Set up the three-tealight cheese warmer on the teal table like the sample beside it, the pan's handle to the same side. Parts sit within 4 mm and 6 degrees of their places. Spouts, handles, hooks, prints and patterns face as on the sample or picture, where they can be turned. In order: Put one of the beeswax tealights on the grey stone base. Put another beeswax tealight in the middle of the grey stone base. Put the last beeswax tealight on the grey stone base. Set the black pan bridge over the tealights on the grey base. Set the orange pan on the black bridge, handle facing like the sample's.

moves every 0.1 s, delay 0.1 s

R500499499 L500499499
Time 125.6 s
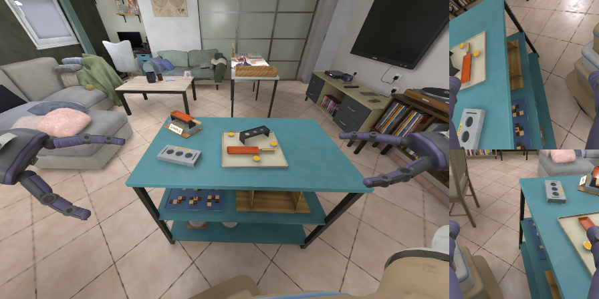C541 R572556308409534525526499597126t500426646i500574647e635559240 L439558298582555512487539409126t500575646i500426647e368538239 E480541

R500497499e500496499 L500497499
R499493498e501487495 L499493498e501497502
R499487498e501478492 L499487498e502493503
R500482498e501472491 L500483498e503488504
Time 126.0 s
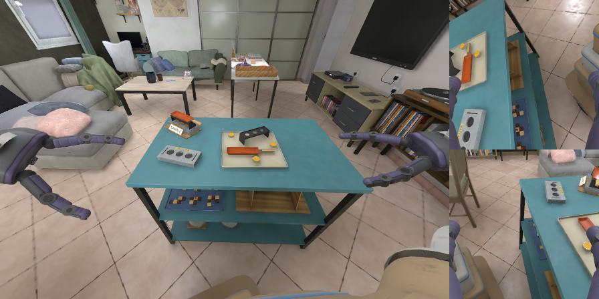C541 R572556308409534525526499597126t500426646i500574647e635558239 L439557298582555512487539409126t500575646i500426647e368539240 E480541

R500477499e501470493 L500478499e504483505
R500475499e501471495 L500476499e503481504
R499479499e501476497 L500478499e503482503
R499482498e500480498 L500482498e502485502
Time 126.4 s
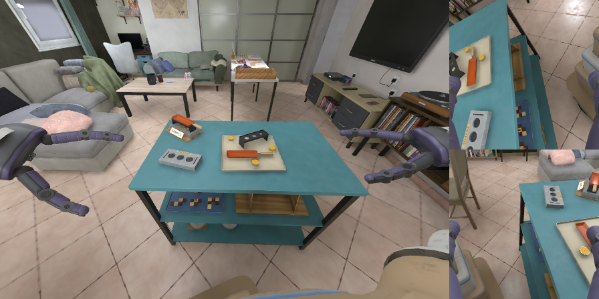C541 R572554309409534525526499597126t500426646i500574647e635553236 L439555299582555512487539409126t500575646i500426647e369540242 E480541

R500481498e500478498 L499481498e502484502
R500479498e500474497 L499479498e502481501
R500477499e501472497 L500478498e502479502
R499478499e501474498 L500479499e502481502
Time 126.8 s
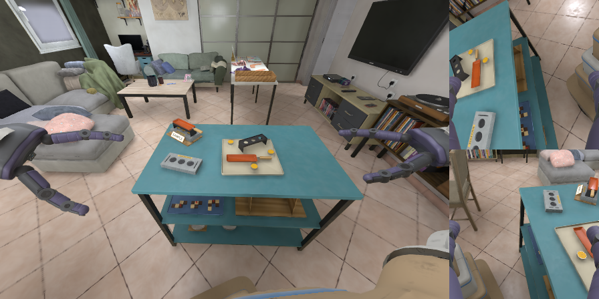C541 R572554309409534525526499597126t500426646i500574647e635552235 L438556299582555512487539409126t500575646i500426647e369541243 E480541

R499479499e500477499 L500480499e502482502
R499480498e500477498 L499480499e501482501
R500480498e500477498 L499480498e501481501
R500479498e500476498 L500479498e501480501
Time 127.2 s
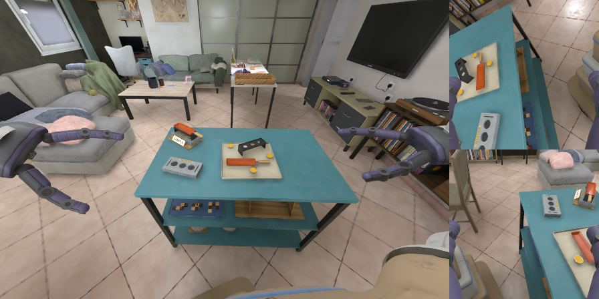C541 R571554310409534525526499597126t500426646i500574647e635549235 L438555299582555512487539409126t500575646i500426647e370541244 E480541

R500480499e500477499 L500480498e501481500
R499481499e500478499 L500482499e501481500
R499482499e500479499 L499482499e501482501
R499482498e500480499 L499482498e500483500
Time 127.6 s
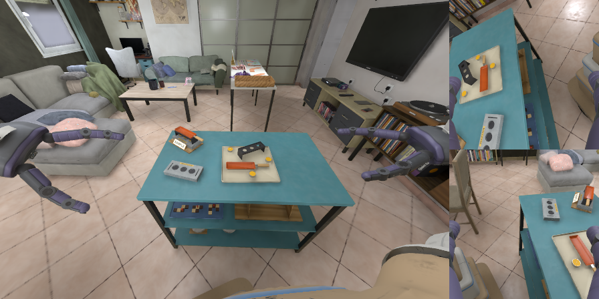C541 R571554310409534525526499597126t500426646i500574647e635547234 L438556300582555512487539409126t500575646i500426647e370541244 E480541

R500481498e500479499 L500481498e500482500
R500482498e500479500 L500482498e500483500
R500478499e500475499 L500478498e501479501
R499480499e500476499 L499481498e500482500
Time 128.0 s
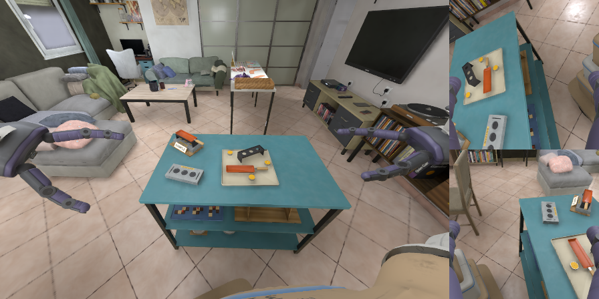C541 R571554310409534525526499597126t500426646i500574647e635547233 L438556300582555512487539409126t500575646i500426647e370541244 E480541

R499483498e500479499 L499484499e500484500
R499483498e500478499 L499483499e500483500
R500484499e500474498 L500484498e500483500
R500489499e500479498 L500490498e500488500
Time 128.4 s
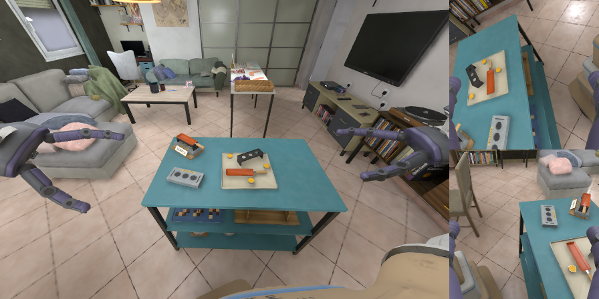C541 R571555311409534525526499597126t500426646i500574647e635544233 L438556300582555512487539409126t500575646i500426647e370541244 E480541

Re501489499
hold
hold
hold
hold
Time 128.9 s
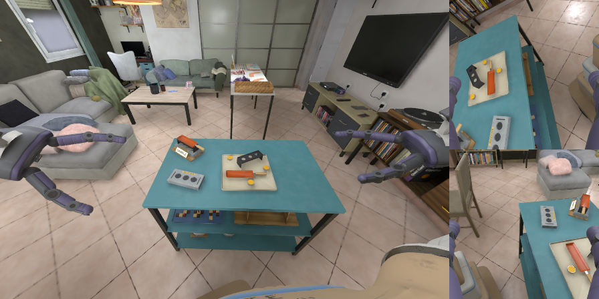C541 R571556311409534525526499597126t500426646i500574647e635542232 L438558300582555512487539409126t500575646i500426647e369541244 E480541

B501499497
B504496490
B508493480
B512489469
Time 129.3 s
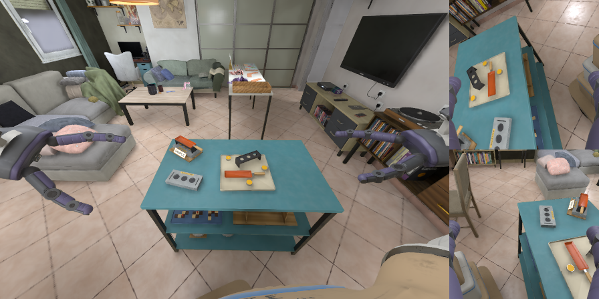C541 R571556311409534525526499597126t500426646i500574647e635542233 L438558300582555512487539409126t500575646i500426647e369541243 E480541

B515485459
B518481450
L502498499 B521478442
B524475435
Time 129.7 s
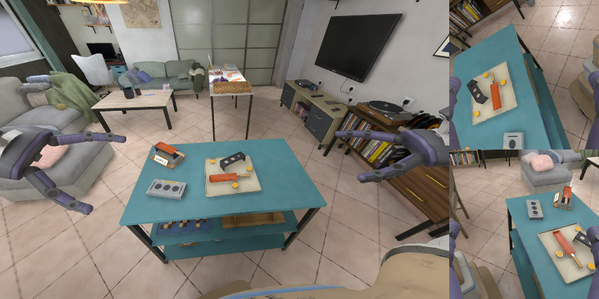C541 R571556311409534525526499597126t500426646i500574647e634542234 L438558300582555512487539409126t500575646i500426647e369541240 E480541

B527472428
B528471423
R501499499 B529470420
B529469419
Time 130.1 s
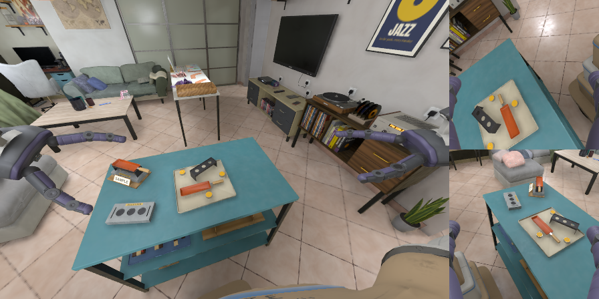C541 R571556311409534525526499596126t500426646i500574647e634542233 L438558300582555512487538409126t500575646i500426647e368541239 E480541

B530467415
B530467416
B529469419
B527471425
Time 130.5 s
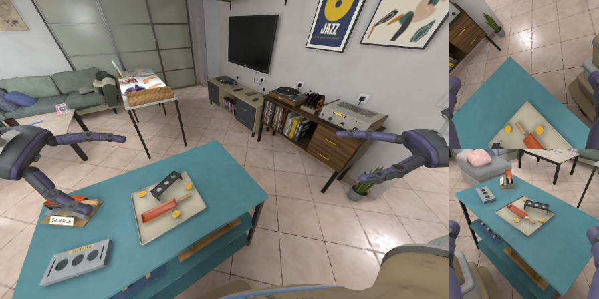C541 R571556310409534525526499596126t500426646i500574647e634542233 L438558300582555512487538409126t500575646i500426647e368541238 E480541

B526472428
B525474433
B522477439
B519481449
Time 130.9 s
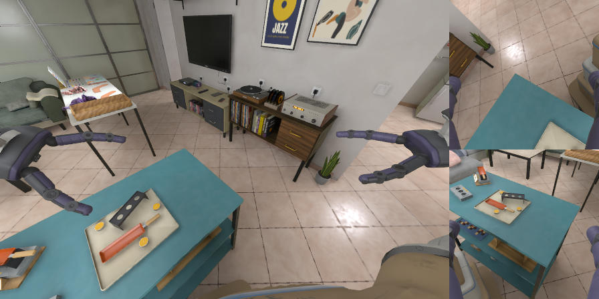C541 R571556310409534525526499597126t500426646i500574647e634542233 L438558300582555512487539409126t500575646i500426647e368541239 E480541

B515485459
B512488468
B508492478
B504496489
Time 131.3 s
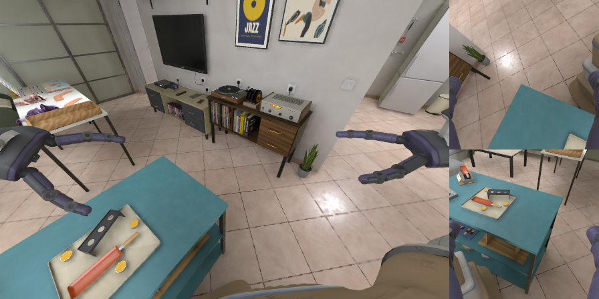C541 R571556310409534525526499597126t500426646i500574647e634542231 L438558300582555512487539409126t500575646i500426647e368541242 E480541

hold
hold
hold
hold
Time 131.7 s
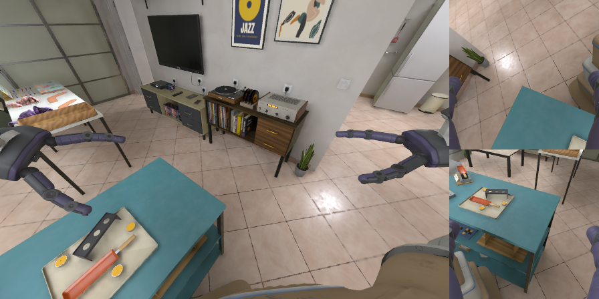C541 R571556310409534525526499597126t500426646i500574647e635542232 L438558300582555512487539409126t500575646i500426647e369541244 E480541

hold
E508501
E530504
E561508
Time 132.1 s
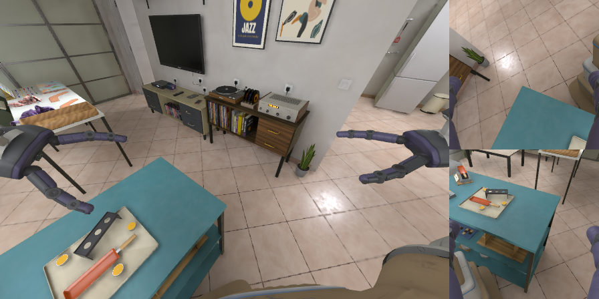C541 R572556310410534526528499596126t500426646i500574647e635542230 L439558301583555511486539409126t500575646i500426647e370541246 E481541

E595512
E623515
E644518
E653519
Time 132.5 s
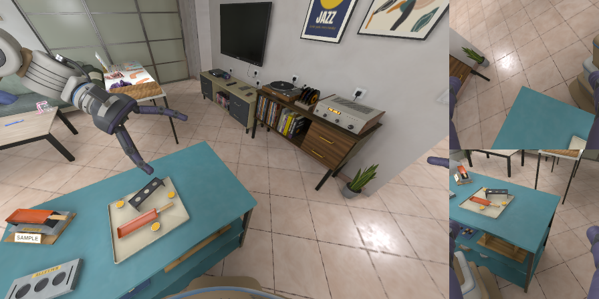C544 R598555275427534559563499578126t500426646i500574647e625541178 L472557319580555478452539421126t500575646i500426647e387540295 E504543

E652519
E638517
E613514
E580510
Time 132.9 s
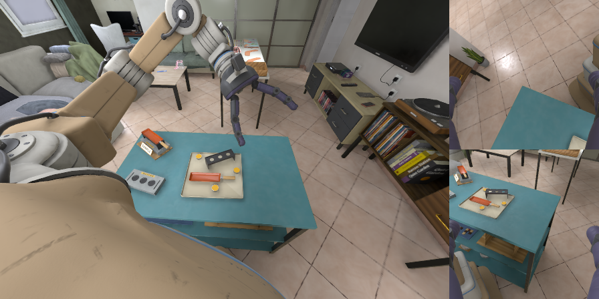C548 R607553209475534591596499527126t500426646i500574647e572539115 L530555319552555435415539464126t500575646i500426647e447539349 E540548

hold
hold
hold
hold
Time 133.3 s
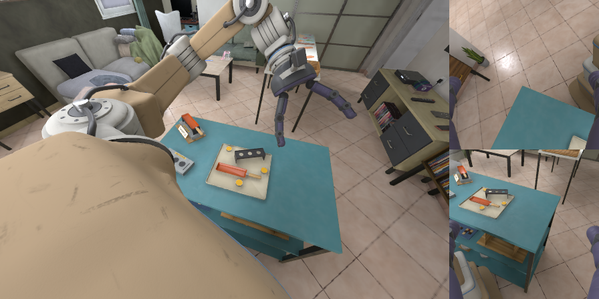C550 R601553187495534594600499506126t500426646i500574647e546538102 L548554311538555426409539483126t500575646i500426647e473538358 E552549

hold
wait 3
L501501501501500498500
L507506502502500493500
L515511504504500488500
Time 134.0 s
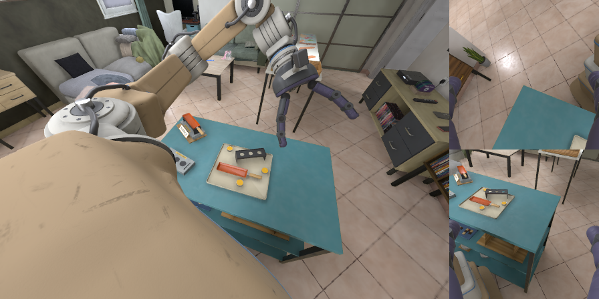C550 R600553187495534594600499506126t500426646i500574647e546538102 L549555311538555426410541484126t500575646i500426647e474538358 E552549

L522515506507500482500
L528518509509499478500e498525498
L533521513511496474500e496533497
L536523517514493472500e493535496
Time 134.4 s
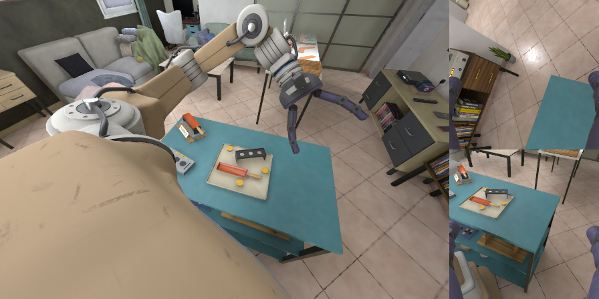C550 R600553187495534594600499506126t500426646i500574647e546538102 L560562314553550432424564489126t500575646i500426647e473545358 E552549

L537524523517490470500e488538494
L534526530520486470500e484542491
L529528539523480473500e480544488
L519529548525476478500e477543485
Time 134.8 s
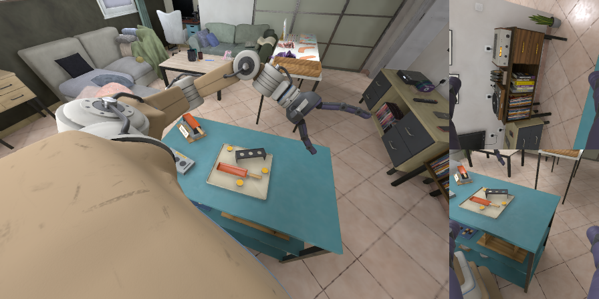C550 R600553187495534594600499506126t500426646i500574647e546538102 L577573325580537453458591500126t500575646i500426647e469561355 E552549

L508534558526471484500e473543482
L495534572520462491500e472541478
L481530594499448495500e476539475
L465525612469434491500e487537472
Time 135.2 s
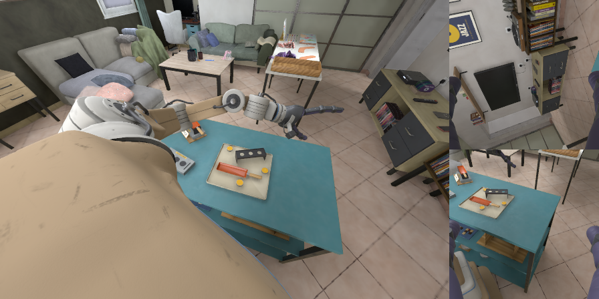C550 R600553187495534594600499506126t500426646i500574647e546538102 L580586353596528506472595513126t500575646i500426647e459577348 E552549

L446530613448427482500e498534472
L429541597441426474500e503530472
L420551569446430471500e505525474
L415560545451432470500e505521476
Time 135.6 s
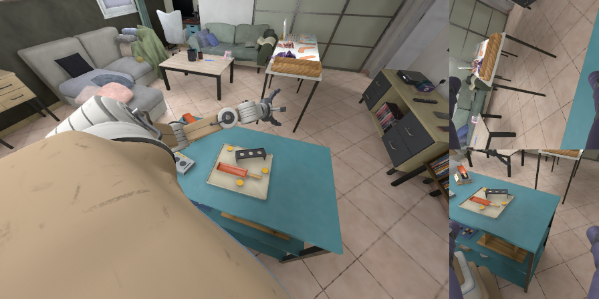C550 R601553187495534594600499506126t500426646i500574647e546538102 L556601397563537568523575438126t500575646i500426647e456591338 E552549

L416564522458436472500e505517479
L422562505464441476500e504514481
L436553492471450481500e503510486
L447546485477457484500e502507489
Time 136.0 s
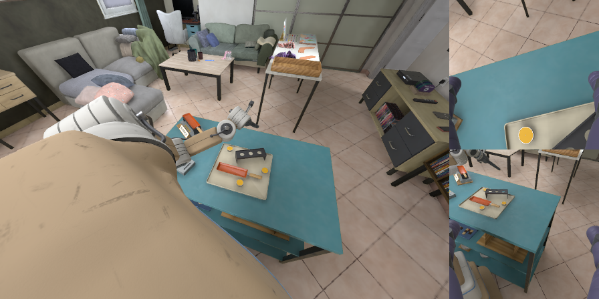C550 R601553187495534594600499506126t500426646i500574647e546538102 L523628405518566573590519461126t500575646i500426647e457599328 E552549

L461535484483466489500e501504493
L474522487489477493500
L486511493494488497500
hold
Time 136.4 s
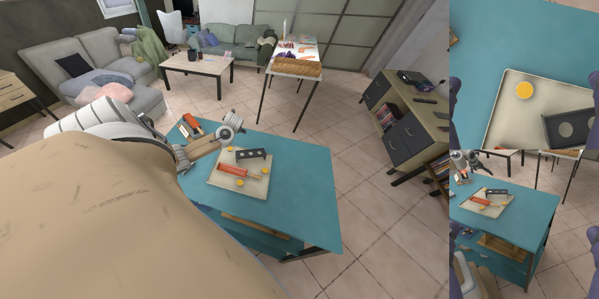C550 R601553187495534594600499506126t500426646i500574647e546538102 L508641399501579561600500499126t500575646i500426647e457602323 E552549

hold
L499499500500499500500
hold
L499500500t500489500i500511500
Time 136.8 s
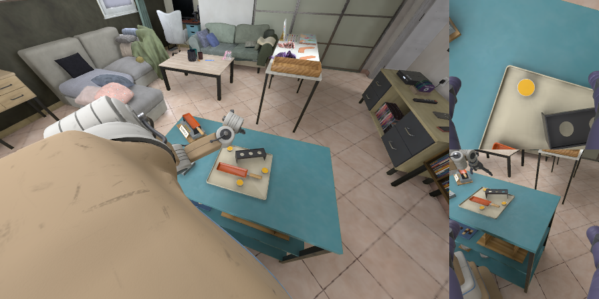C550 R601553187495534594600499506126t500426646i500574647e546538102 L508642399499580560600500501126t500575646i500426647e457602323 E552549

L499502500t500488500i500512500
L499505500499500500500t500489500i500511500
L499507500t500493499i500510499
L499508501t500494500i500511500
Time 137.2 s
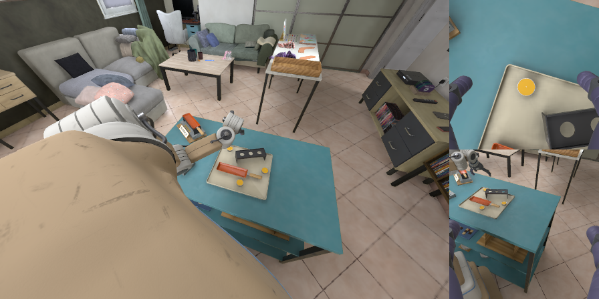C550 R601553187495534594600499506126t500426646i500574647e546538102 L508643399499580560600500502107t500562646i500439647e458602323 E552549

L499509501499500500500t500494500i500511500
L499510500t500494500i500512500
L499510501499500500500t500493500i500512500
L499512501t500493500i500510500
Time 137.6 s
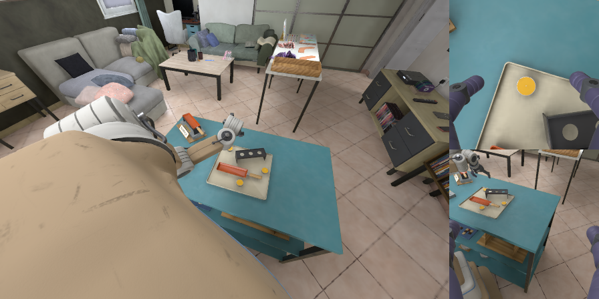C550 R601553187495534594600499506126t500426646i500574647e546538102 L508648400499581559600500502085t500554646i500452647e459603321 E552549

L500513501499500500500t500492500i500505500
L499513501499500499500t500492500i500503500
L499513501498500499500t500492500
L499513501t500497500i500512499
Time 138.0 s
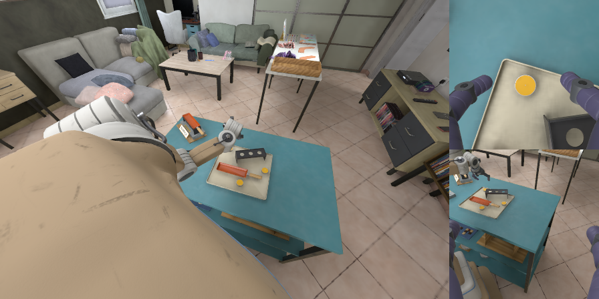C550 R601553187495534594600499506126t500426646i500574647e546538102 L508654400499582557600500502068t500544646i500459647e462604319 E552549

L499512501499500500500t500498500i500501500
L499511501499500500500t500498500
L499510500
L499509500499500500500t500499500
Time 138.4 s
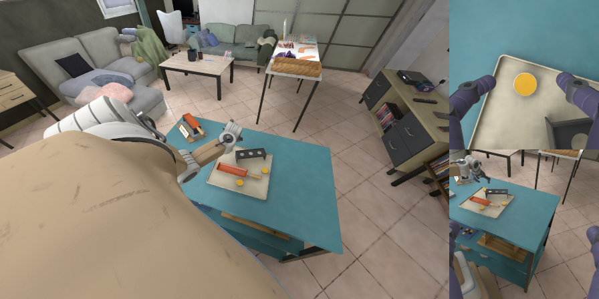C550 R601553187495534594600499506126t500426646i500574647e546538102 L508659401499583555600500502062t500541646i500462647e465604318 E552549

L499508500
L500506501
L499505501
L499504500
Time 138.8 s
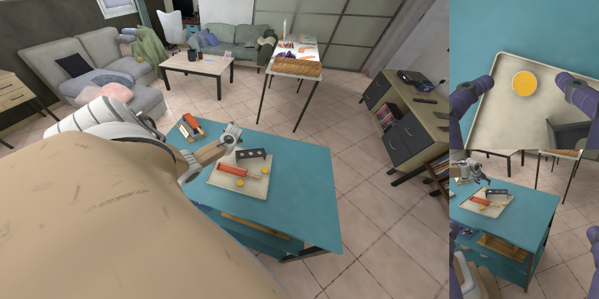C550 R601553187495534594600499506126t500426646i500574647e546538102 L508663401499584555600500502062t500540646i500461647e466604318 E552549

hold
hold
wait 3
L498498501
hold
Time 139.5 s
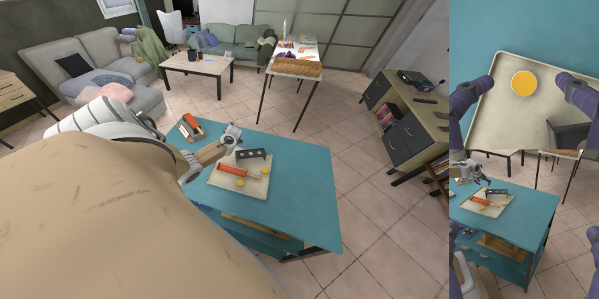C550 R601553187495534594600499506126t500426646i500574647e546538102 L508664401499584555600500502062t500540646i500461647e467604318 E552549

L498498500
hold
hold
L499509500499501499500t500495500i500505500
L499518500
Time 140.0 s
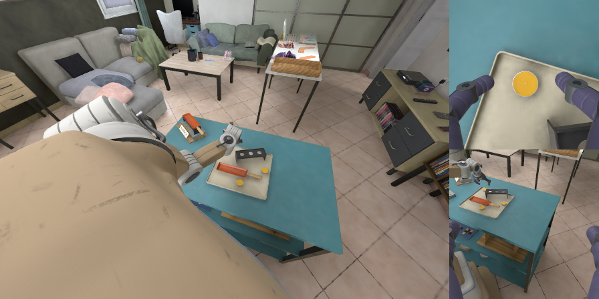C550 R601553187495534594600499506126t500426646i500574647e546538102 L508663401499584555600500502062t500540646i500461647e466604318 E552549

L499523500t500495500i500505500
L499521500t500495500i500505500
L499516500t500495500i500505500
L499511500t500495500i500505500
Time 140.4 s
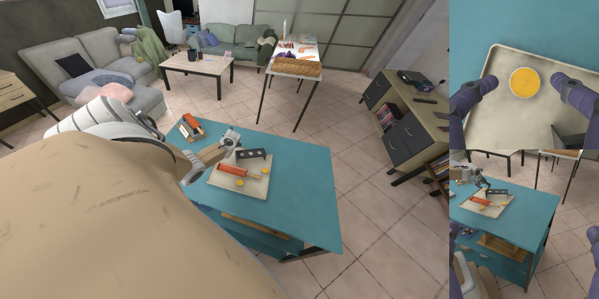C550 R601553187495534594600499506126t500426646i500574647e546538102 L508672401500584554600500501051t500534646i500466647e469603318 E552549

L499506500t500495500i500505500
L499502500t500495500i500505500
L499500500t500494500i500505500
Lt500494500i500505500
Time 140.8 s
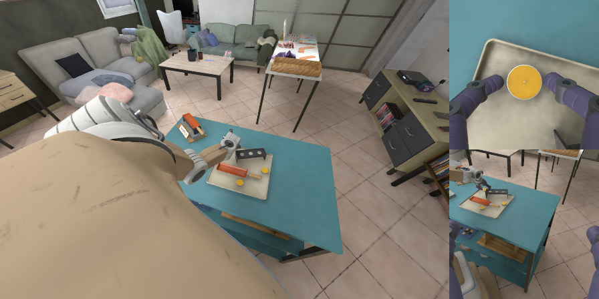C550 R601553187495534594600499506126t500426646i500574647e546538102 L508675401500584554600500501039t500528646i500472647e471603318 E552549

Lt500494500i500505500
Lt500498499i500503499
Lt500496498i500508497
Lt500493497i500513496
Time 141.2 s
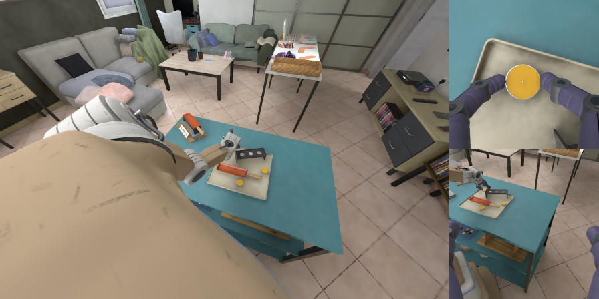C550 R601553187495534594600499506126t500426646i500574647e546538102 L508675401500584554600500501033t500524646i500475647e471603318 E552549

L499498500t500491497i500514496
L498492499
L495485498e487504497
L485481494
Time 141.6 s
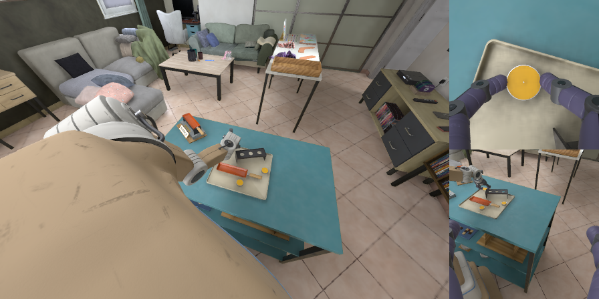C550 R601553187495534594600499506126t500426646i500574647e546538102 L508673401500584554600499501031t500524646i500476646e470603318 E552549

L474482489
L462487484
L453491480
L450495478e459506470
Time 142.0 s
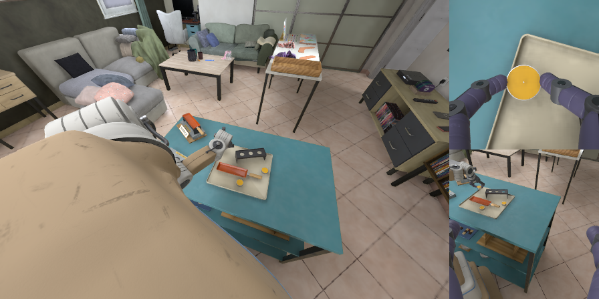C550 R601553187495534594600499506126t500426646i500574647e546538102 L496667396500584554600499501031t500524646i500476646e458607312 E552549

L447497477
L447498477
L448498477
L447497477e477498461
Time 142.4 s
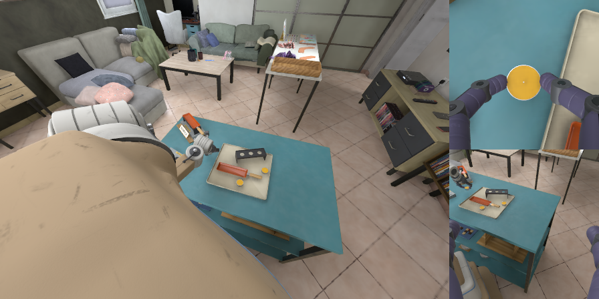C550 R601553187495534594600499506126t500426646i500574647e546538102 L475666386500584554600499501031t500523646i500476646e443609298 E552549

L447497477e480496463
L449498478e484494466
L454499480500500500500e487493472
L460501482e488493478
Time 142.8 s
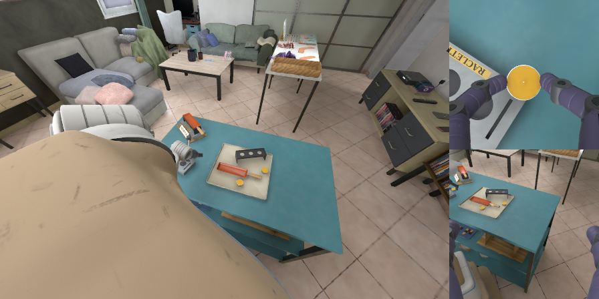C550 R601553187495534594600499506126t500426646i500574647e547538103 L454665377500584554600499501031t500523646i500476646e435608283 E552549

L468504486
L479506492
L489508496
L495505498
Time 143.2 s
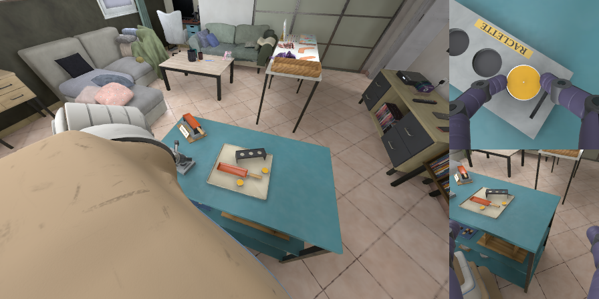C550 R601553187495534594600499506126t500426646i500574647e547538103 L442667372500584554600499501031t500523646i500476646e431605276 E552549

L498502499
hold
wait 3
L501500502
L502500502
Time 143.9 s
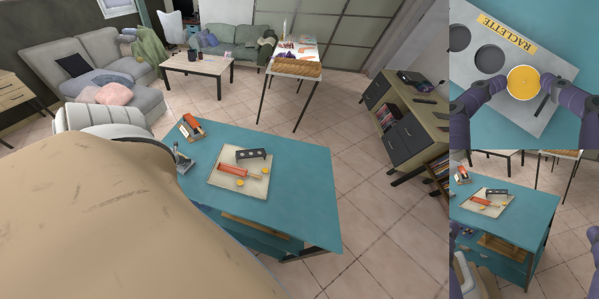C550 R601553187495534594600499506126t500426646i500574647e547538103 L441668371500584554600500501031t500523646i500476646e431605275 E552549

hold
hold
hold
L499500501
L498501501
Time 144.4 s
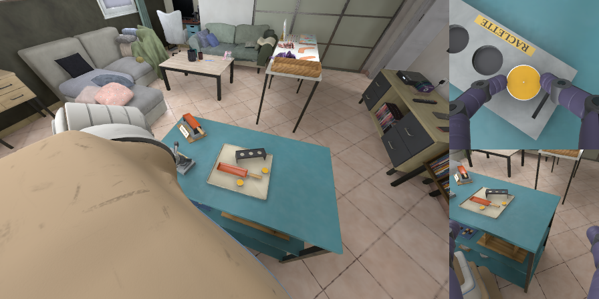C550 R601553187495534594600499506126t500426646i500574647e547538103 L442668372500584554600499501031t500523646i500476646e431605275 E552549

L498502502
L499504501
L500505500
L500505500
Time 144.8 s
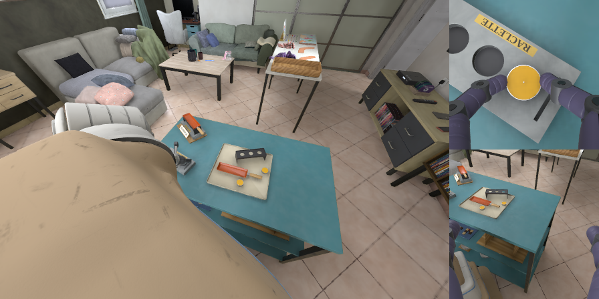C550 R601553187495534594600499506126t500426646i500574647e547538103 L441670372500584554600499501031t500523646i500476646e431605276 E552549

L500503501
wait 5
L499500500
hold
hold
L499499500
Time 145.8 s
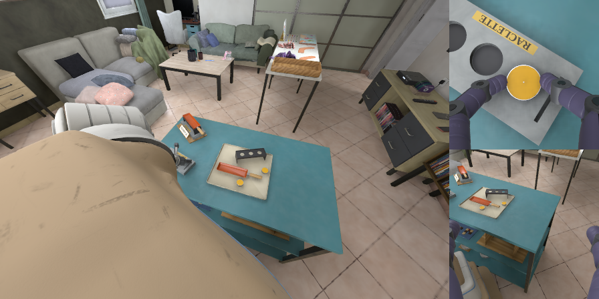C550 R601553187495534594600499506126t500426646i500574647e547538103 L441671372500584554600500501031t500523646i500476646e431605276 E552549

hold
Lt500493498i500509497
L500500500t500498499i500503499
L500501500t500501500i500499500
L500500501t500503500i500497500
L500498501t500505500i500495500
L500493501t500516500i500484500
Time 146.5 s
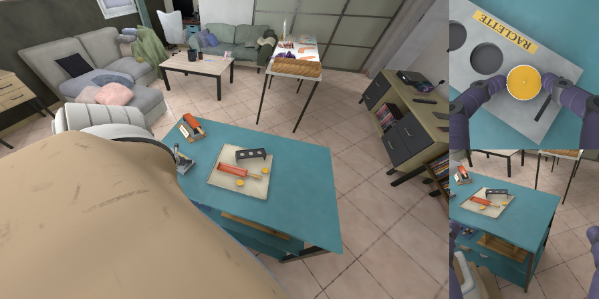C550 R601553187495534594600499506126t500426646i500574647e546538103 L441671372500584554600500501034t500525646i500475646e431605276 E552549

L501488500t500514500i500486500
L509483499500501500500t500509500i500490500
L518480499500502500500i500497500
L531483498500506500500e503502500
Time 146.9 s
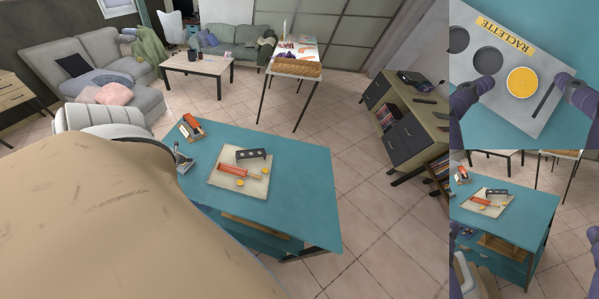C550 R601553187495534594600499506126t500426646i500574647e547538103 L443666371500584554600500500062t500540646i500461646e432605275 E552549

L541488497500511500500
L545494497500516500500
L545498497500518500500
L545499498500519499500
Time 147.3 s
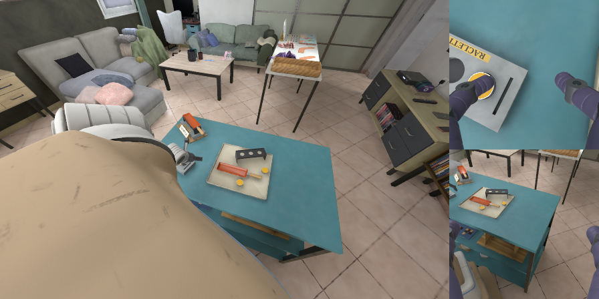C550 R601553187495534594600499506126t500426646i500574647e546538103 L458661370508584554599500486063t500540646i500461646e433606276 E552549

L546499497500519499500
L546499497500519499500
L546500497500519500500e506503518
L545499497500519500500
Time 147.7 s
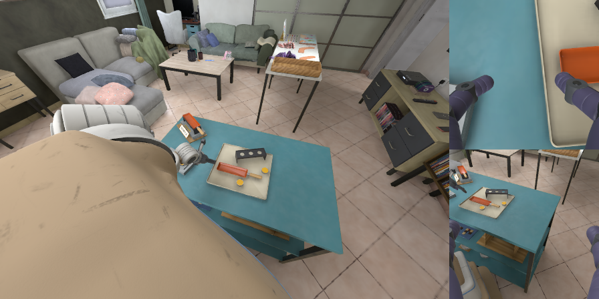C550 R601553187495534594600499506126t500426646i500574647e546538103 L478661368522584550592500460063t500540646i500461646e436608280 E552549

L545499497499519500500
L544500497499519499500
L545500497500519499500
L545499497500519499500
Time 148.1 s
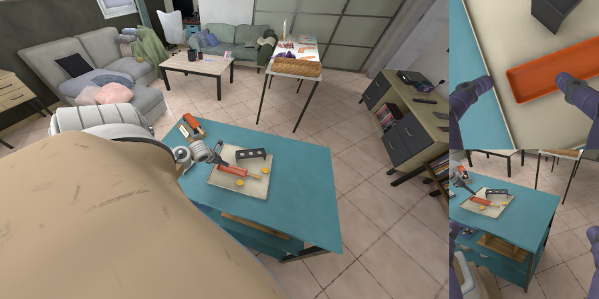C550 R601553187495534594600499506126t500426646i500574647e546538103 L497661367534584542577500437063t500540646i500461646e441609288 E552549

L545499497500519500500
L545499497500519500500
L544499497499519500500
L545498497499519499500
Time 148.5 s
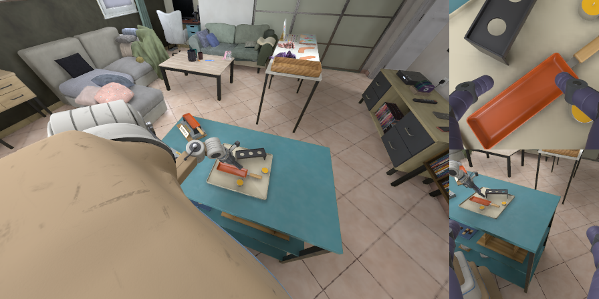C550 R601553187495534594600499506126t500426646i500574647e546538103 L517661365544584531557501418063t500540646i500461646e449610298 E552549

L544498498500519499500
L544499497500519500500
L543499497500518500500
L541500497500515500500
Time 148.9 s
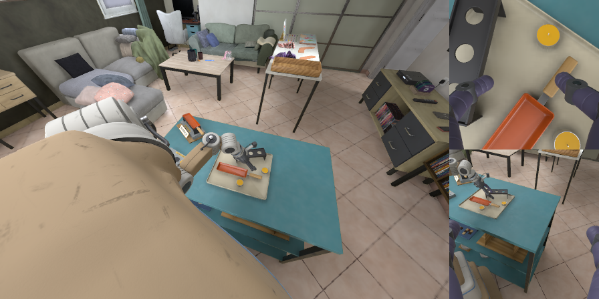C550 R601553187495534594600499506126t500426646i500574647e546538102 L536661363551584518532500405063t500540646i500461646e461608309 E552549

L537501497500512499500
L529504498500507499500
L519506499500503500500
L508505499500501500500
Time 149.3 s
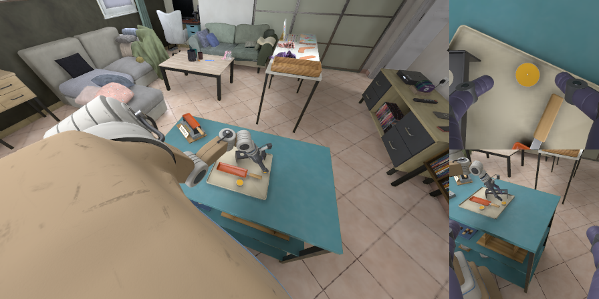C550 R601553187495534594600499506126t500426646i500574647e546538102 L552662361554584508515500401063t500540646i500461646e472603317 E552549

hold
hold
hold
hold
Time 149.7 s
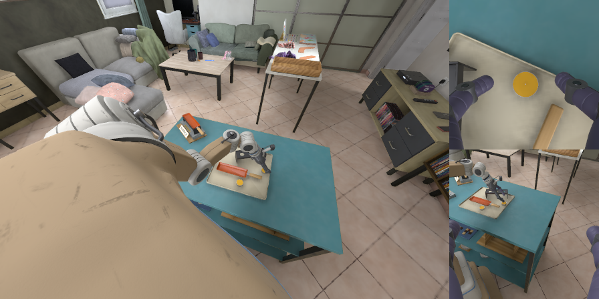C550 R601553187495534594600499506126t500426646i500574647e546538102 L555664361554584508514500401063t500540646i500461646e474603318 E552549

hold
hold
L498498499
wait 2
L499499500
hold
L499504500t500495500i500505500
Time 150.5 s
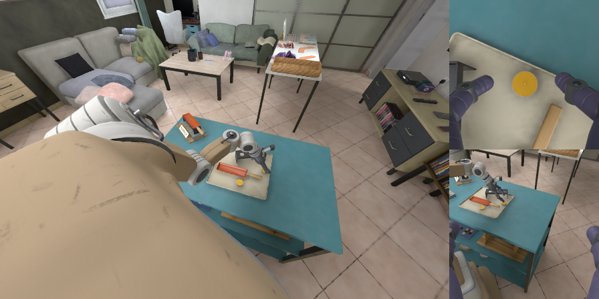C550 R601553187495534594600499506126t500426646i500574647e546538102 L555663361554584508514500401063t500540646i500461646e473603317 E552549

L499512500
L498519500t500495500i500505500
L498521500t500495500i500505500
L499519500t500495500i500505500
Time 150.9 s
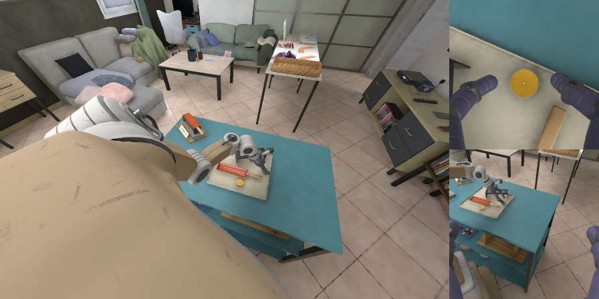C550 R601553187495534594600499506126t500426646i500574647e546538102 L555669361554584508514500401053t500535646i500465646e474602318 E552549

L499513500t500495500i500505500
L499507500t500495500i500505500
L499503500t500495500i500505500
L499501500499500499500t500495500i500505500
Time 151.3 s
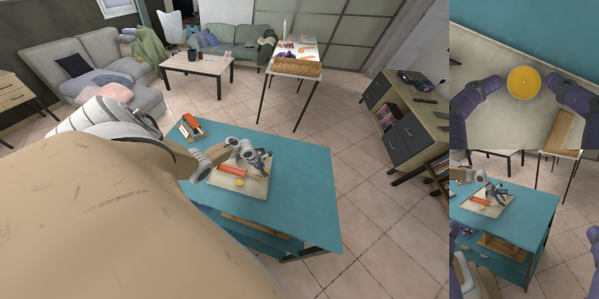C550 R601553187495534594600499506126t500426646i500574647e546538102 L555675361554584508514500401041t500528646i500471646e475602318 E552549

Lt500495500i500505500
L498498500500500500500t500495500i500505500
Lt500499500i500501500
Lt500497499i500506499
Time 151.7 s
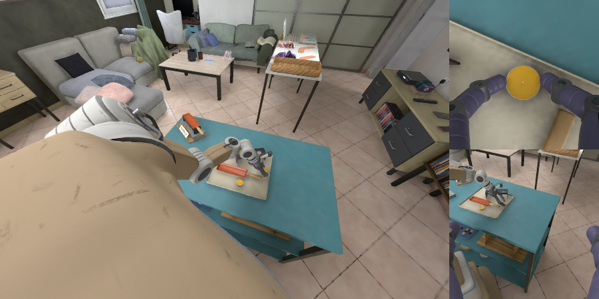C550 R601553187495534594600499506126t500426646i500574647e546538102 L555675361554584507514500401033t500524646i500474647e475602319 E552549

L499499500t500494498i500511497
Lt500491497i500514496
L499495500
L498488500t500490497i500513496
L495480501
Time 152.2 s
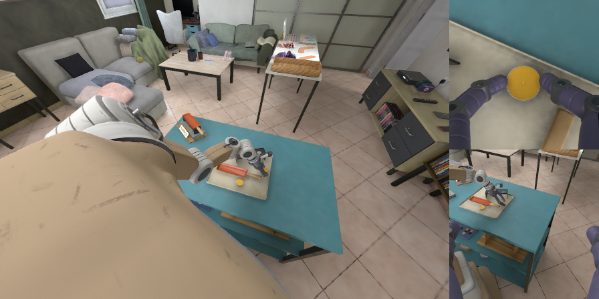C550 R601553187495534594600499506126t500426646i500574647e546538102 L555674361554584507514500401031t500523646i500476646e475602318 E552549

L489473501500499500500
L478471503500496500500i500514496e480506495
L464477504500491500500
L455485506499486500500
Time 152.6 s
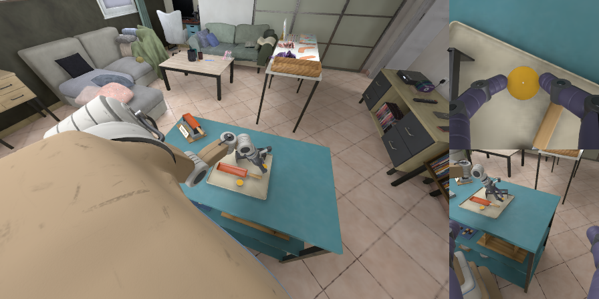C550 R600553187495534594600499506126t500426646i500574647e546538102 L550665361554584509517500401031t500523646i500476646e470604316 E552549

L453493506499482499500
L454498505500481500500
L455499505500481500500
L455499506500481500500
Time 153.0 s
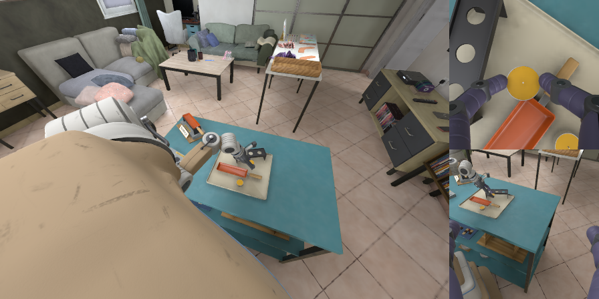C550 R601553187495534594600499506126t500426646i500574647e546538102 L532661364550584521539500408031t500523646i500476646e457608307 E552549

L455500505500481500500
L455500505500481500500
L455499505500481500500
L454499506500480500500
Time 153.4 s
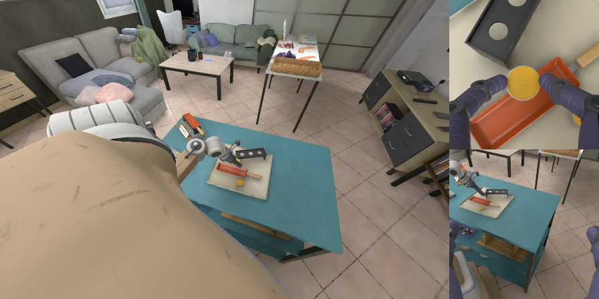C550 R601553187495534594600499506126t500426646i500574647e546538102 L513661367543584534563499422031t500523646i500476646e447610297 E552549

L456500506500481500500
L456500506501481501500
L455499506501481501500e483496482
L456499505500481500500e486496485
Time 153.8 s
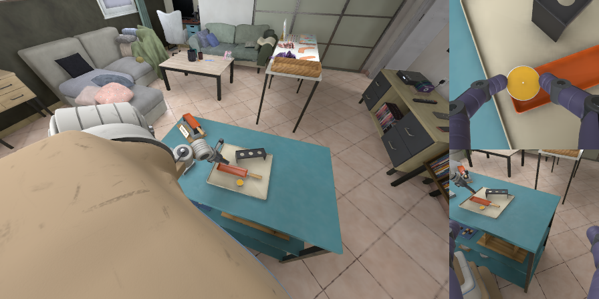C550 R601553187495534594600499506126t500426646i500574647e546538103 L494661370532584545582499443031t500523646i500476646e440609288 E552549

L456499506500481500500
L457500506500481500500
L456500506500481500500
L456499507500481501500
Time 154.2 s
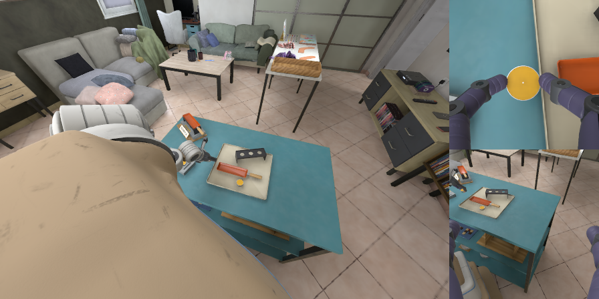C550 R601553187495534594600499506126t500426646i500574647e546538103 L475661372519584551595499468031t500523646i500476646e436608282 E552549

L455499507500480501500
L455499507500480500500e494498496
L455500506500481500500
L455500507500483501500
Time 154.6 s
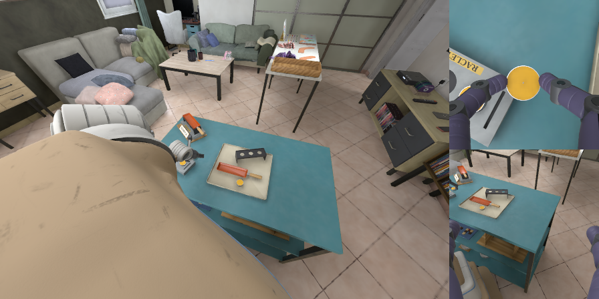C550 R601553187495534594600499506126t500426646i500574647e546538103 L457661375504584554600499495031t500523646i500476646e434607280 E552549

L453502507500485501500
L457505507500490501500
L463509506500494500500
L475512504
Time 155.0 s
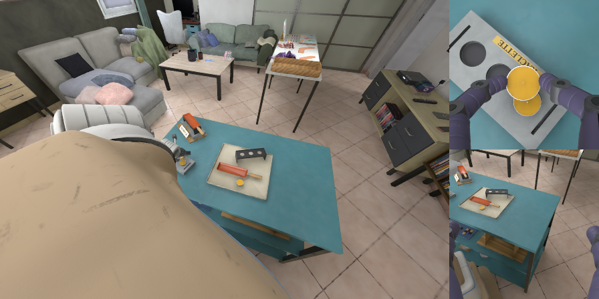C550 R601553187495534594600499506126t500426646i500574647e546538103 L438662378492584554599499516031t500523646i500476646e433607280 E552549

L487512502e493497502
L495509501
L499504500
L500501500
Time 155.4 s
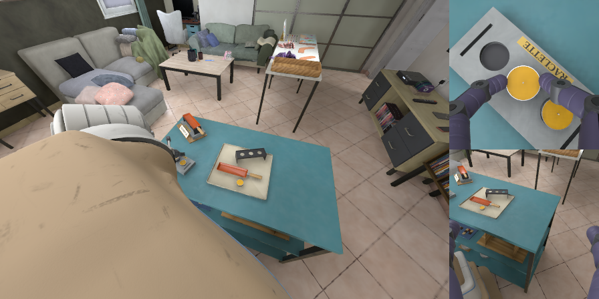C550 R601553187495534594600499506126t500426646i500574647e547538103 L431667379491584554598499518031t500523646i500476646e431606282 E552549

hold
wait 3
L501500501
hold
hold
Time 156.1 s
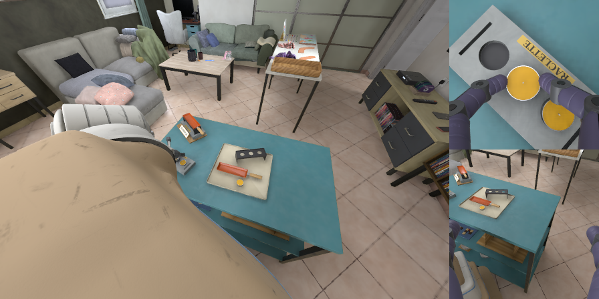C550 R601553187495534594600499506126t500426646i500574647e547538103 L431668379491584554598499518031t500523646i500476646e431606282 E552549

hold
L500500501
L500501501
L500502501
L499504500
L499505500
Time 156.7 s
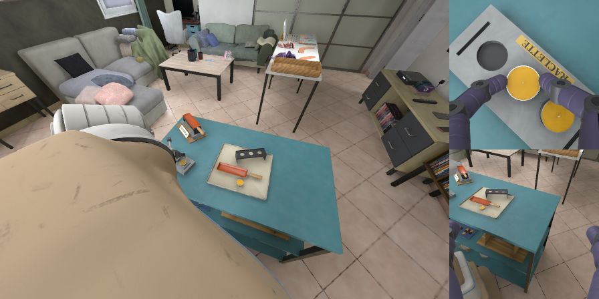C550 R601553187495534594600499506126t500426646i500574647e547538103 L431669379491584554598499518031t500523646i500476646e431606282 E552549

L500505500
L500503501
hold
hold
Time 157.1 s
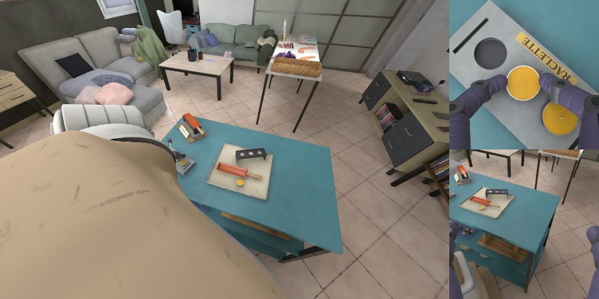C550 R601553187495534594600499506126t500426646i500574647e547538103 L431671379491584554598499518031t500523646i500476646e431606282 E552549

hold
L500500500t500496499i500507498
Lt500501500i500501500
Lt500502500i500498500
L500498500t500504500i500496500
L500494500t500510500i500489500
L503489499t500515500i500485500
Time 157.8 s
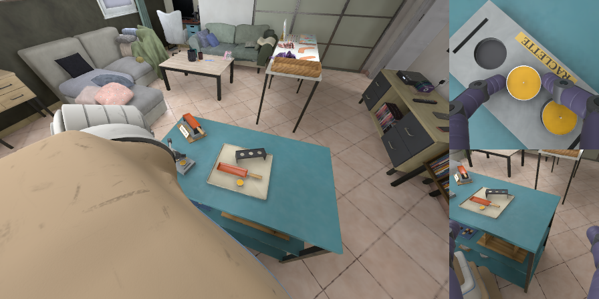C550 R601553187495534594600499506126t500426646i500574647e547538103 L431670379491584554598499518037t500527646i500473647e431606282 E552549

L511486495t500512500i500489500
L521486491500501500500t500506500
L532490488500504500500
L540494485500507500500e501499487
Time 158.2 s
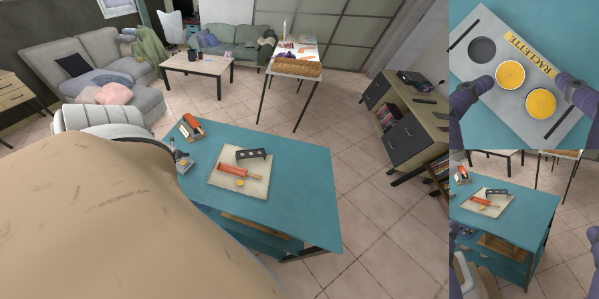C550 R601553187495534594600499506126t500426646i500574647e547538103 L437665376491584554599499517062t500540646i500461647e433607279 E552549

L545496482500508500500e498498488
L547498481500509500500
L548499481500510500500
L548500480500511500500
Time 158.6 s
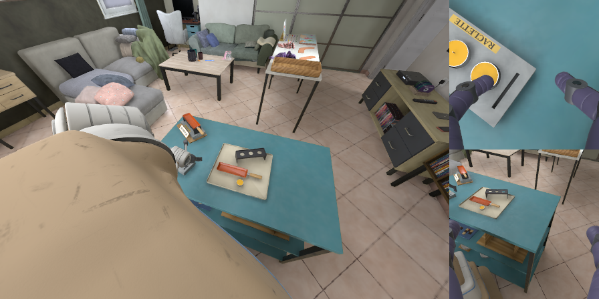C550 R601553187495534594600499506126t500426646i500574647e546538103 L457663369498584555600500505063t500540646i500461647e433606275 E552549

L549500480500511500500
L549499481500510500500
L549499481500510500500e509504508
L548499481500510500500e512505509
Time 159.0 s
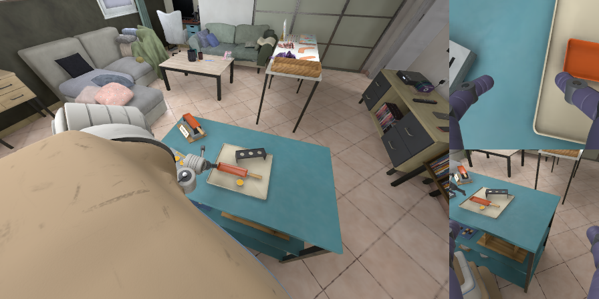C550 R601553187495534594600499506126t500426646i500574647e546538103 L478663360506584555599500489063t500540646i500461647e435607274 E552549

L548499481500510500500e517506508
L548499481500510500500
L548499481499511500500
L547499481499510500500
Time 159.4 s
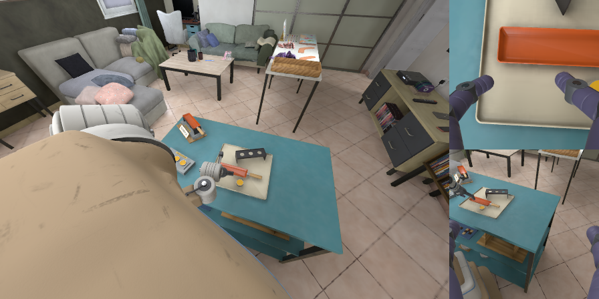C550 R601553187495534594600499506126t500426646i500574647e546538103 L498663351514583553597500474063t500540646i500461647e442609278 E552549

L541499483500508500500
L536499486500506500500
L528499489500504499500
L520499492500502499500e515501502
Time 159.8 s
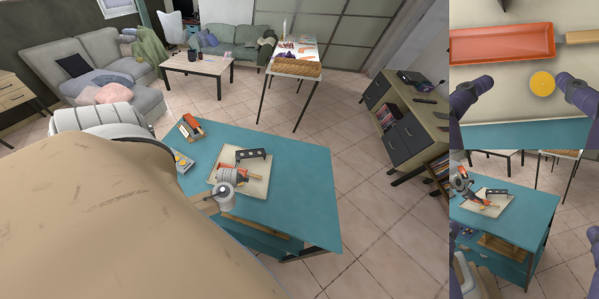C550 R601553187495534594600499506126t500426646i500574647e546538103 L515663344519584551593501464063t500540646i500461647e453611278 E552549

L510499496
L503499499
hold
hold
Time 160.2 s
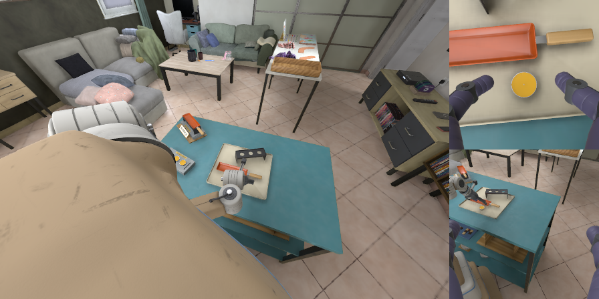C550 R601553188495534594600499506126t500426646i500574647e546538103 L520663342520583551593500463063t500540646i500461647e457611278 E552549

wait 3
L497500500
hold
hold
L499499501
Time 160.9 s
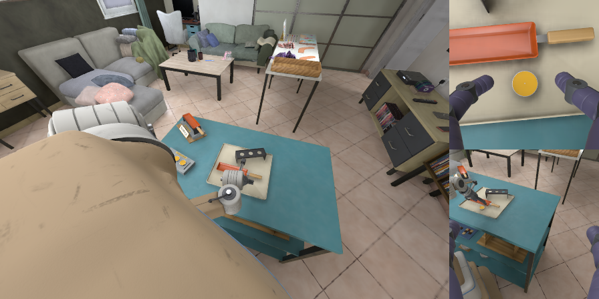C550 R601553187495534594600499506126t500426646i500574647e546538103 L519663342520583551593500463063t500540646i500461647e456611278 E552549

hold
L499504501t500495500i500505500
L500513501499500500500
L500520500t500495500i500505500
L499521500t500495500i500505500
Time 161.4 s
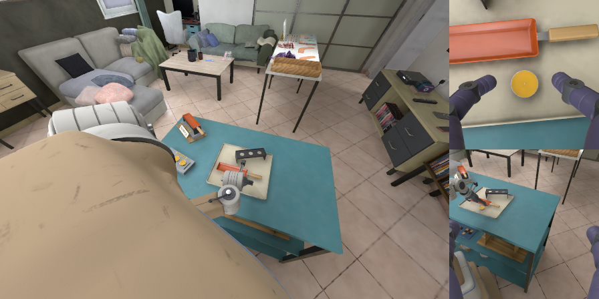C550 R601553187495534594600499506126t500426646i500574647e546538103 L519667343520584551593500463055t500536646i500464647e456611278 E552549

L499519500t500495500i500505500
L499514500t500495500i500505500
L499508500t500495500i500505500
Lt500495500i500505500
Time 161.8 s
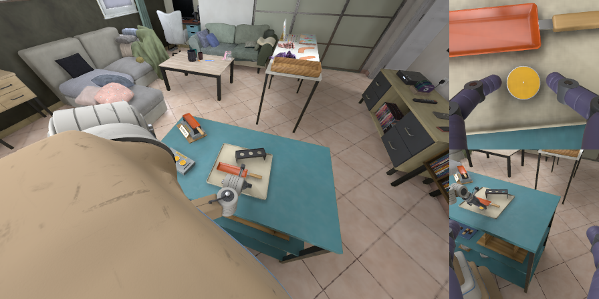C550 R601553187495534594600499506126t500426646i500574647e546538103 L519674342520584551593500463044t500530646i500469647e456611277 E552549

L499501501500501500500t500495500i500505500
Lt500495500i500505500
Lt500495500i500505500
Lt500499500i500501500
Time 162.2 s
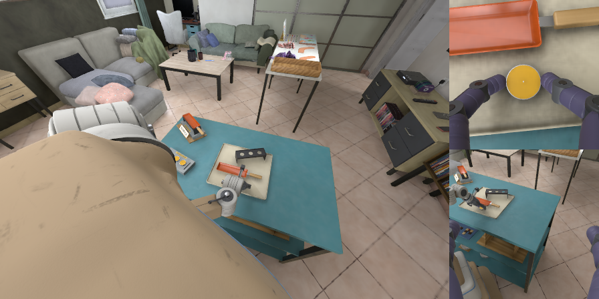C550 R601553187495534594600499506126t500426646i500574647e546538103 L519675343520584550593500462033t500524646i500474647e456611277 E552549

Lt500496499i500507498
Lt500493497i500512496
Lt500491497i500514496
L498495500
L497488501t500491497i500514496
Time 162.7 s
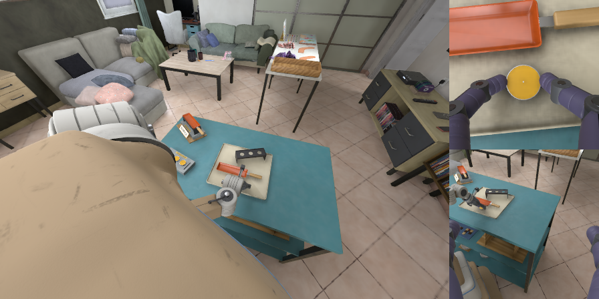C550 R601553187495534594600499506126t500426646i500574647e546538103 L519675343520584550593500462031t500524646i500476646e456611277 E552549

L491483504
L480481509500499500500i500513496e484500504
L468484514500497500500e476498504
L457488518500494500500e473497501
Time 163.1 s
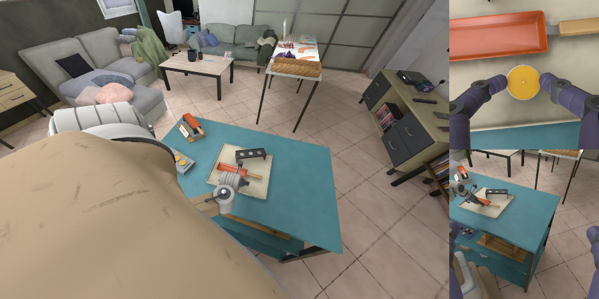C550 R601553187495534594600499506126t500426646i500574647e546538103 L515669344520584551593500463031t500523646i500476646e452611278 E552549

L451492521500492500500e472495498
L448495522500490500500e473494497
L448496523500490500500
L448496523500490500500
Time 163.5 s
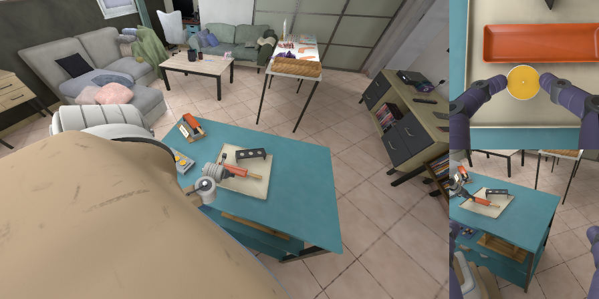C550 R601553187495534594600499506126t500426646i500574647e546538103 L496666352515584552596500473031t500523646i500476646e441609278 E552549

L448497523500490500500
L448497523500490500500
L448497522500490500500e491496497
L447496523500490500500e493498500
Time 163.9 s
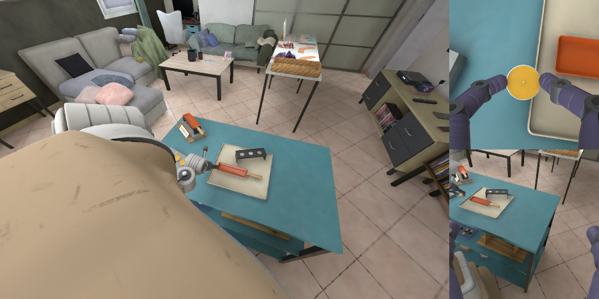C550 R601553187495534594600499506126t500426646i500574647e546538103 L475664362507584554599500487031t500523646i500476646e434607275 E552549

L448496523501490500500e497500504
L449496523500490500500e499501508
L449497522500490500500e499501512
L447496523500490500500e497501516
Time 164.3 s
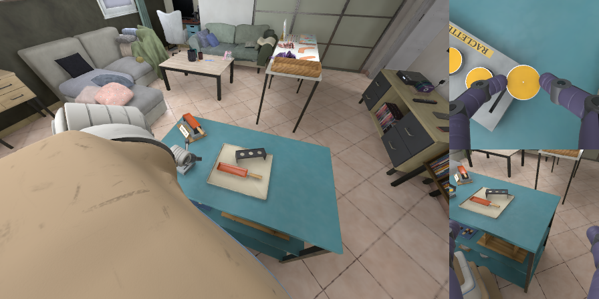C550 R601553187495534594600499506126t500426646i500574647e547538103 L453663372499584554600500502031t500523646i500476646e433606276 E552549

L449497523500491500500e495500519
L450498523500491500500e493499522
L456502520500493501500
L465506515
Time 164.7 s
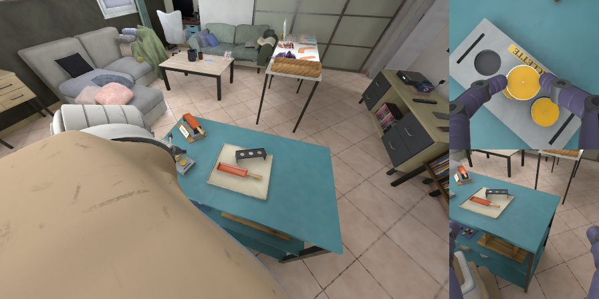C550 R601553187495534594600499506126t500426646i500574647e547538103 L431662381492584554599499516031t500523646i500476646e431606284 E552549

L476510510
L487512505500500500500
L495509502
hold
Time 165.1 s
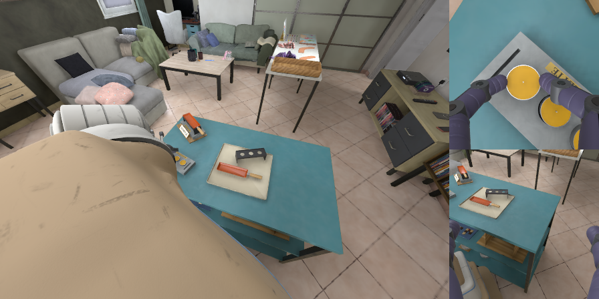C550 R601553187495534594600499506126t500426646i500574647e547538102 L421666386490584553598500518031t500523646i500476646e428605289 E552549

hold
hold
L500500500
hold
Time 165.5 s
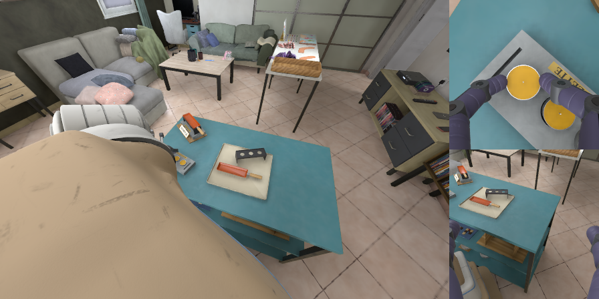C550 R601553187495534594600499506126t500426646i500574647e547538103 L420667386490584553598500518031t500523646i500476646e428605290 E552549

L500501501
L500503501
L500504501
L500505501
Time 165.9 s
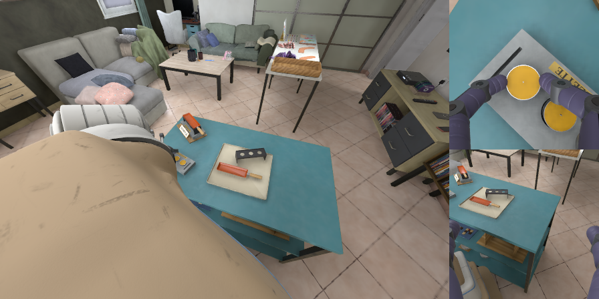C550 R601553187495534594600499506126t500426646i500574647e547538102 L420669386490584553598500518031t500523646i500476646e428605290 E552549

L500505501
L500504500
hold
hold
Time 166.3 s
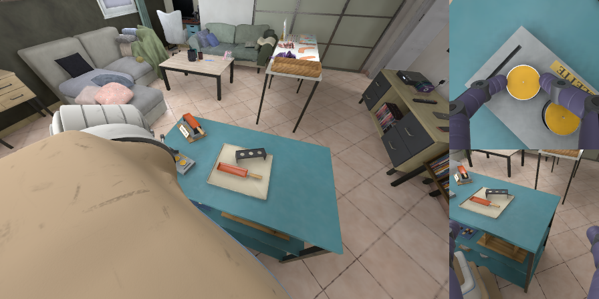C550 R601553187495534594600499506126t500426646i500574647e547538102 L420671386490584553598500518031t500523646i500476646e429605290 E552549

hold
hold
hold
L501499500
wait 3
L500500501t500495499i500508498
Lt500499500i500501500
Lt500502500i500498500
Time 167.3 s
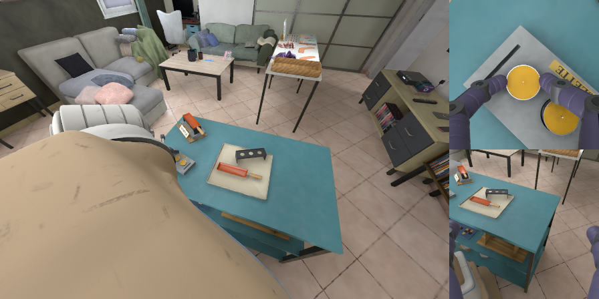C550 R601553187495534594600499506126t500426646i500574647e547538103 L421671386490584553598500518031t500523646i500476646e429605290 E552549

L500499500t500504500i500496500
L501494500t500508500i500492500
L504488500t500520500i500480500
L514485500t500520500i500481500
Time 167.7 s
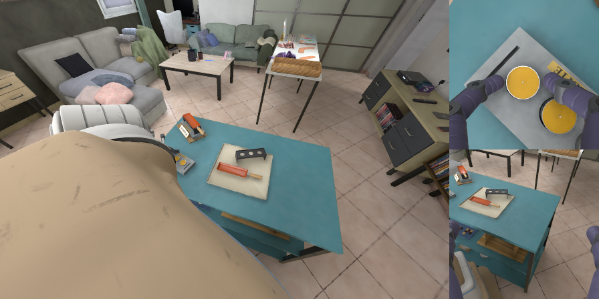C550 R601553187495534594600499506126t500426646i500574647e547538102 L421669386490584553598500518043t500530646i500470647e429605290 E552549

L525484500500502500500t500514500
L535487500500507500500i500494500e505502498
L542491500500513499500i500498500e503501499
L542495500501517499500
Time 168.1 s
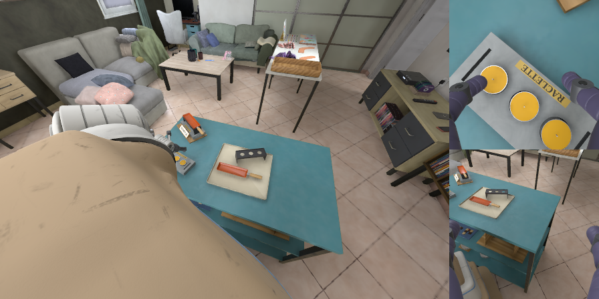C550 R601553187495534594600499506126t500426646i500574647e546538103 L433664386494584554599500511077t500547646i500453647e431606289 E552549

L541496500501519499500
L541497500501519499500
L540497501500519499500
L540497501500520499500
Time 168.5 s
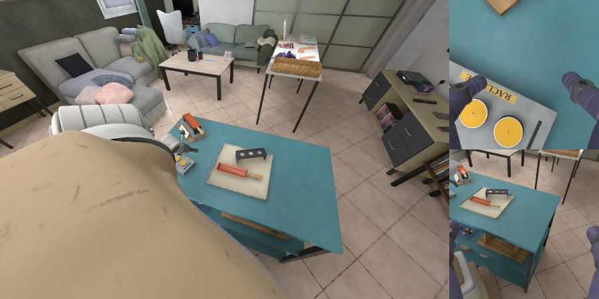C550 R601553187495534594600499506126t500426646i500574647e547538103 L451662386509583555599499485077t500547646i500453647e433607289 E552549

L540497501501520499500
L540497500501519499500
L540496500500519499500
L540496500500519499500e503498520
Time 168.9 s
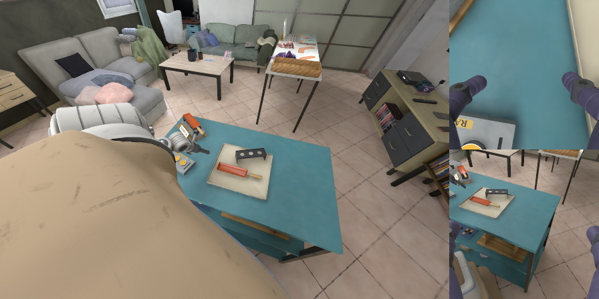C550 R601553187495534594600499506126t500426646i500574647e546538102 L468661385524583551591499458077t500547646i500453647e435607294 E552549

L539497501500519499500
L539497501501520499500
L540497501501520499500
L541496501500519499500
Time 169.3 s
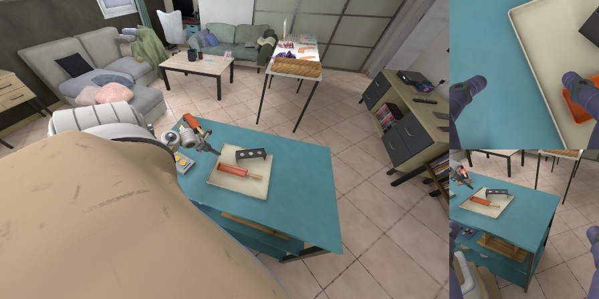C550 R601553187495534594600499506126t500426646i500574647e546538102 L485660385538582543575499434077t500547646i500453647e437607302 E552549

L540496501500519499500
L540496501500519499500
L540496500501520498500
L540496501501520498500
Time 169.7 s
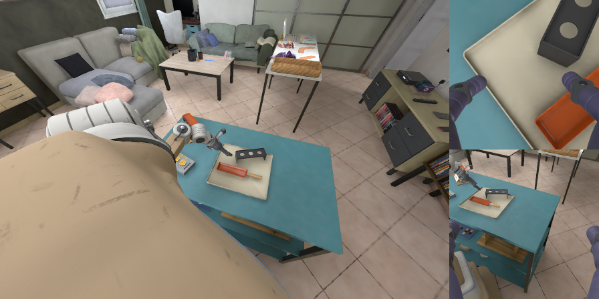C550 R601553187495534594600499506126t500426646i500574647e546538102 L503659385549581531554499416077t500547646i500453647e442605313 E552549

L540496501500519499500
L540496501500519499500
L539496501501518499500
L538496500501516499500
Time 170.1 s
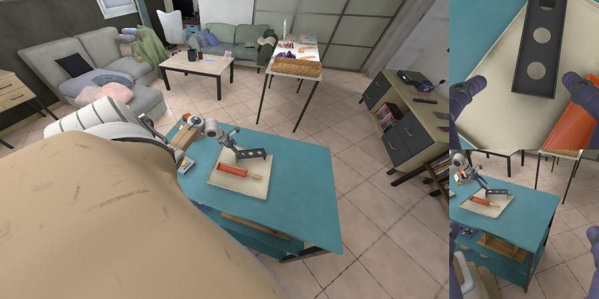C550 R601553187495534594600499506126t500426646i500574647e546538102 L521658385557580516529499404077t500547646i500453647e452600325 E552549

L536495500500513500500
L530496500500508500500
L523497499500504500500
L512498499
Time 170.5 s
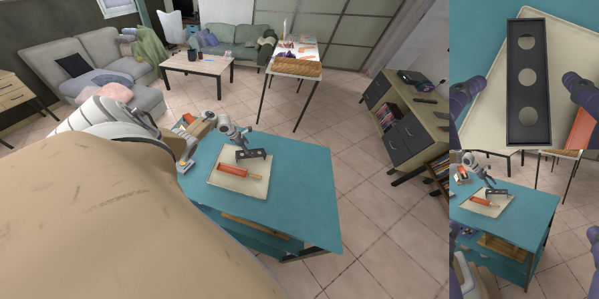C550 R601553187495534594600499506126t500426646i500574647e546538102 L535657385559580507513499401077t500547646i500453647e463594334 E552549

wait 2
L499499499
hold
L499504499t500495500i500505500
L498512499501500499500
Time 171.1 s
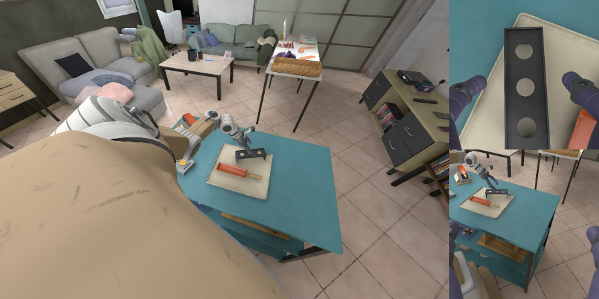C550 R601553187495534594600499506126t500426646i500574647e546538102 L537657385559580507512499401077t500547646i500453647e466593334 E552549

L498519499
L498520499t500496500i500505500
L499516499t500496500i500505500
L499510499t500496500i500505500
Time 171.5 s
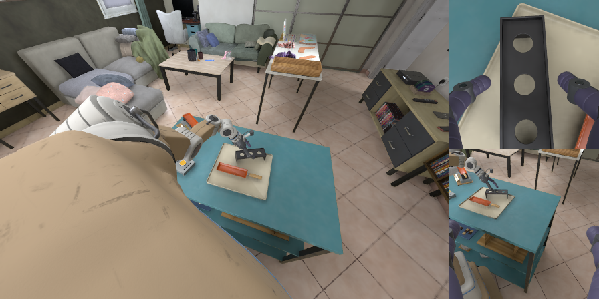C550 R601553187495534594600499506126t500426646i500574647e546538102 L537664384560580507512500401067t500542646i500458647e467593334 E552549

L499504500t500495500i500505500
L500501500t500495500i500505500
Lt500495500i500505500
Lt500495500i500505500
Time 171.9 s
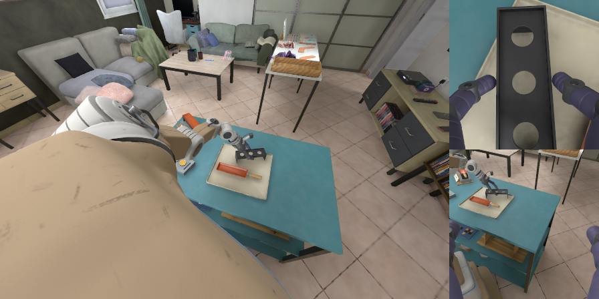C550 R601553187495534594600499506126t500426646i500574647e546538102 L537667384560580507512500401056t500536646i500464647e468592335 E552549

Lt500499500i500501500
Lt500494499i500510498
Lt500488497i500519495
Lt500484495i500525493
Lt500484496i500523494
Lt500483496i500524494
hold
L498497499
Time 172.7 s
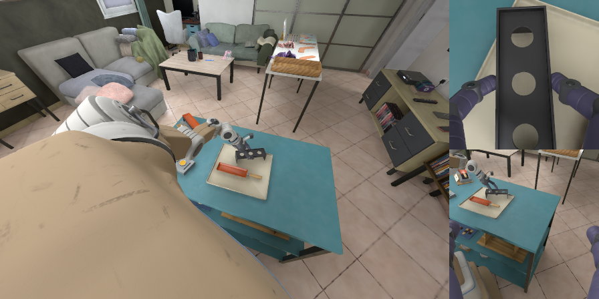C550 R601553187495534594600499506126t500426646i500574647e546538102 L537667384560580508512500401049t500533646i500467646e468592335 E552549

hold
L498498499
hold
hold
L498491500
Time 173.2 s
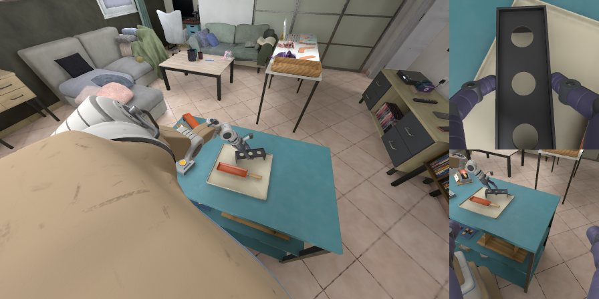C550 R601553187495534594600499506126t500426646i500574647e546538102 L537667384560580508512500401049t500533646i500467646e467593334 E552549

L495484500
L484480499500498500500
L474482497500495500500
L469486497500490500500
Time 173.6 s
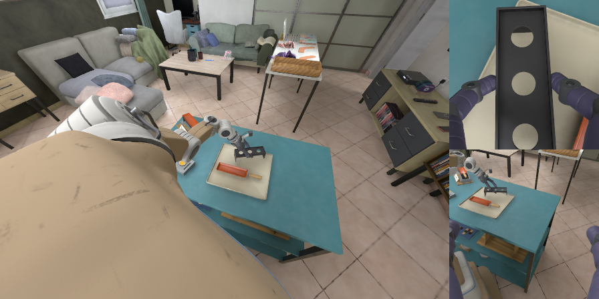C550 R600553187495534594600499506126t500426646i500574647e546538102 L534662384560580508513500401049t500533646i500467646e463595333 E552549

L470491497500485500500
L472494497500482500500
L474496497500481499500
L474497497500480499500
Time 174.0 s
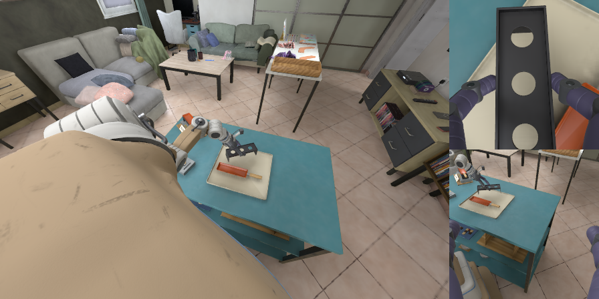C550 R601553187495534594600499506126t500426646i500574647e546538102 L522658383557580520532501405049t500533646i500467646e453601323 E552549

L475498497500481500500
L475498497500481500500
L476498498500481500500
L475498498500481500500
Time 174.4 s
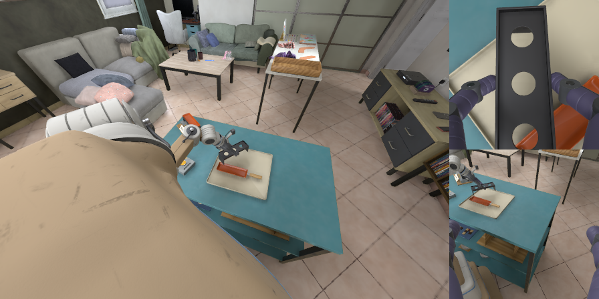C550 R601553187495534594600499506126t500426646i500574647e546538102 L511657383549580535557500418049t500533646i500467646e447606311 E552549

L475497498500481500500
L476497497500481500500
L475498497500481500500
L476498498500481500500
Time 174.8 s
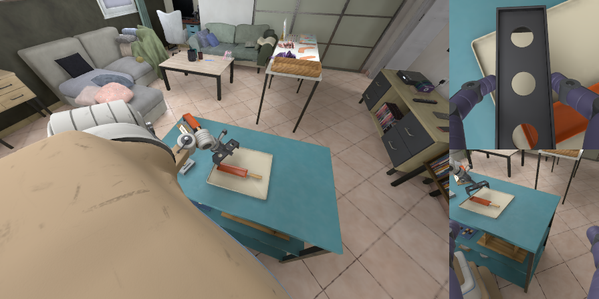C550 R601553187495534594600499506126t500426646i500574647e546538102 L501657382538580547578500437049t500533646i500467646e444609300 E552549

L475498498501480501500
L476498498501480501500
L475497498500481500500e487498491
L476497498500481500500
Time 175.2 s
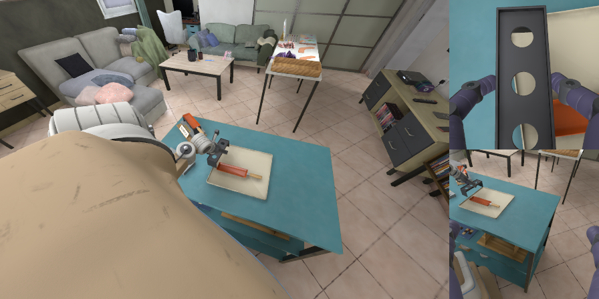C550 R601553187495534594600499506126t500426646i500574647e546538102 L490656382523580556592500461049t500532646i500467646e441609292 E552549

L475498499500481500500
L475498499500481500500
L475498499500480500500
L475498500500480501500
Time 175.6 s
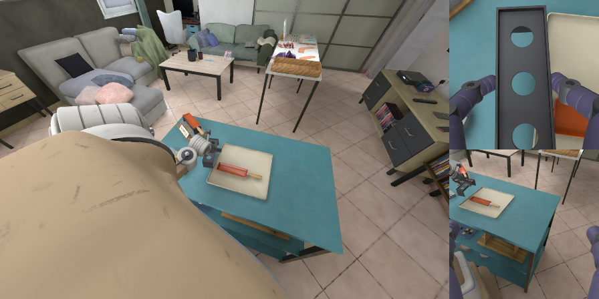C550 R601553187495534594600499506126t500426646i500574647e546538103 L480655381508580559599500487049t500533646i500467646e436608292 E552549

L476498500500481501500
L476498500500481501500
L475498500500480500500
L474498500500480500500
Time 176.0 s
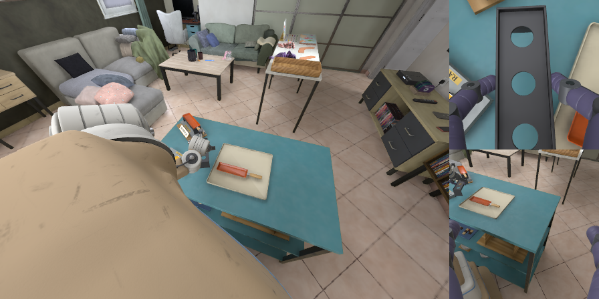C550 R601553187495534594600499506126t500426646i500574647e546538102 L470655381491580559599500515049t500532646i500467646e431605299 E552549

L475498500500481501500
L475497501500481501500
L475497501500480501500
L475498501500480500500e492482529
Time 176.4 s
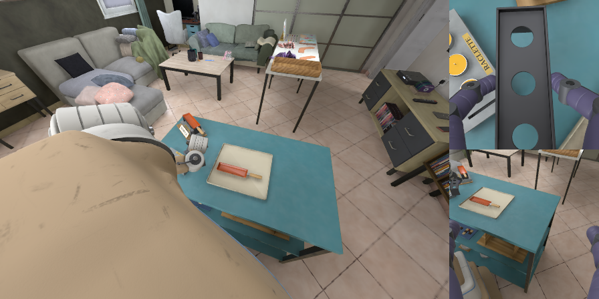C550 R601553187495534594600499506126t500426646i500574647e546538102 L459654380475580555591500542049t500532646i500467646e428601310 E552549

L475498501500480500500e493485522
L474497501500480500500e496488517
L474497500499480500500e498492511
L472498500499481500500e497496503
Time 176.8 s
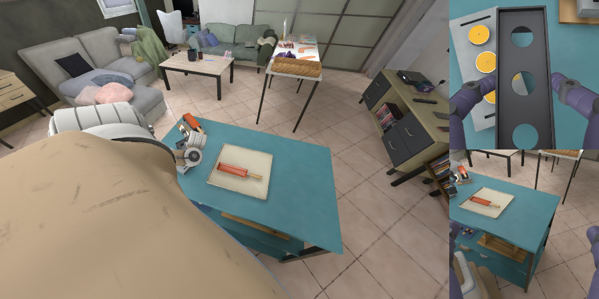C550 R601553187495534594600499506126t500426646i500574647e546538102 L449654380460580546575500566049t500532646i500467646e426595320 E552549

L469501499500483501500
L468505499500489501500
L472508499500495500500
L480511499500498500500
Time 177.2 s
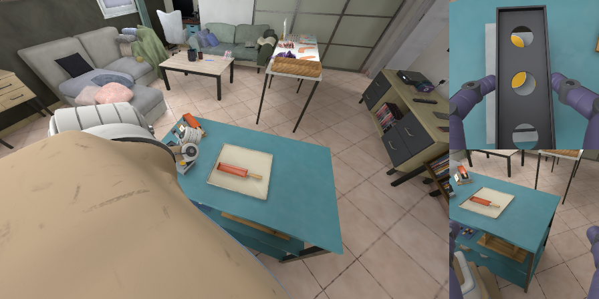C550 R601553187495534594600499506126t500426646i500574647e546538102 L436655379451580535558500582049t500533646i500467646e425595318 E552549

L490511499
L498507499
L500502500
hold
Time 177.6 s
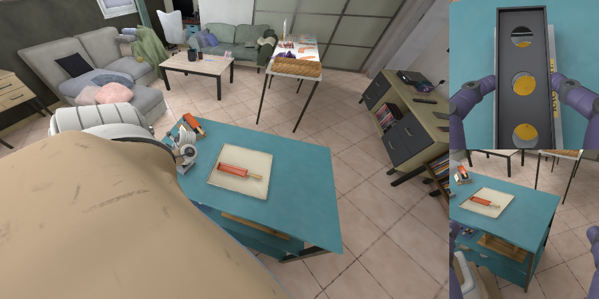C550 R601553187495534594600499506126t500426646i500574647e546538102 L431659379450580533556500583049t500532646i500467646e428600311 E552549

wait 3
L500499500
L500500500
hold
hold
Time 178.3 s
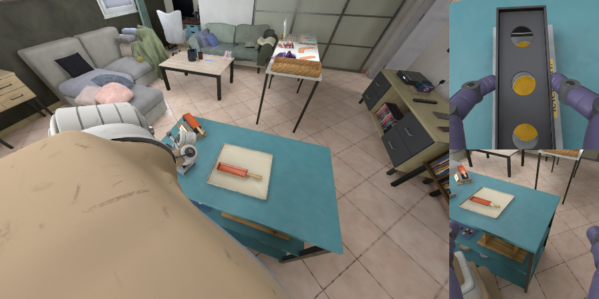C550 R601553187495534594600499506126t500426646i500574647e546538102 L431659379450580534556500583049t500532646i500467646e428601311 E552549

L500499500
hold
L500500500
L500501500
L500503500500499500500
L500504500
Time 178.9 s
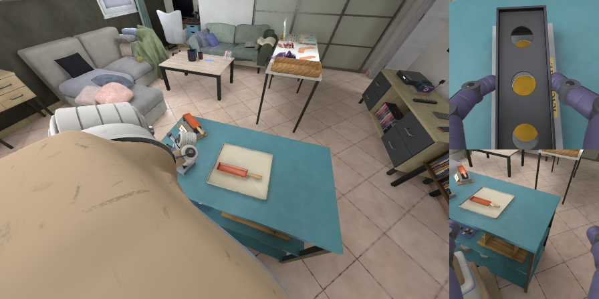C550 R601553187495534594600499506126t500426646i500574647e546538102 L431660379450580534556500583049t500532646i500467646e429601310 E552549

L500505500
L499505500
L499505500
L500504500
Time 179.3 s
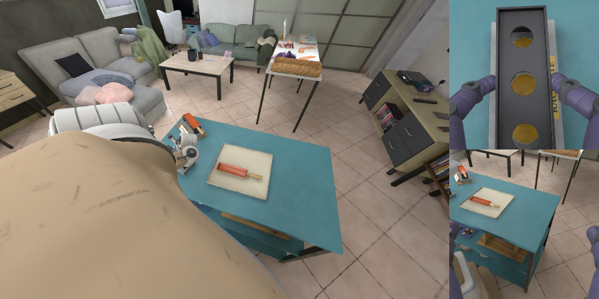C550 R601553187495534594600499506126t500426646i500574647e546538102 L431663379450580533556500583049t500532646i500467646e431602309 E552549

L500503499
hold
hold
L499500500t500486497i500523494
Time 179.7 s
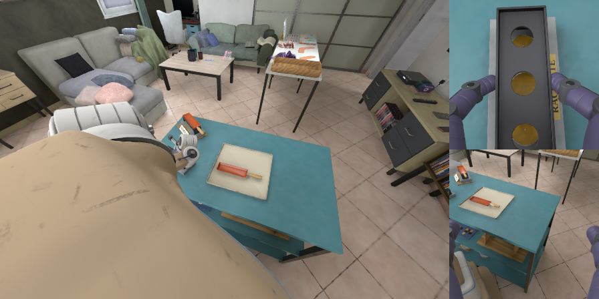C550 R601553187495534594600499506126t500426646i500574647e546538102 L431664379450580533556500583049t500533646i500467646e433603308 E552549

Lt500494499i500510498
L500500500t500501500i500499500
L500499500t500502500i500497500
L500494500t500504500i500496500
L500487500499501499500t500513500i500488500
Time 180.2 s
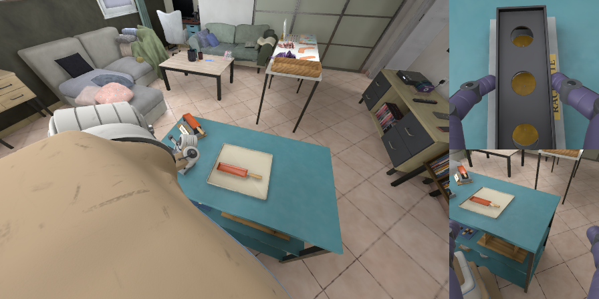C550 R601553187495534594600499506126t500426646i500574647e546538102 L431664379450580533556500583053t500534646i500465646e433604308 E552549

L502478500500503499500t500513500i500488500
L507474499500506500500t500509500i500492500
L511477497500511500500
L515484495499515500500
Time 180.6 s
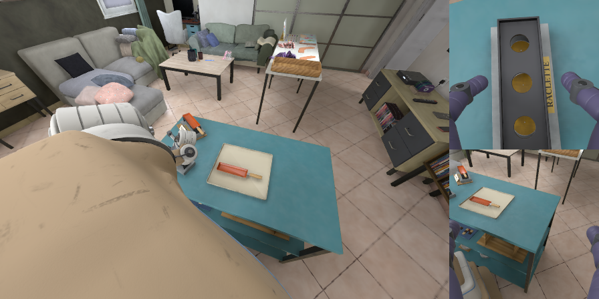C550 R601553187495534594600499506126t500426646i500574647e546538102 L433656379452580536560500580077t500547646i500454647e425598313 E552549

L517490495499518500500
L517494495500519500500
L517498495500519500500
L517500495500519500500
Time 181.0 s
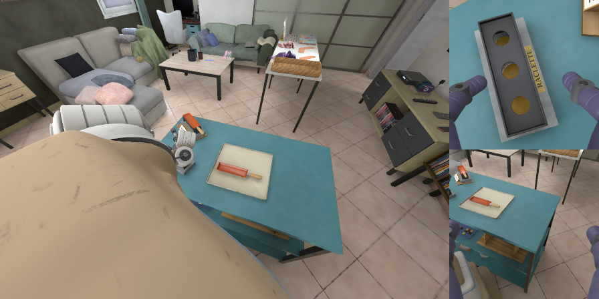C550 R601553187495534594600499506126t500426646i500574647e547538102 L440652377462580546577501563077t500548646i500454647e420595311 E552549

L518501496500520500500e508516457
L517501496501519500500e511516453
L516502495501519500500e515514452
L517503496500520499500e518512454
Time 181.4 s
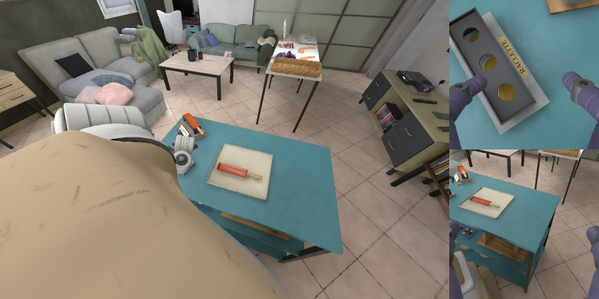C550 R601553187495534594600499506126t500426646i500574647e546538102 L448652376476580554592501539077t500548646i500454646e423602296 E552549

L517503496500520499500
L516504496501520500500
L517504496501520500500
L517504496500520499500
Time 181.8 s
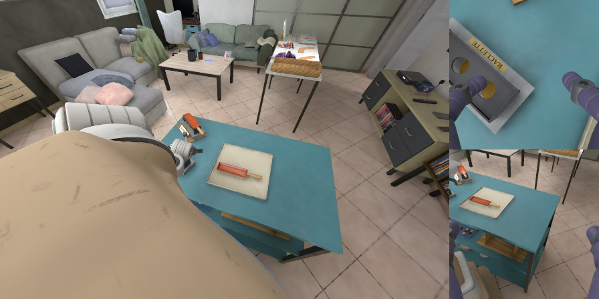C550 R601553187495534594600499506126t500426646i500574647e546538103 L455654374492580559599501512077t500548646i500454646e429605280 E552549

L518504496500520499500
L518504496500520499500
L517504497499520499500
L517504497499520499500e488497511
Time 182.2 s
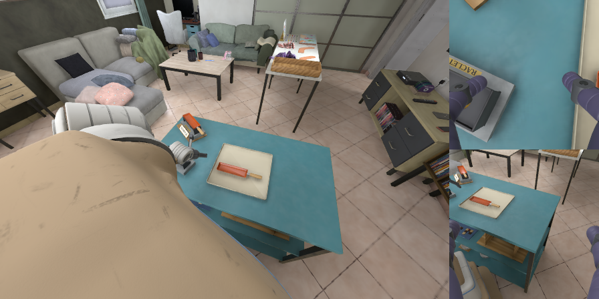C550 R601553187495534594600499506126t500426646i500574647e546538103 L463655373509580559599501484077t500548646i500454646e431606276 E552549

L517504497499520500500
L517504497500520500500
L517503497500519499500
L517504497499520499500
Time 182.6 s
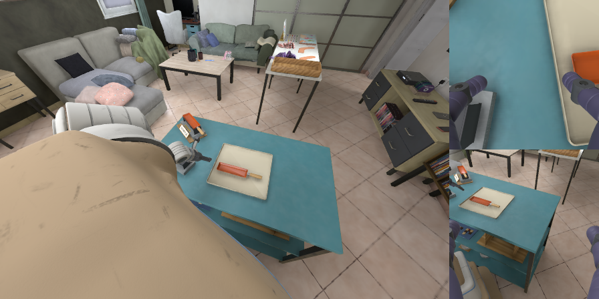C550 R601553187495534594600499506126t500426646i500574647e547538103 L471657371525580554590501457077t500548646i500454646e427604281 E552549

L517503498499520500500
L517503498500519500500
L517503497500519500500
L516503498499520499500
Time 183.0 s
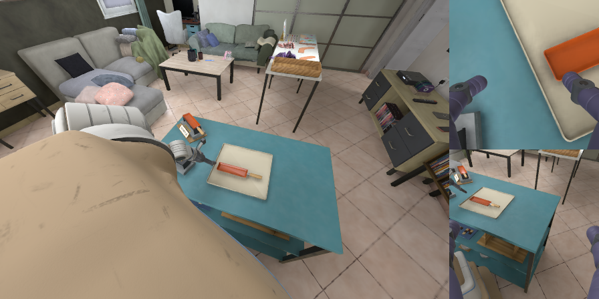C550 R601553187495534594600499506126t500426646i500574647e547538103 L478659369539580545574501433077t500548646i500454646e424603289 E552549

L517503498499520499500
L517503498500519500500
L517503498500519500500
L517503498500520500500
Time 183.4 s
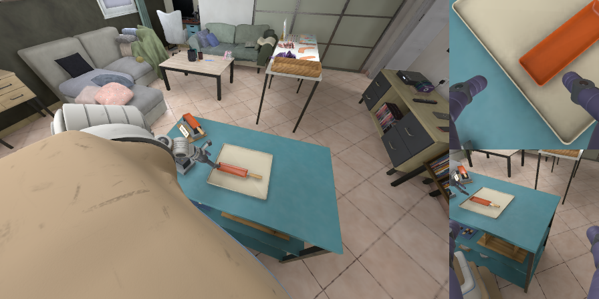C550 R601553187495534594600499506126t500426646i500574647e547538102 L486660367550580532553500415077t500548646i500454646e423601298 E552549

L517503497499520500500
L517503497499520500500
L517502498500519500500
L517502498500519500500
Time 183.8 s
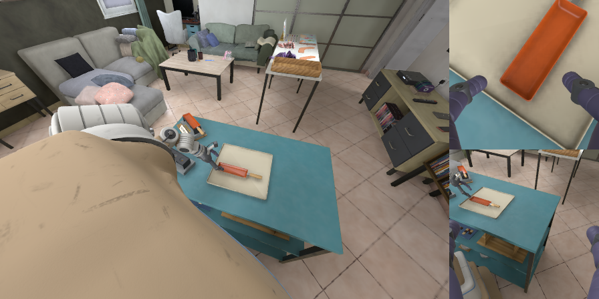C550 R601553187495534594600499506126t500426646i500574647e546538102 L494662366557580516526500403077t500548646i500454646e425599310 E552549

L518503497500519500500
L518503497499519500500
L518503497499520500500
L518502498500519500500
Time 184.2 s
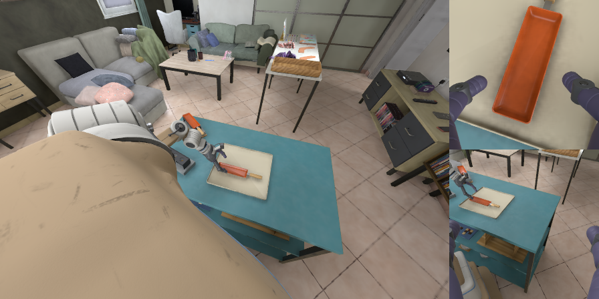C550 R601553187495534594600499506126t500426646i500574647e546538102 L501664364559580500499500400077t500548646i500454646e431597322 E552549

L518502497500517500500
L519502496500515500500
L519503497500511500500
L518502496500507500500
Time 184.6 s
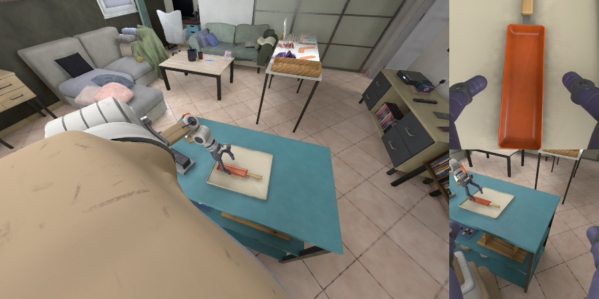C550 R601553187495534594600499506126t500426646i500574647e546538102 L509665362557580484474500404077t500548646i500454646e441593332 E552549

L511501497
L504499498500501500500
L500499499
hold
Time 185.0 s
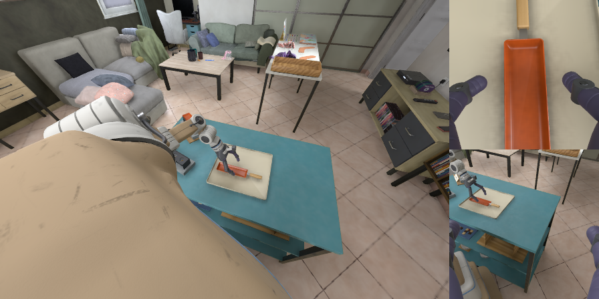C550 R601553187495534594600499506126t500426646i500574647e546538102 L514666361556580481467500405077t500548646i500454646e447592334 E552549

L499501500t500494500i500505500
L499508500
L498515499500500499500i500505500
L499518499t500495500i500505500
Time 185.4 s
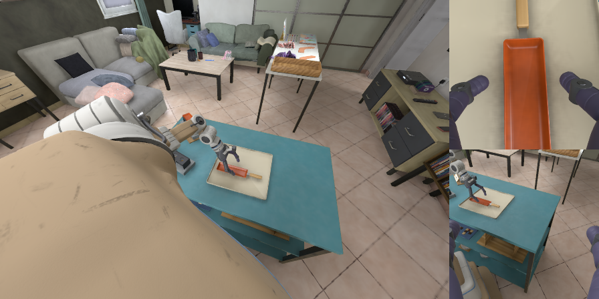C550 R601553187495534594600499506126t500426646i500574647e546538102 L514668361556580480467500405070t500543646i500457646e448592334 E552549

L498517500500499499500t500496500i500505500
L499512500t500495500i500505500
L499506499t500495500i500505500
L500502500t500495500i500505500
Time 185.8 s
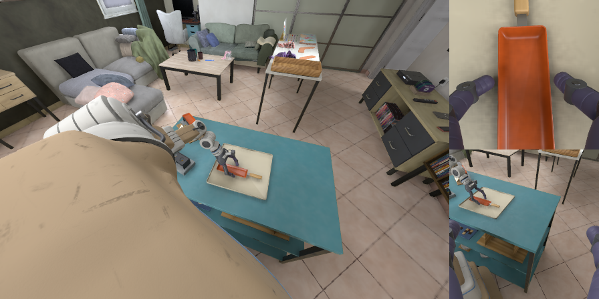C550 R601553187495534594600499506126t500426646i500574647e546538102 L514675361557580481468500405060t500538646i500462647e451593335 E552549

L499500500t500495500i500505500
Lt500495500i500505500
Lt500498500i500503500
Lt500493499i500512498
Lt500488497i500520495
Lt500485496i500522494
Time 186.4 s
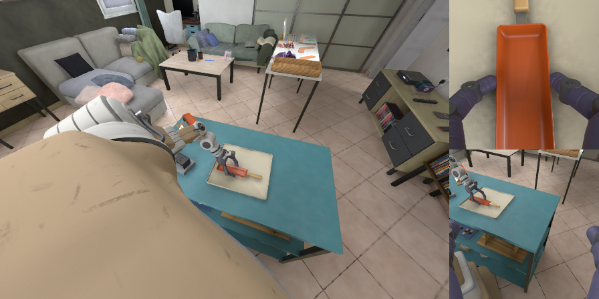C550 R601553187495534594600499506126t500426646i500574647e546538102 L514676361557580481468500405050t500533646i500466647e452593335 E552549

Lt500484496i500523494
hold
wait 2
L499498499
hold
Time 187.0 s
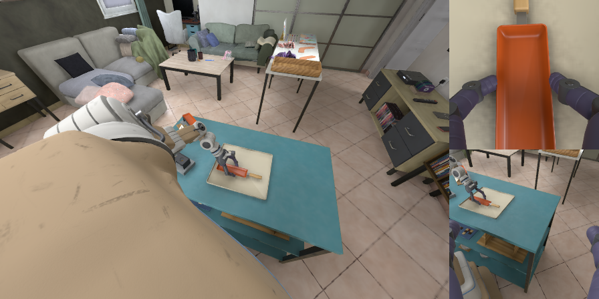C550 R601553187495534594600499506126t500426646i500574647e546538102 L514676361557580481468500405047t500532646i500468646e452593335 E552549

hold
hold
L499491500
L497483500
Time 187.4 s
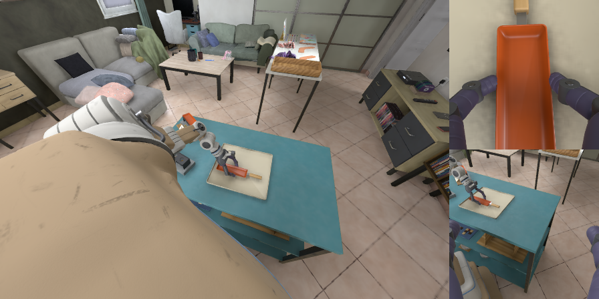C550 R601553187495534594600499506126t500426646i500574647e546538102 L514675361557580481468500405047t500532646i500468646e451593335 E552549

L490477501500497500500
L484474503500494500500
L480477503500489500500
L479482503500484499500
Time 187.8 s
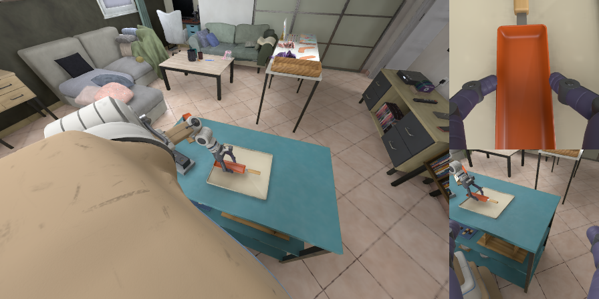C550 R601553187495534594600499506126t500426646i500574647e546538102 L510666362558580485474500403047t500532646i500468646e443593332 E552549

L480488503500482499500
L481491502500482499500
L481492502500481499500
L480493503500481500500
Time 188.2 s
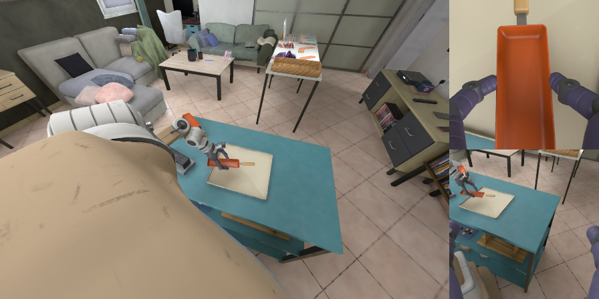C550 R601553187495534594600499506126t500426646i500574647e546538102 L501661364560580500500500400047t500532646i500468646e431596322 E552549

L480494503500480500500
L481494503500481500500
L482494503501481500500
L482494503501481500500
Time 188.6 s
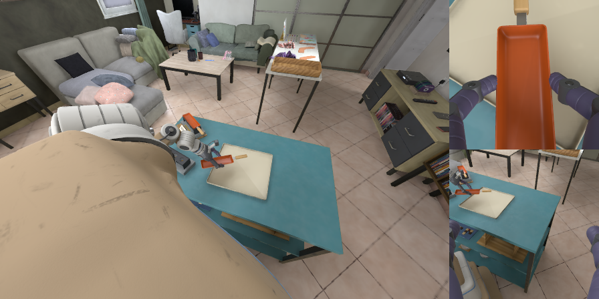C550 R601553187495534594600499506126t500426646i500574647e547538102 L493659366558580517528500404047t500532646i500468646e424598311 E552549

L481494503501481499500
L481494503500481499500
L482495503500481500500
L482495504500481500500
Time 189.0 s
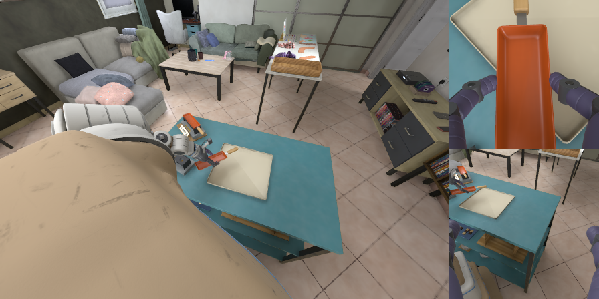C550 R601553187495534594600499506126t500426646i500574647e547538102 L485657368551579533554501416047t500532646i500468646e421600300 E552549

L482494504501481500500
L482494503501481500500
L482494503500481500500
L482494504500481500500
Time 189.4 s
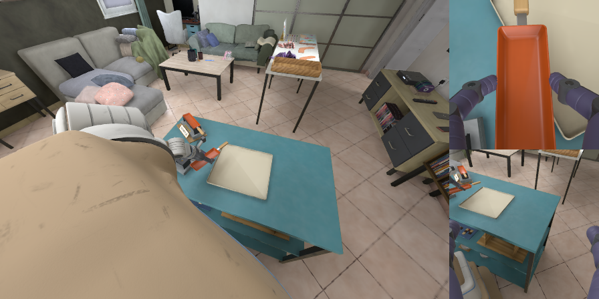C550 R601553187495534594600499506126t500426646i500574647e547538103 L477655370540579546575501433047t500532646i500468646e421601290 E552549

L482495504501480500500
L482495504501480500500
L482494504500481500500
L483494504500482500500
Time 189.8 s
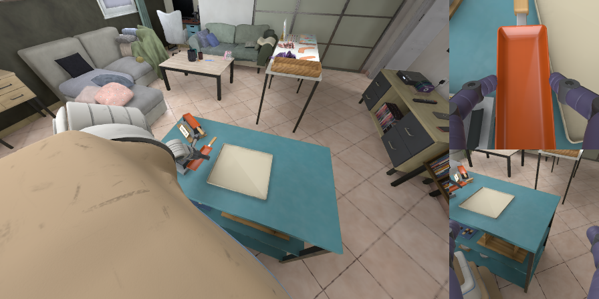C550 R601553187495534594600499506126t500426646i500574647e547538103 L470653372526579556590501457047t500532646i500468646e425603282 E552549

L482494505501481501500
L482494505501481501500
L482494505500480500500
L482494505500481500500e504501499
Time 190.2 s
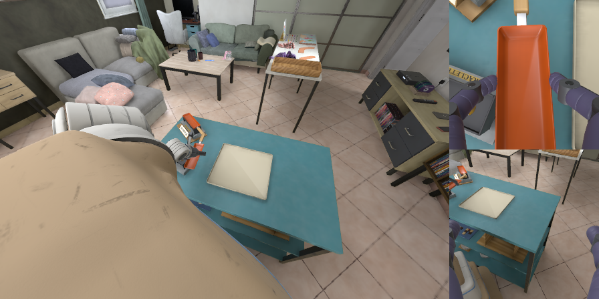C550 R601553187495534594600499506126t500426646i500574647e546538103 L462651373509579561599501483047t500532646i500468646e430605276 E552549

L482494506501481500500
L481494506501480500500
L481494505500481501500
L481494505500480501500e473490538
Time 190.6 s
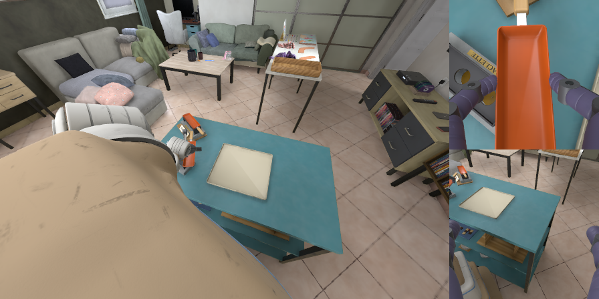C550 R601553187495534594600499506126t500426646i500574647e546538103 L454649375493579561599500511047t500532646i500468646e431606278 E552549

L481495506500480500500e469484550
L481495506500481500500e470479559
L480495507500481501500e475473564
L480495507500480501500e480468562
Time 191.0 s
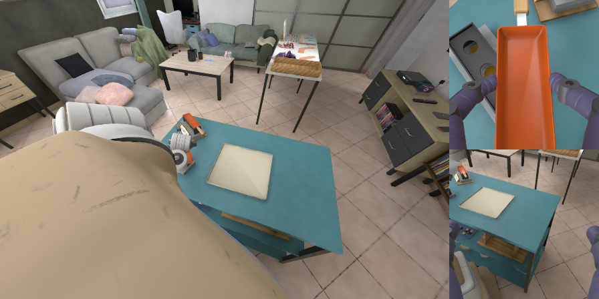C550 R601553187495534594600499506126t500426646i500574647e547538103 L447646377477579557592500538047t500532646i500468646e420600295 E552549

L480494507500480501500e487471549
L480495507500480501500e494479536
L480497506500481500500e501489524
L480499506500481500500e505496514
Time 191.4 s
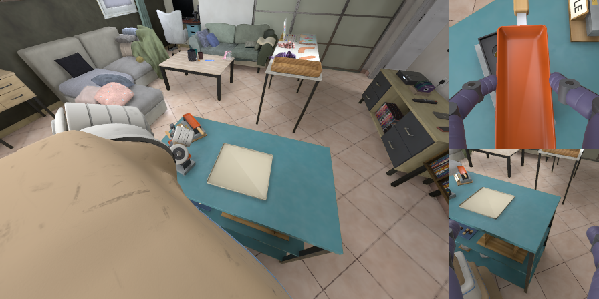C550 R601553187495534594600499506126t500426646i500574647e547538102 L438645379461578548578501563047t500532646i500468646e414589315 E552549

L479503507500481500500e509504505
L479509506500483500500
L484519504500488500500
L489524503500493500500
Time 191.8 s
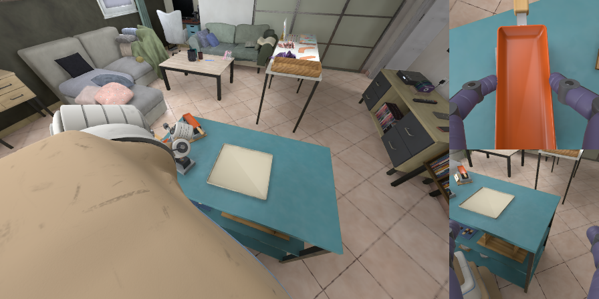C550 R601553187495534594600499506126t500426646i500574647e547538102 L429648381450579537560500580047t500532646i500468646e418591318 E552549

L494522501
L498516500
L500508500
hold
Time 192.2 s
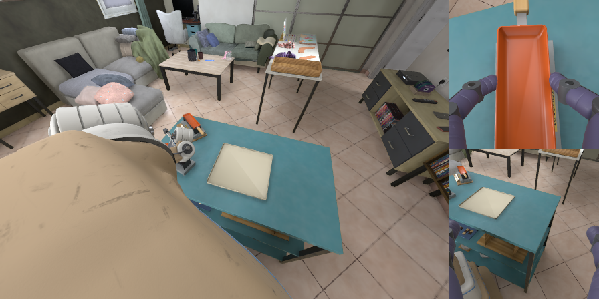C550 R601553187495534594600499506126t500426646i500574647e546538102 L427657382449579534556500583047t500532646i500468646e427599311 E552549

hold
hold
hold
hold
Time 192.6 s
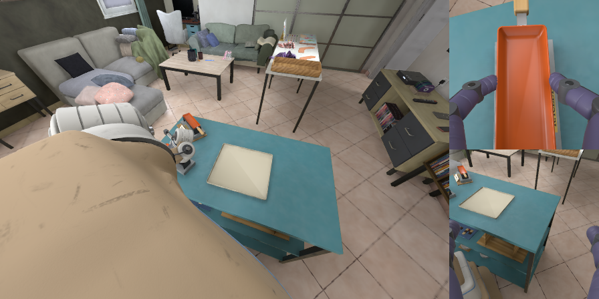C550 R601553187495534594600499506126t500426646i500574647e547538102 L427657382449579535556500583047t500532646i500468646e427600311 E552549

hold
hold
L500500500501500501500
L500501500502500502500
L500503500502499502500
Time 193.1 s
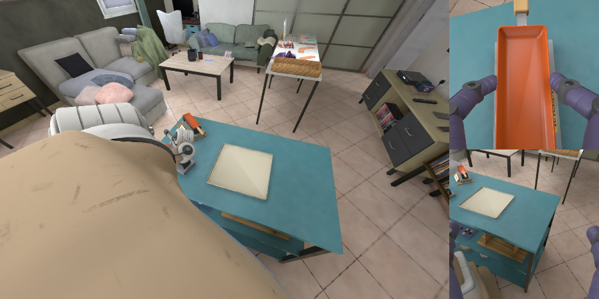C550 R601553187495534594600499506126t500426646i500574647e546538102 L427657382448578535556500583047t500532646i500468646e427600311 E552549

L500504500
L500505500
L500505500
L500504500
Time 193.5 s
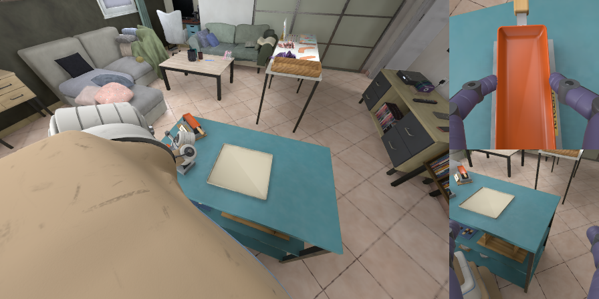C550 R601553187495534594600499506126t500426646i500574647e546538102 L427660382447577536556500583047t500532646i500468646e429601311 E552549

hold
hold
hold
L499500499t500491498i500514497
Lt500498500i500502500
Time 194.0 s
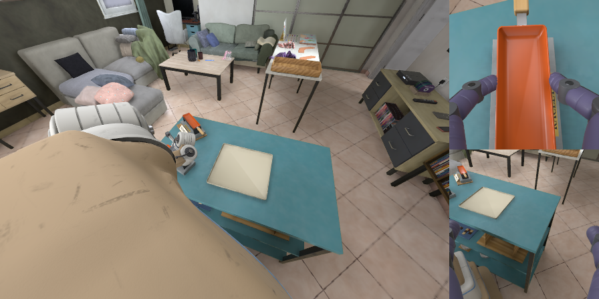C550 R601553187495534594600499506126t500426646i500574647e546538102 L427660382447577536556500583047t500532646i500468646e430602310 E552549

L500500500t500502500i500498500
Lt500504500i500497500
L500498500t500508500i500493500
L499495500t500520500i500480500
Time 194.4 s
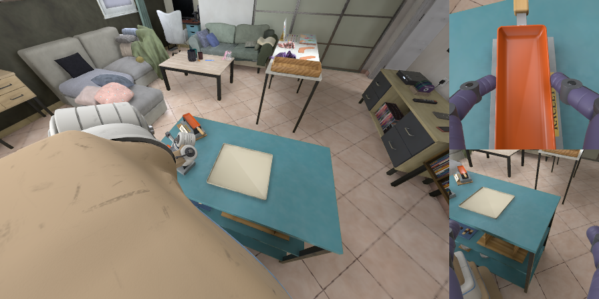C550 R601553187495534594600499506126t500426646i500574647e546538102 L427661382447577536556500583054t500535646i500465646e430602310 E552549

L499490500t500522500i500478500
L500486501t500516500i500484500
L503481503
L507477505500500501500
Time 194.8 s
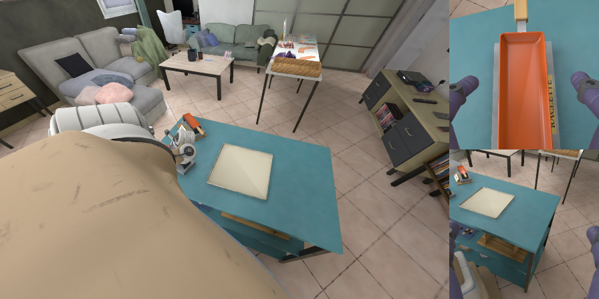C550 R601553187495534594600499506126t500426646i500574647e546538102 L428656382447577536556500583097t500557646i500444647e427599312 E552549

L514475510501500503500e488473535
L520476514502500504500
L522480516502500504500
L522484516502500503500
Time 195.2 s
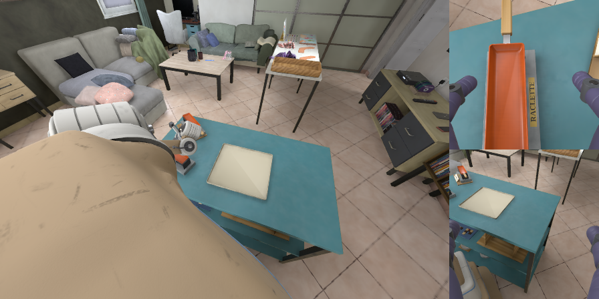C550 R601553187495534594600499506126t500426646i500574647e547538102 L434647387443573538556500583098t500558646i500443647e423589326 E552549

L519488513502500503500
L514492510
L508495506501500501500
hold
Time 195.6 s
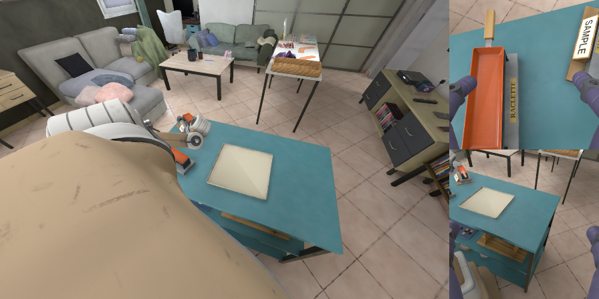C550 R601553187495534594600499506126t500426646i500574647e546538102 L441643392441570540556500583098t500558646i500443647e428586333 E552549

hold
hold
hold
hold
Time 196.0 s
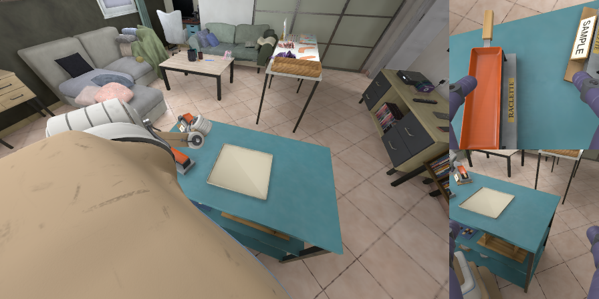C550 R601553187495534594600499506126t500426646i500574647e546538102 L441643392440570540556500583098t500558646i500443647e429586334 E552549

hold
hold
hold
hold
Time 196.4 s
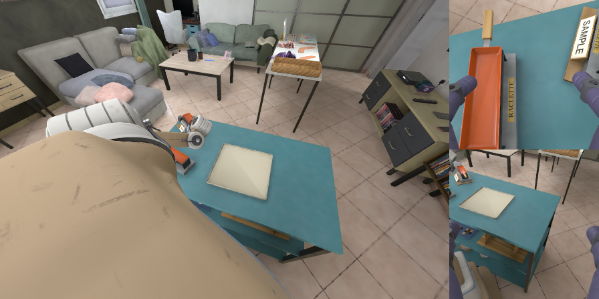C550 R601553187495534594600499506126t500426646i500574647e546538102 L441643392440570540556500583098t500558646i500443647e429586334 E552549

done
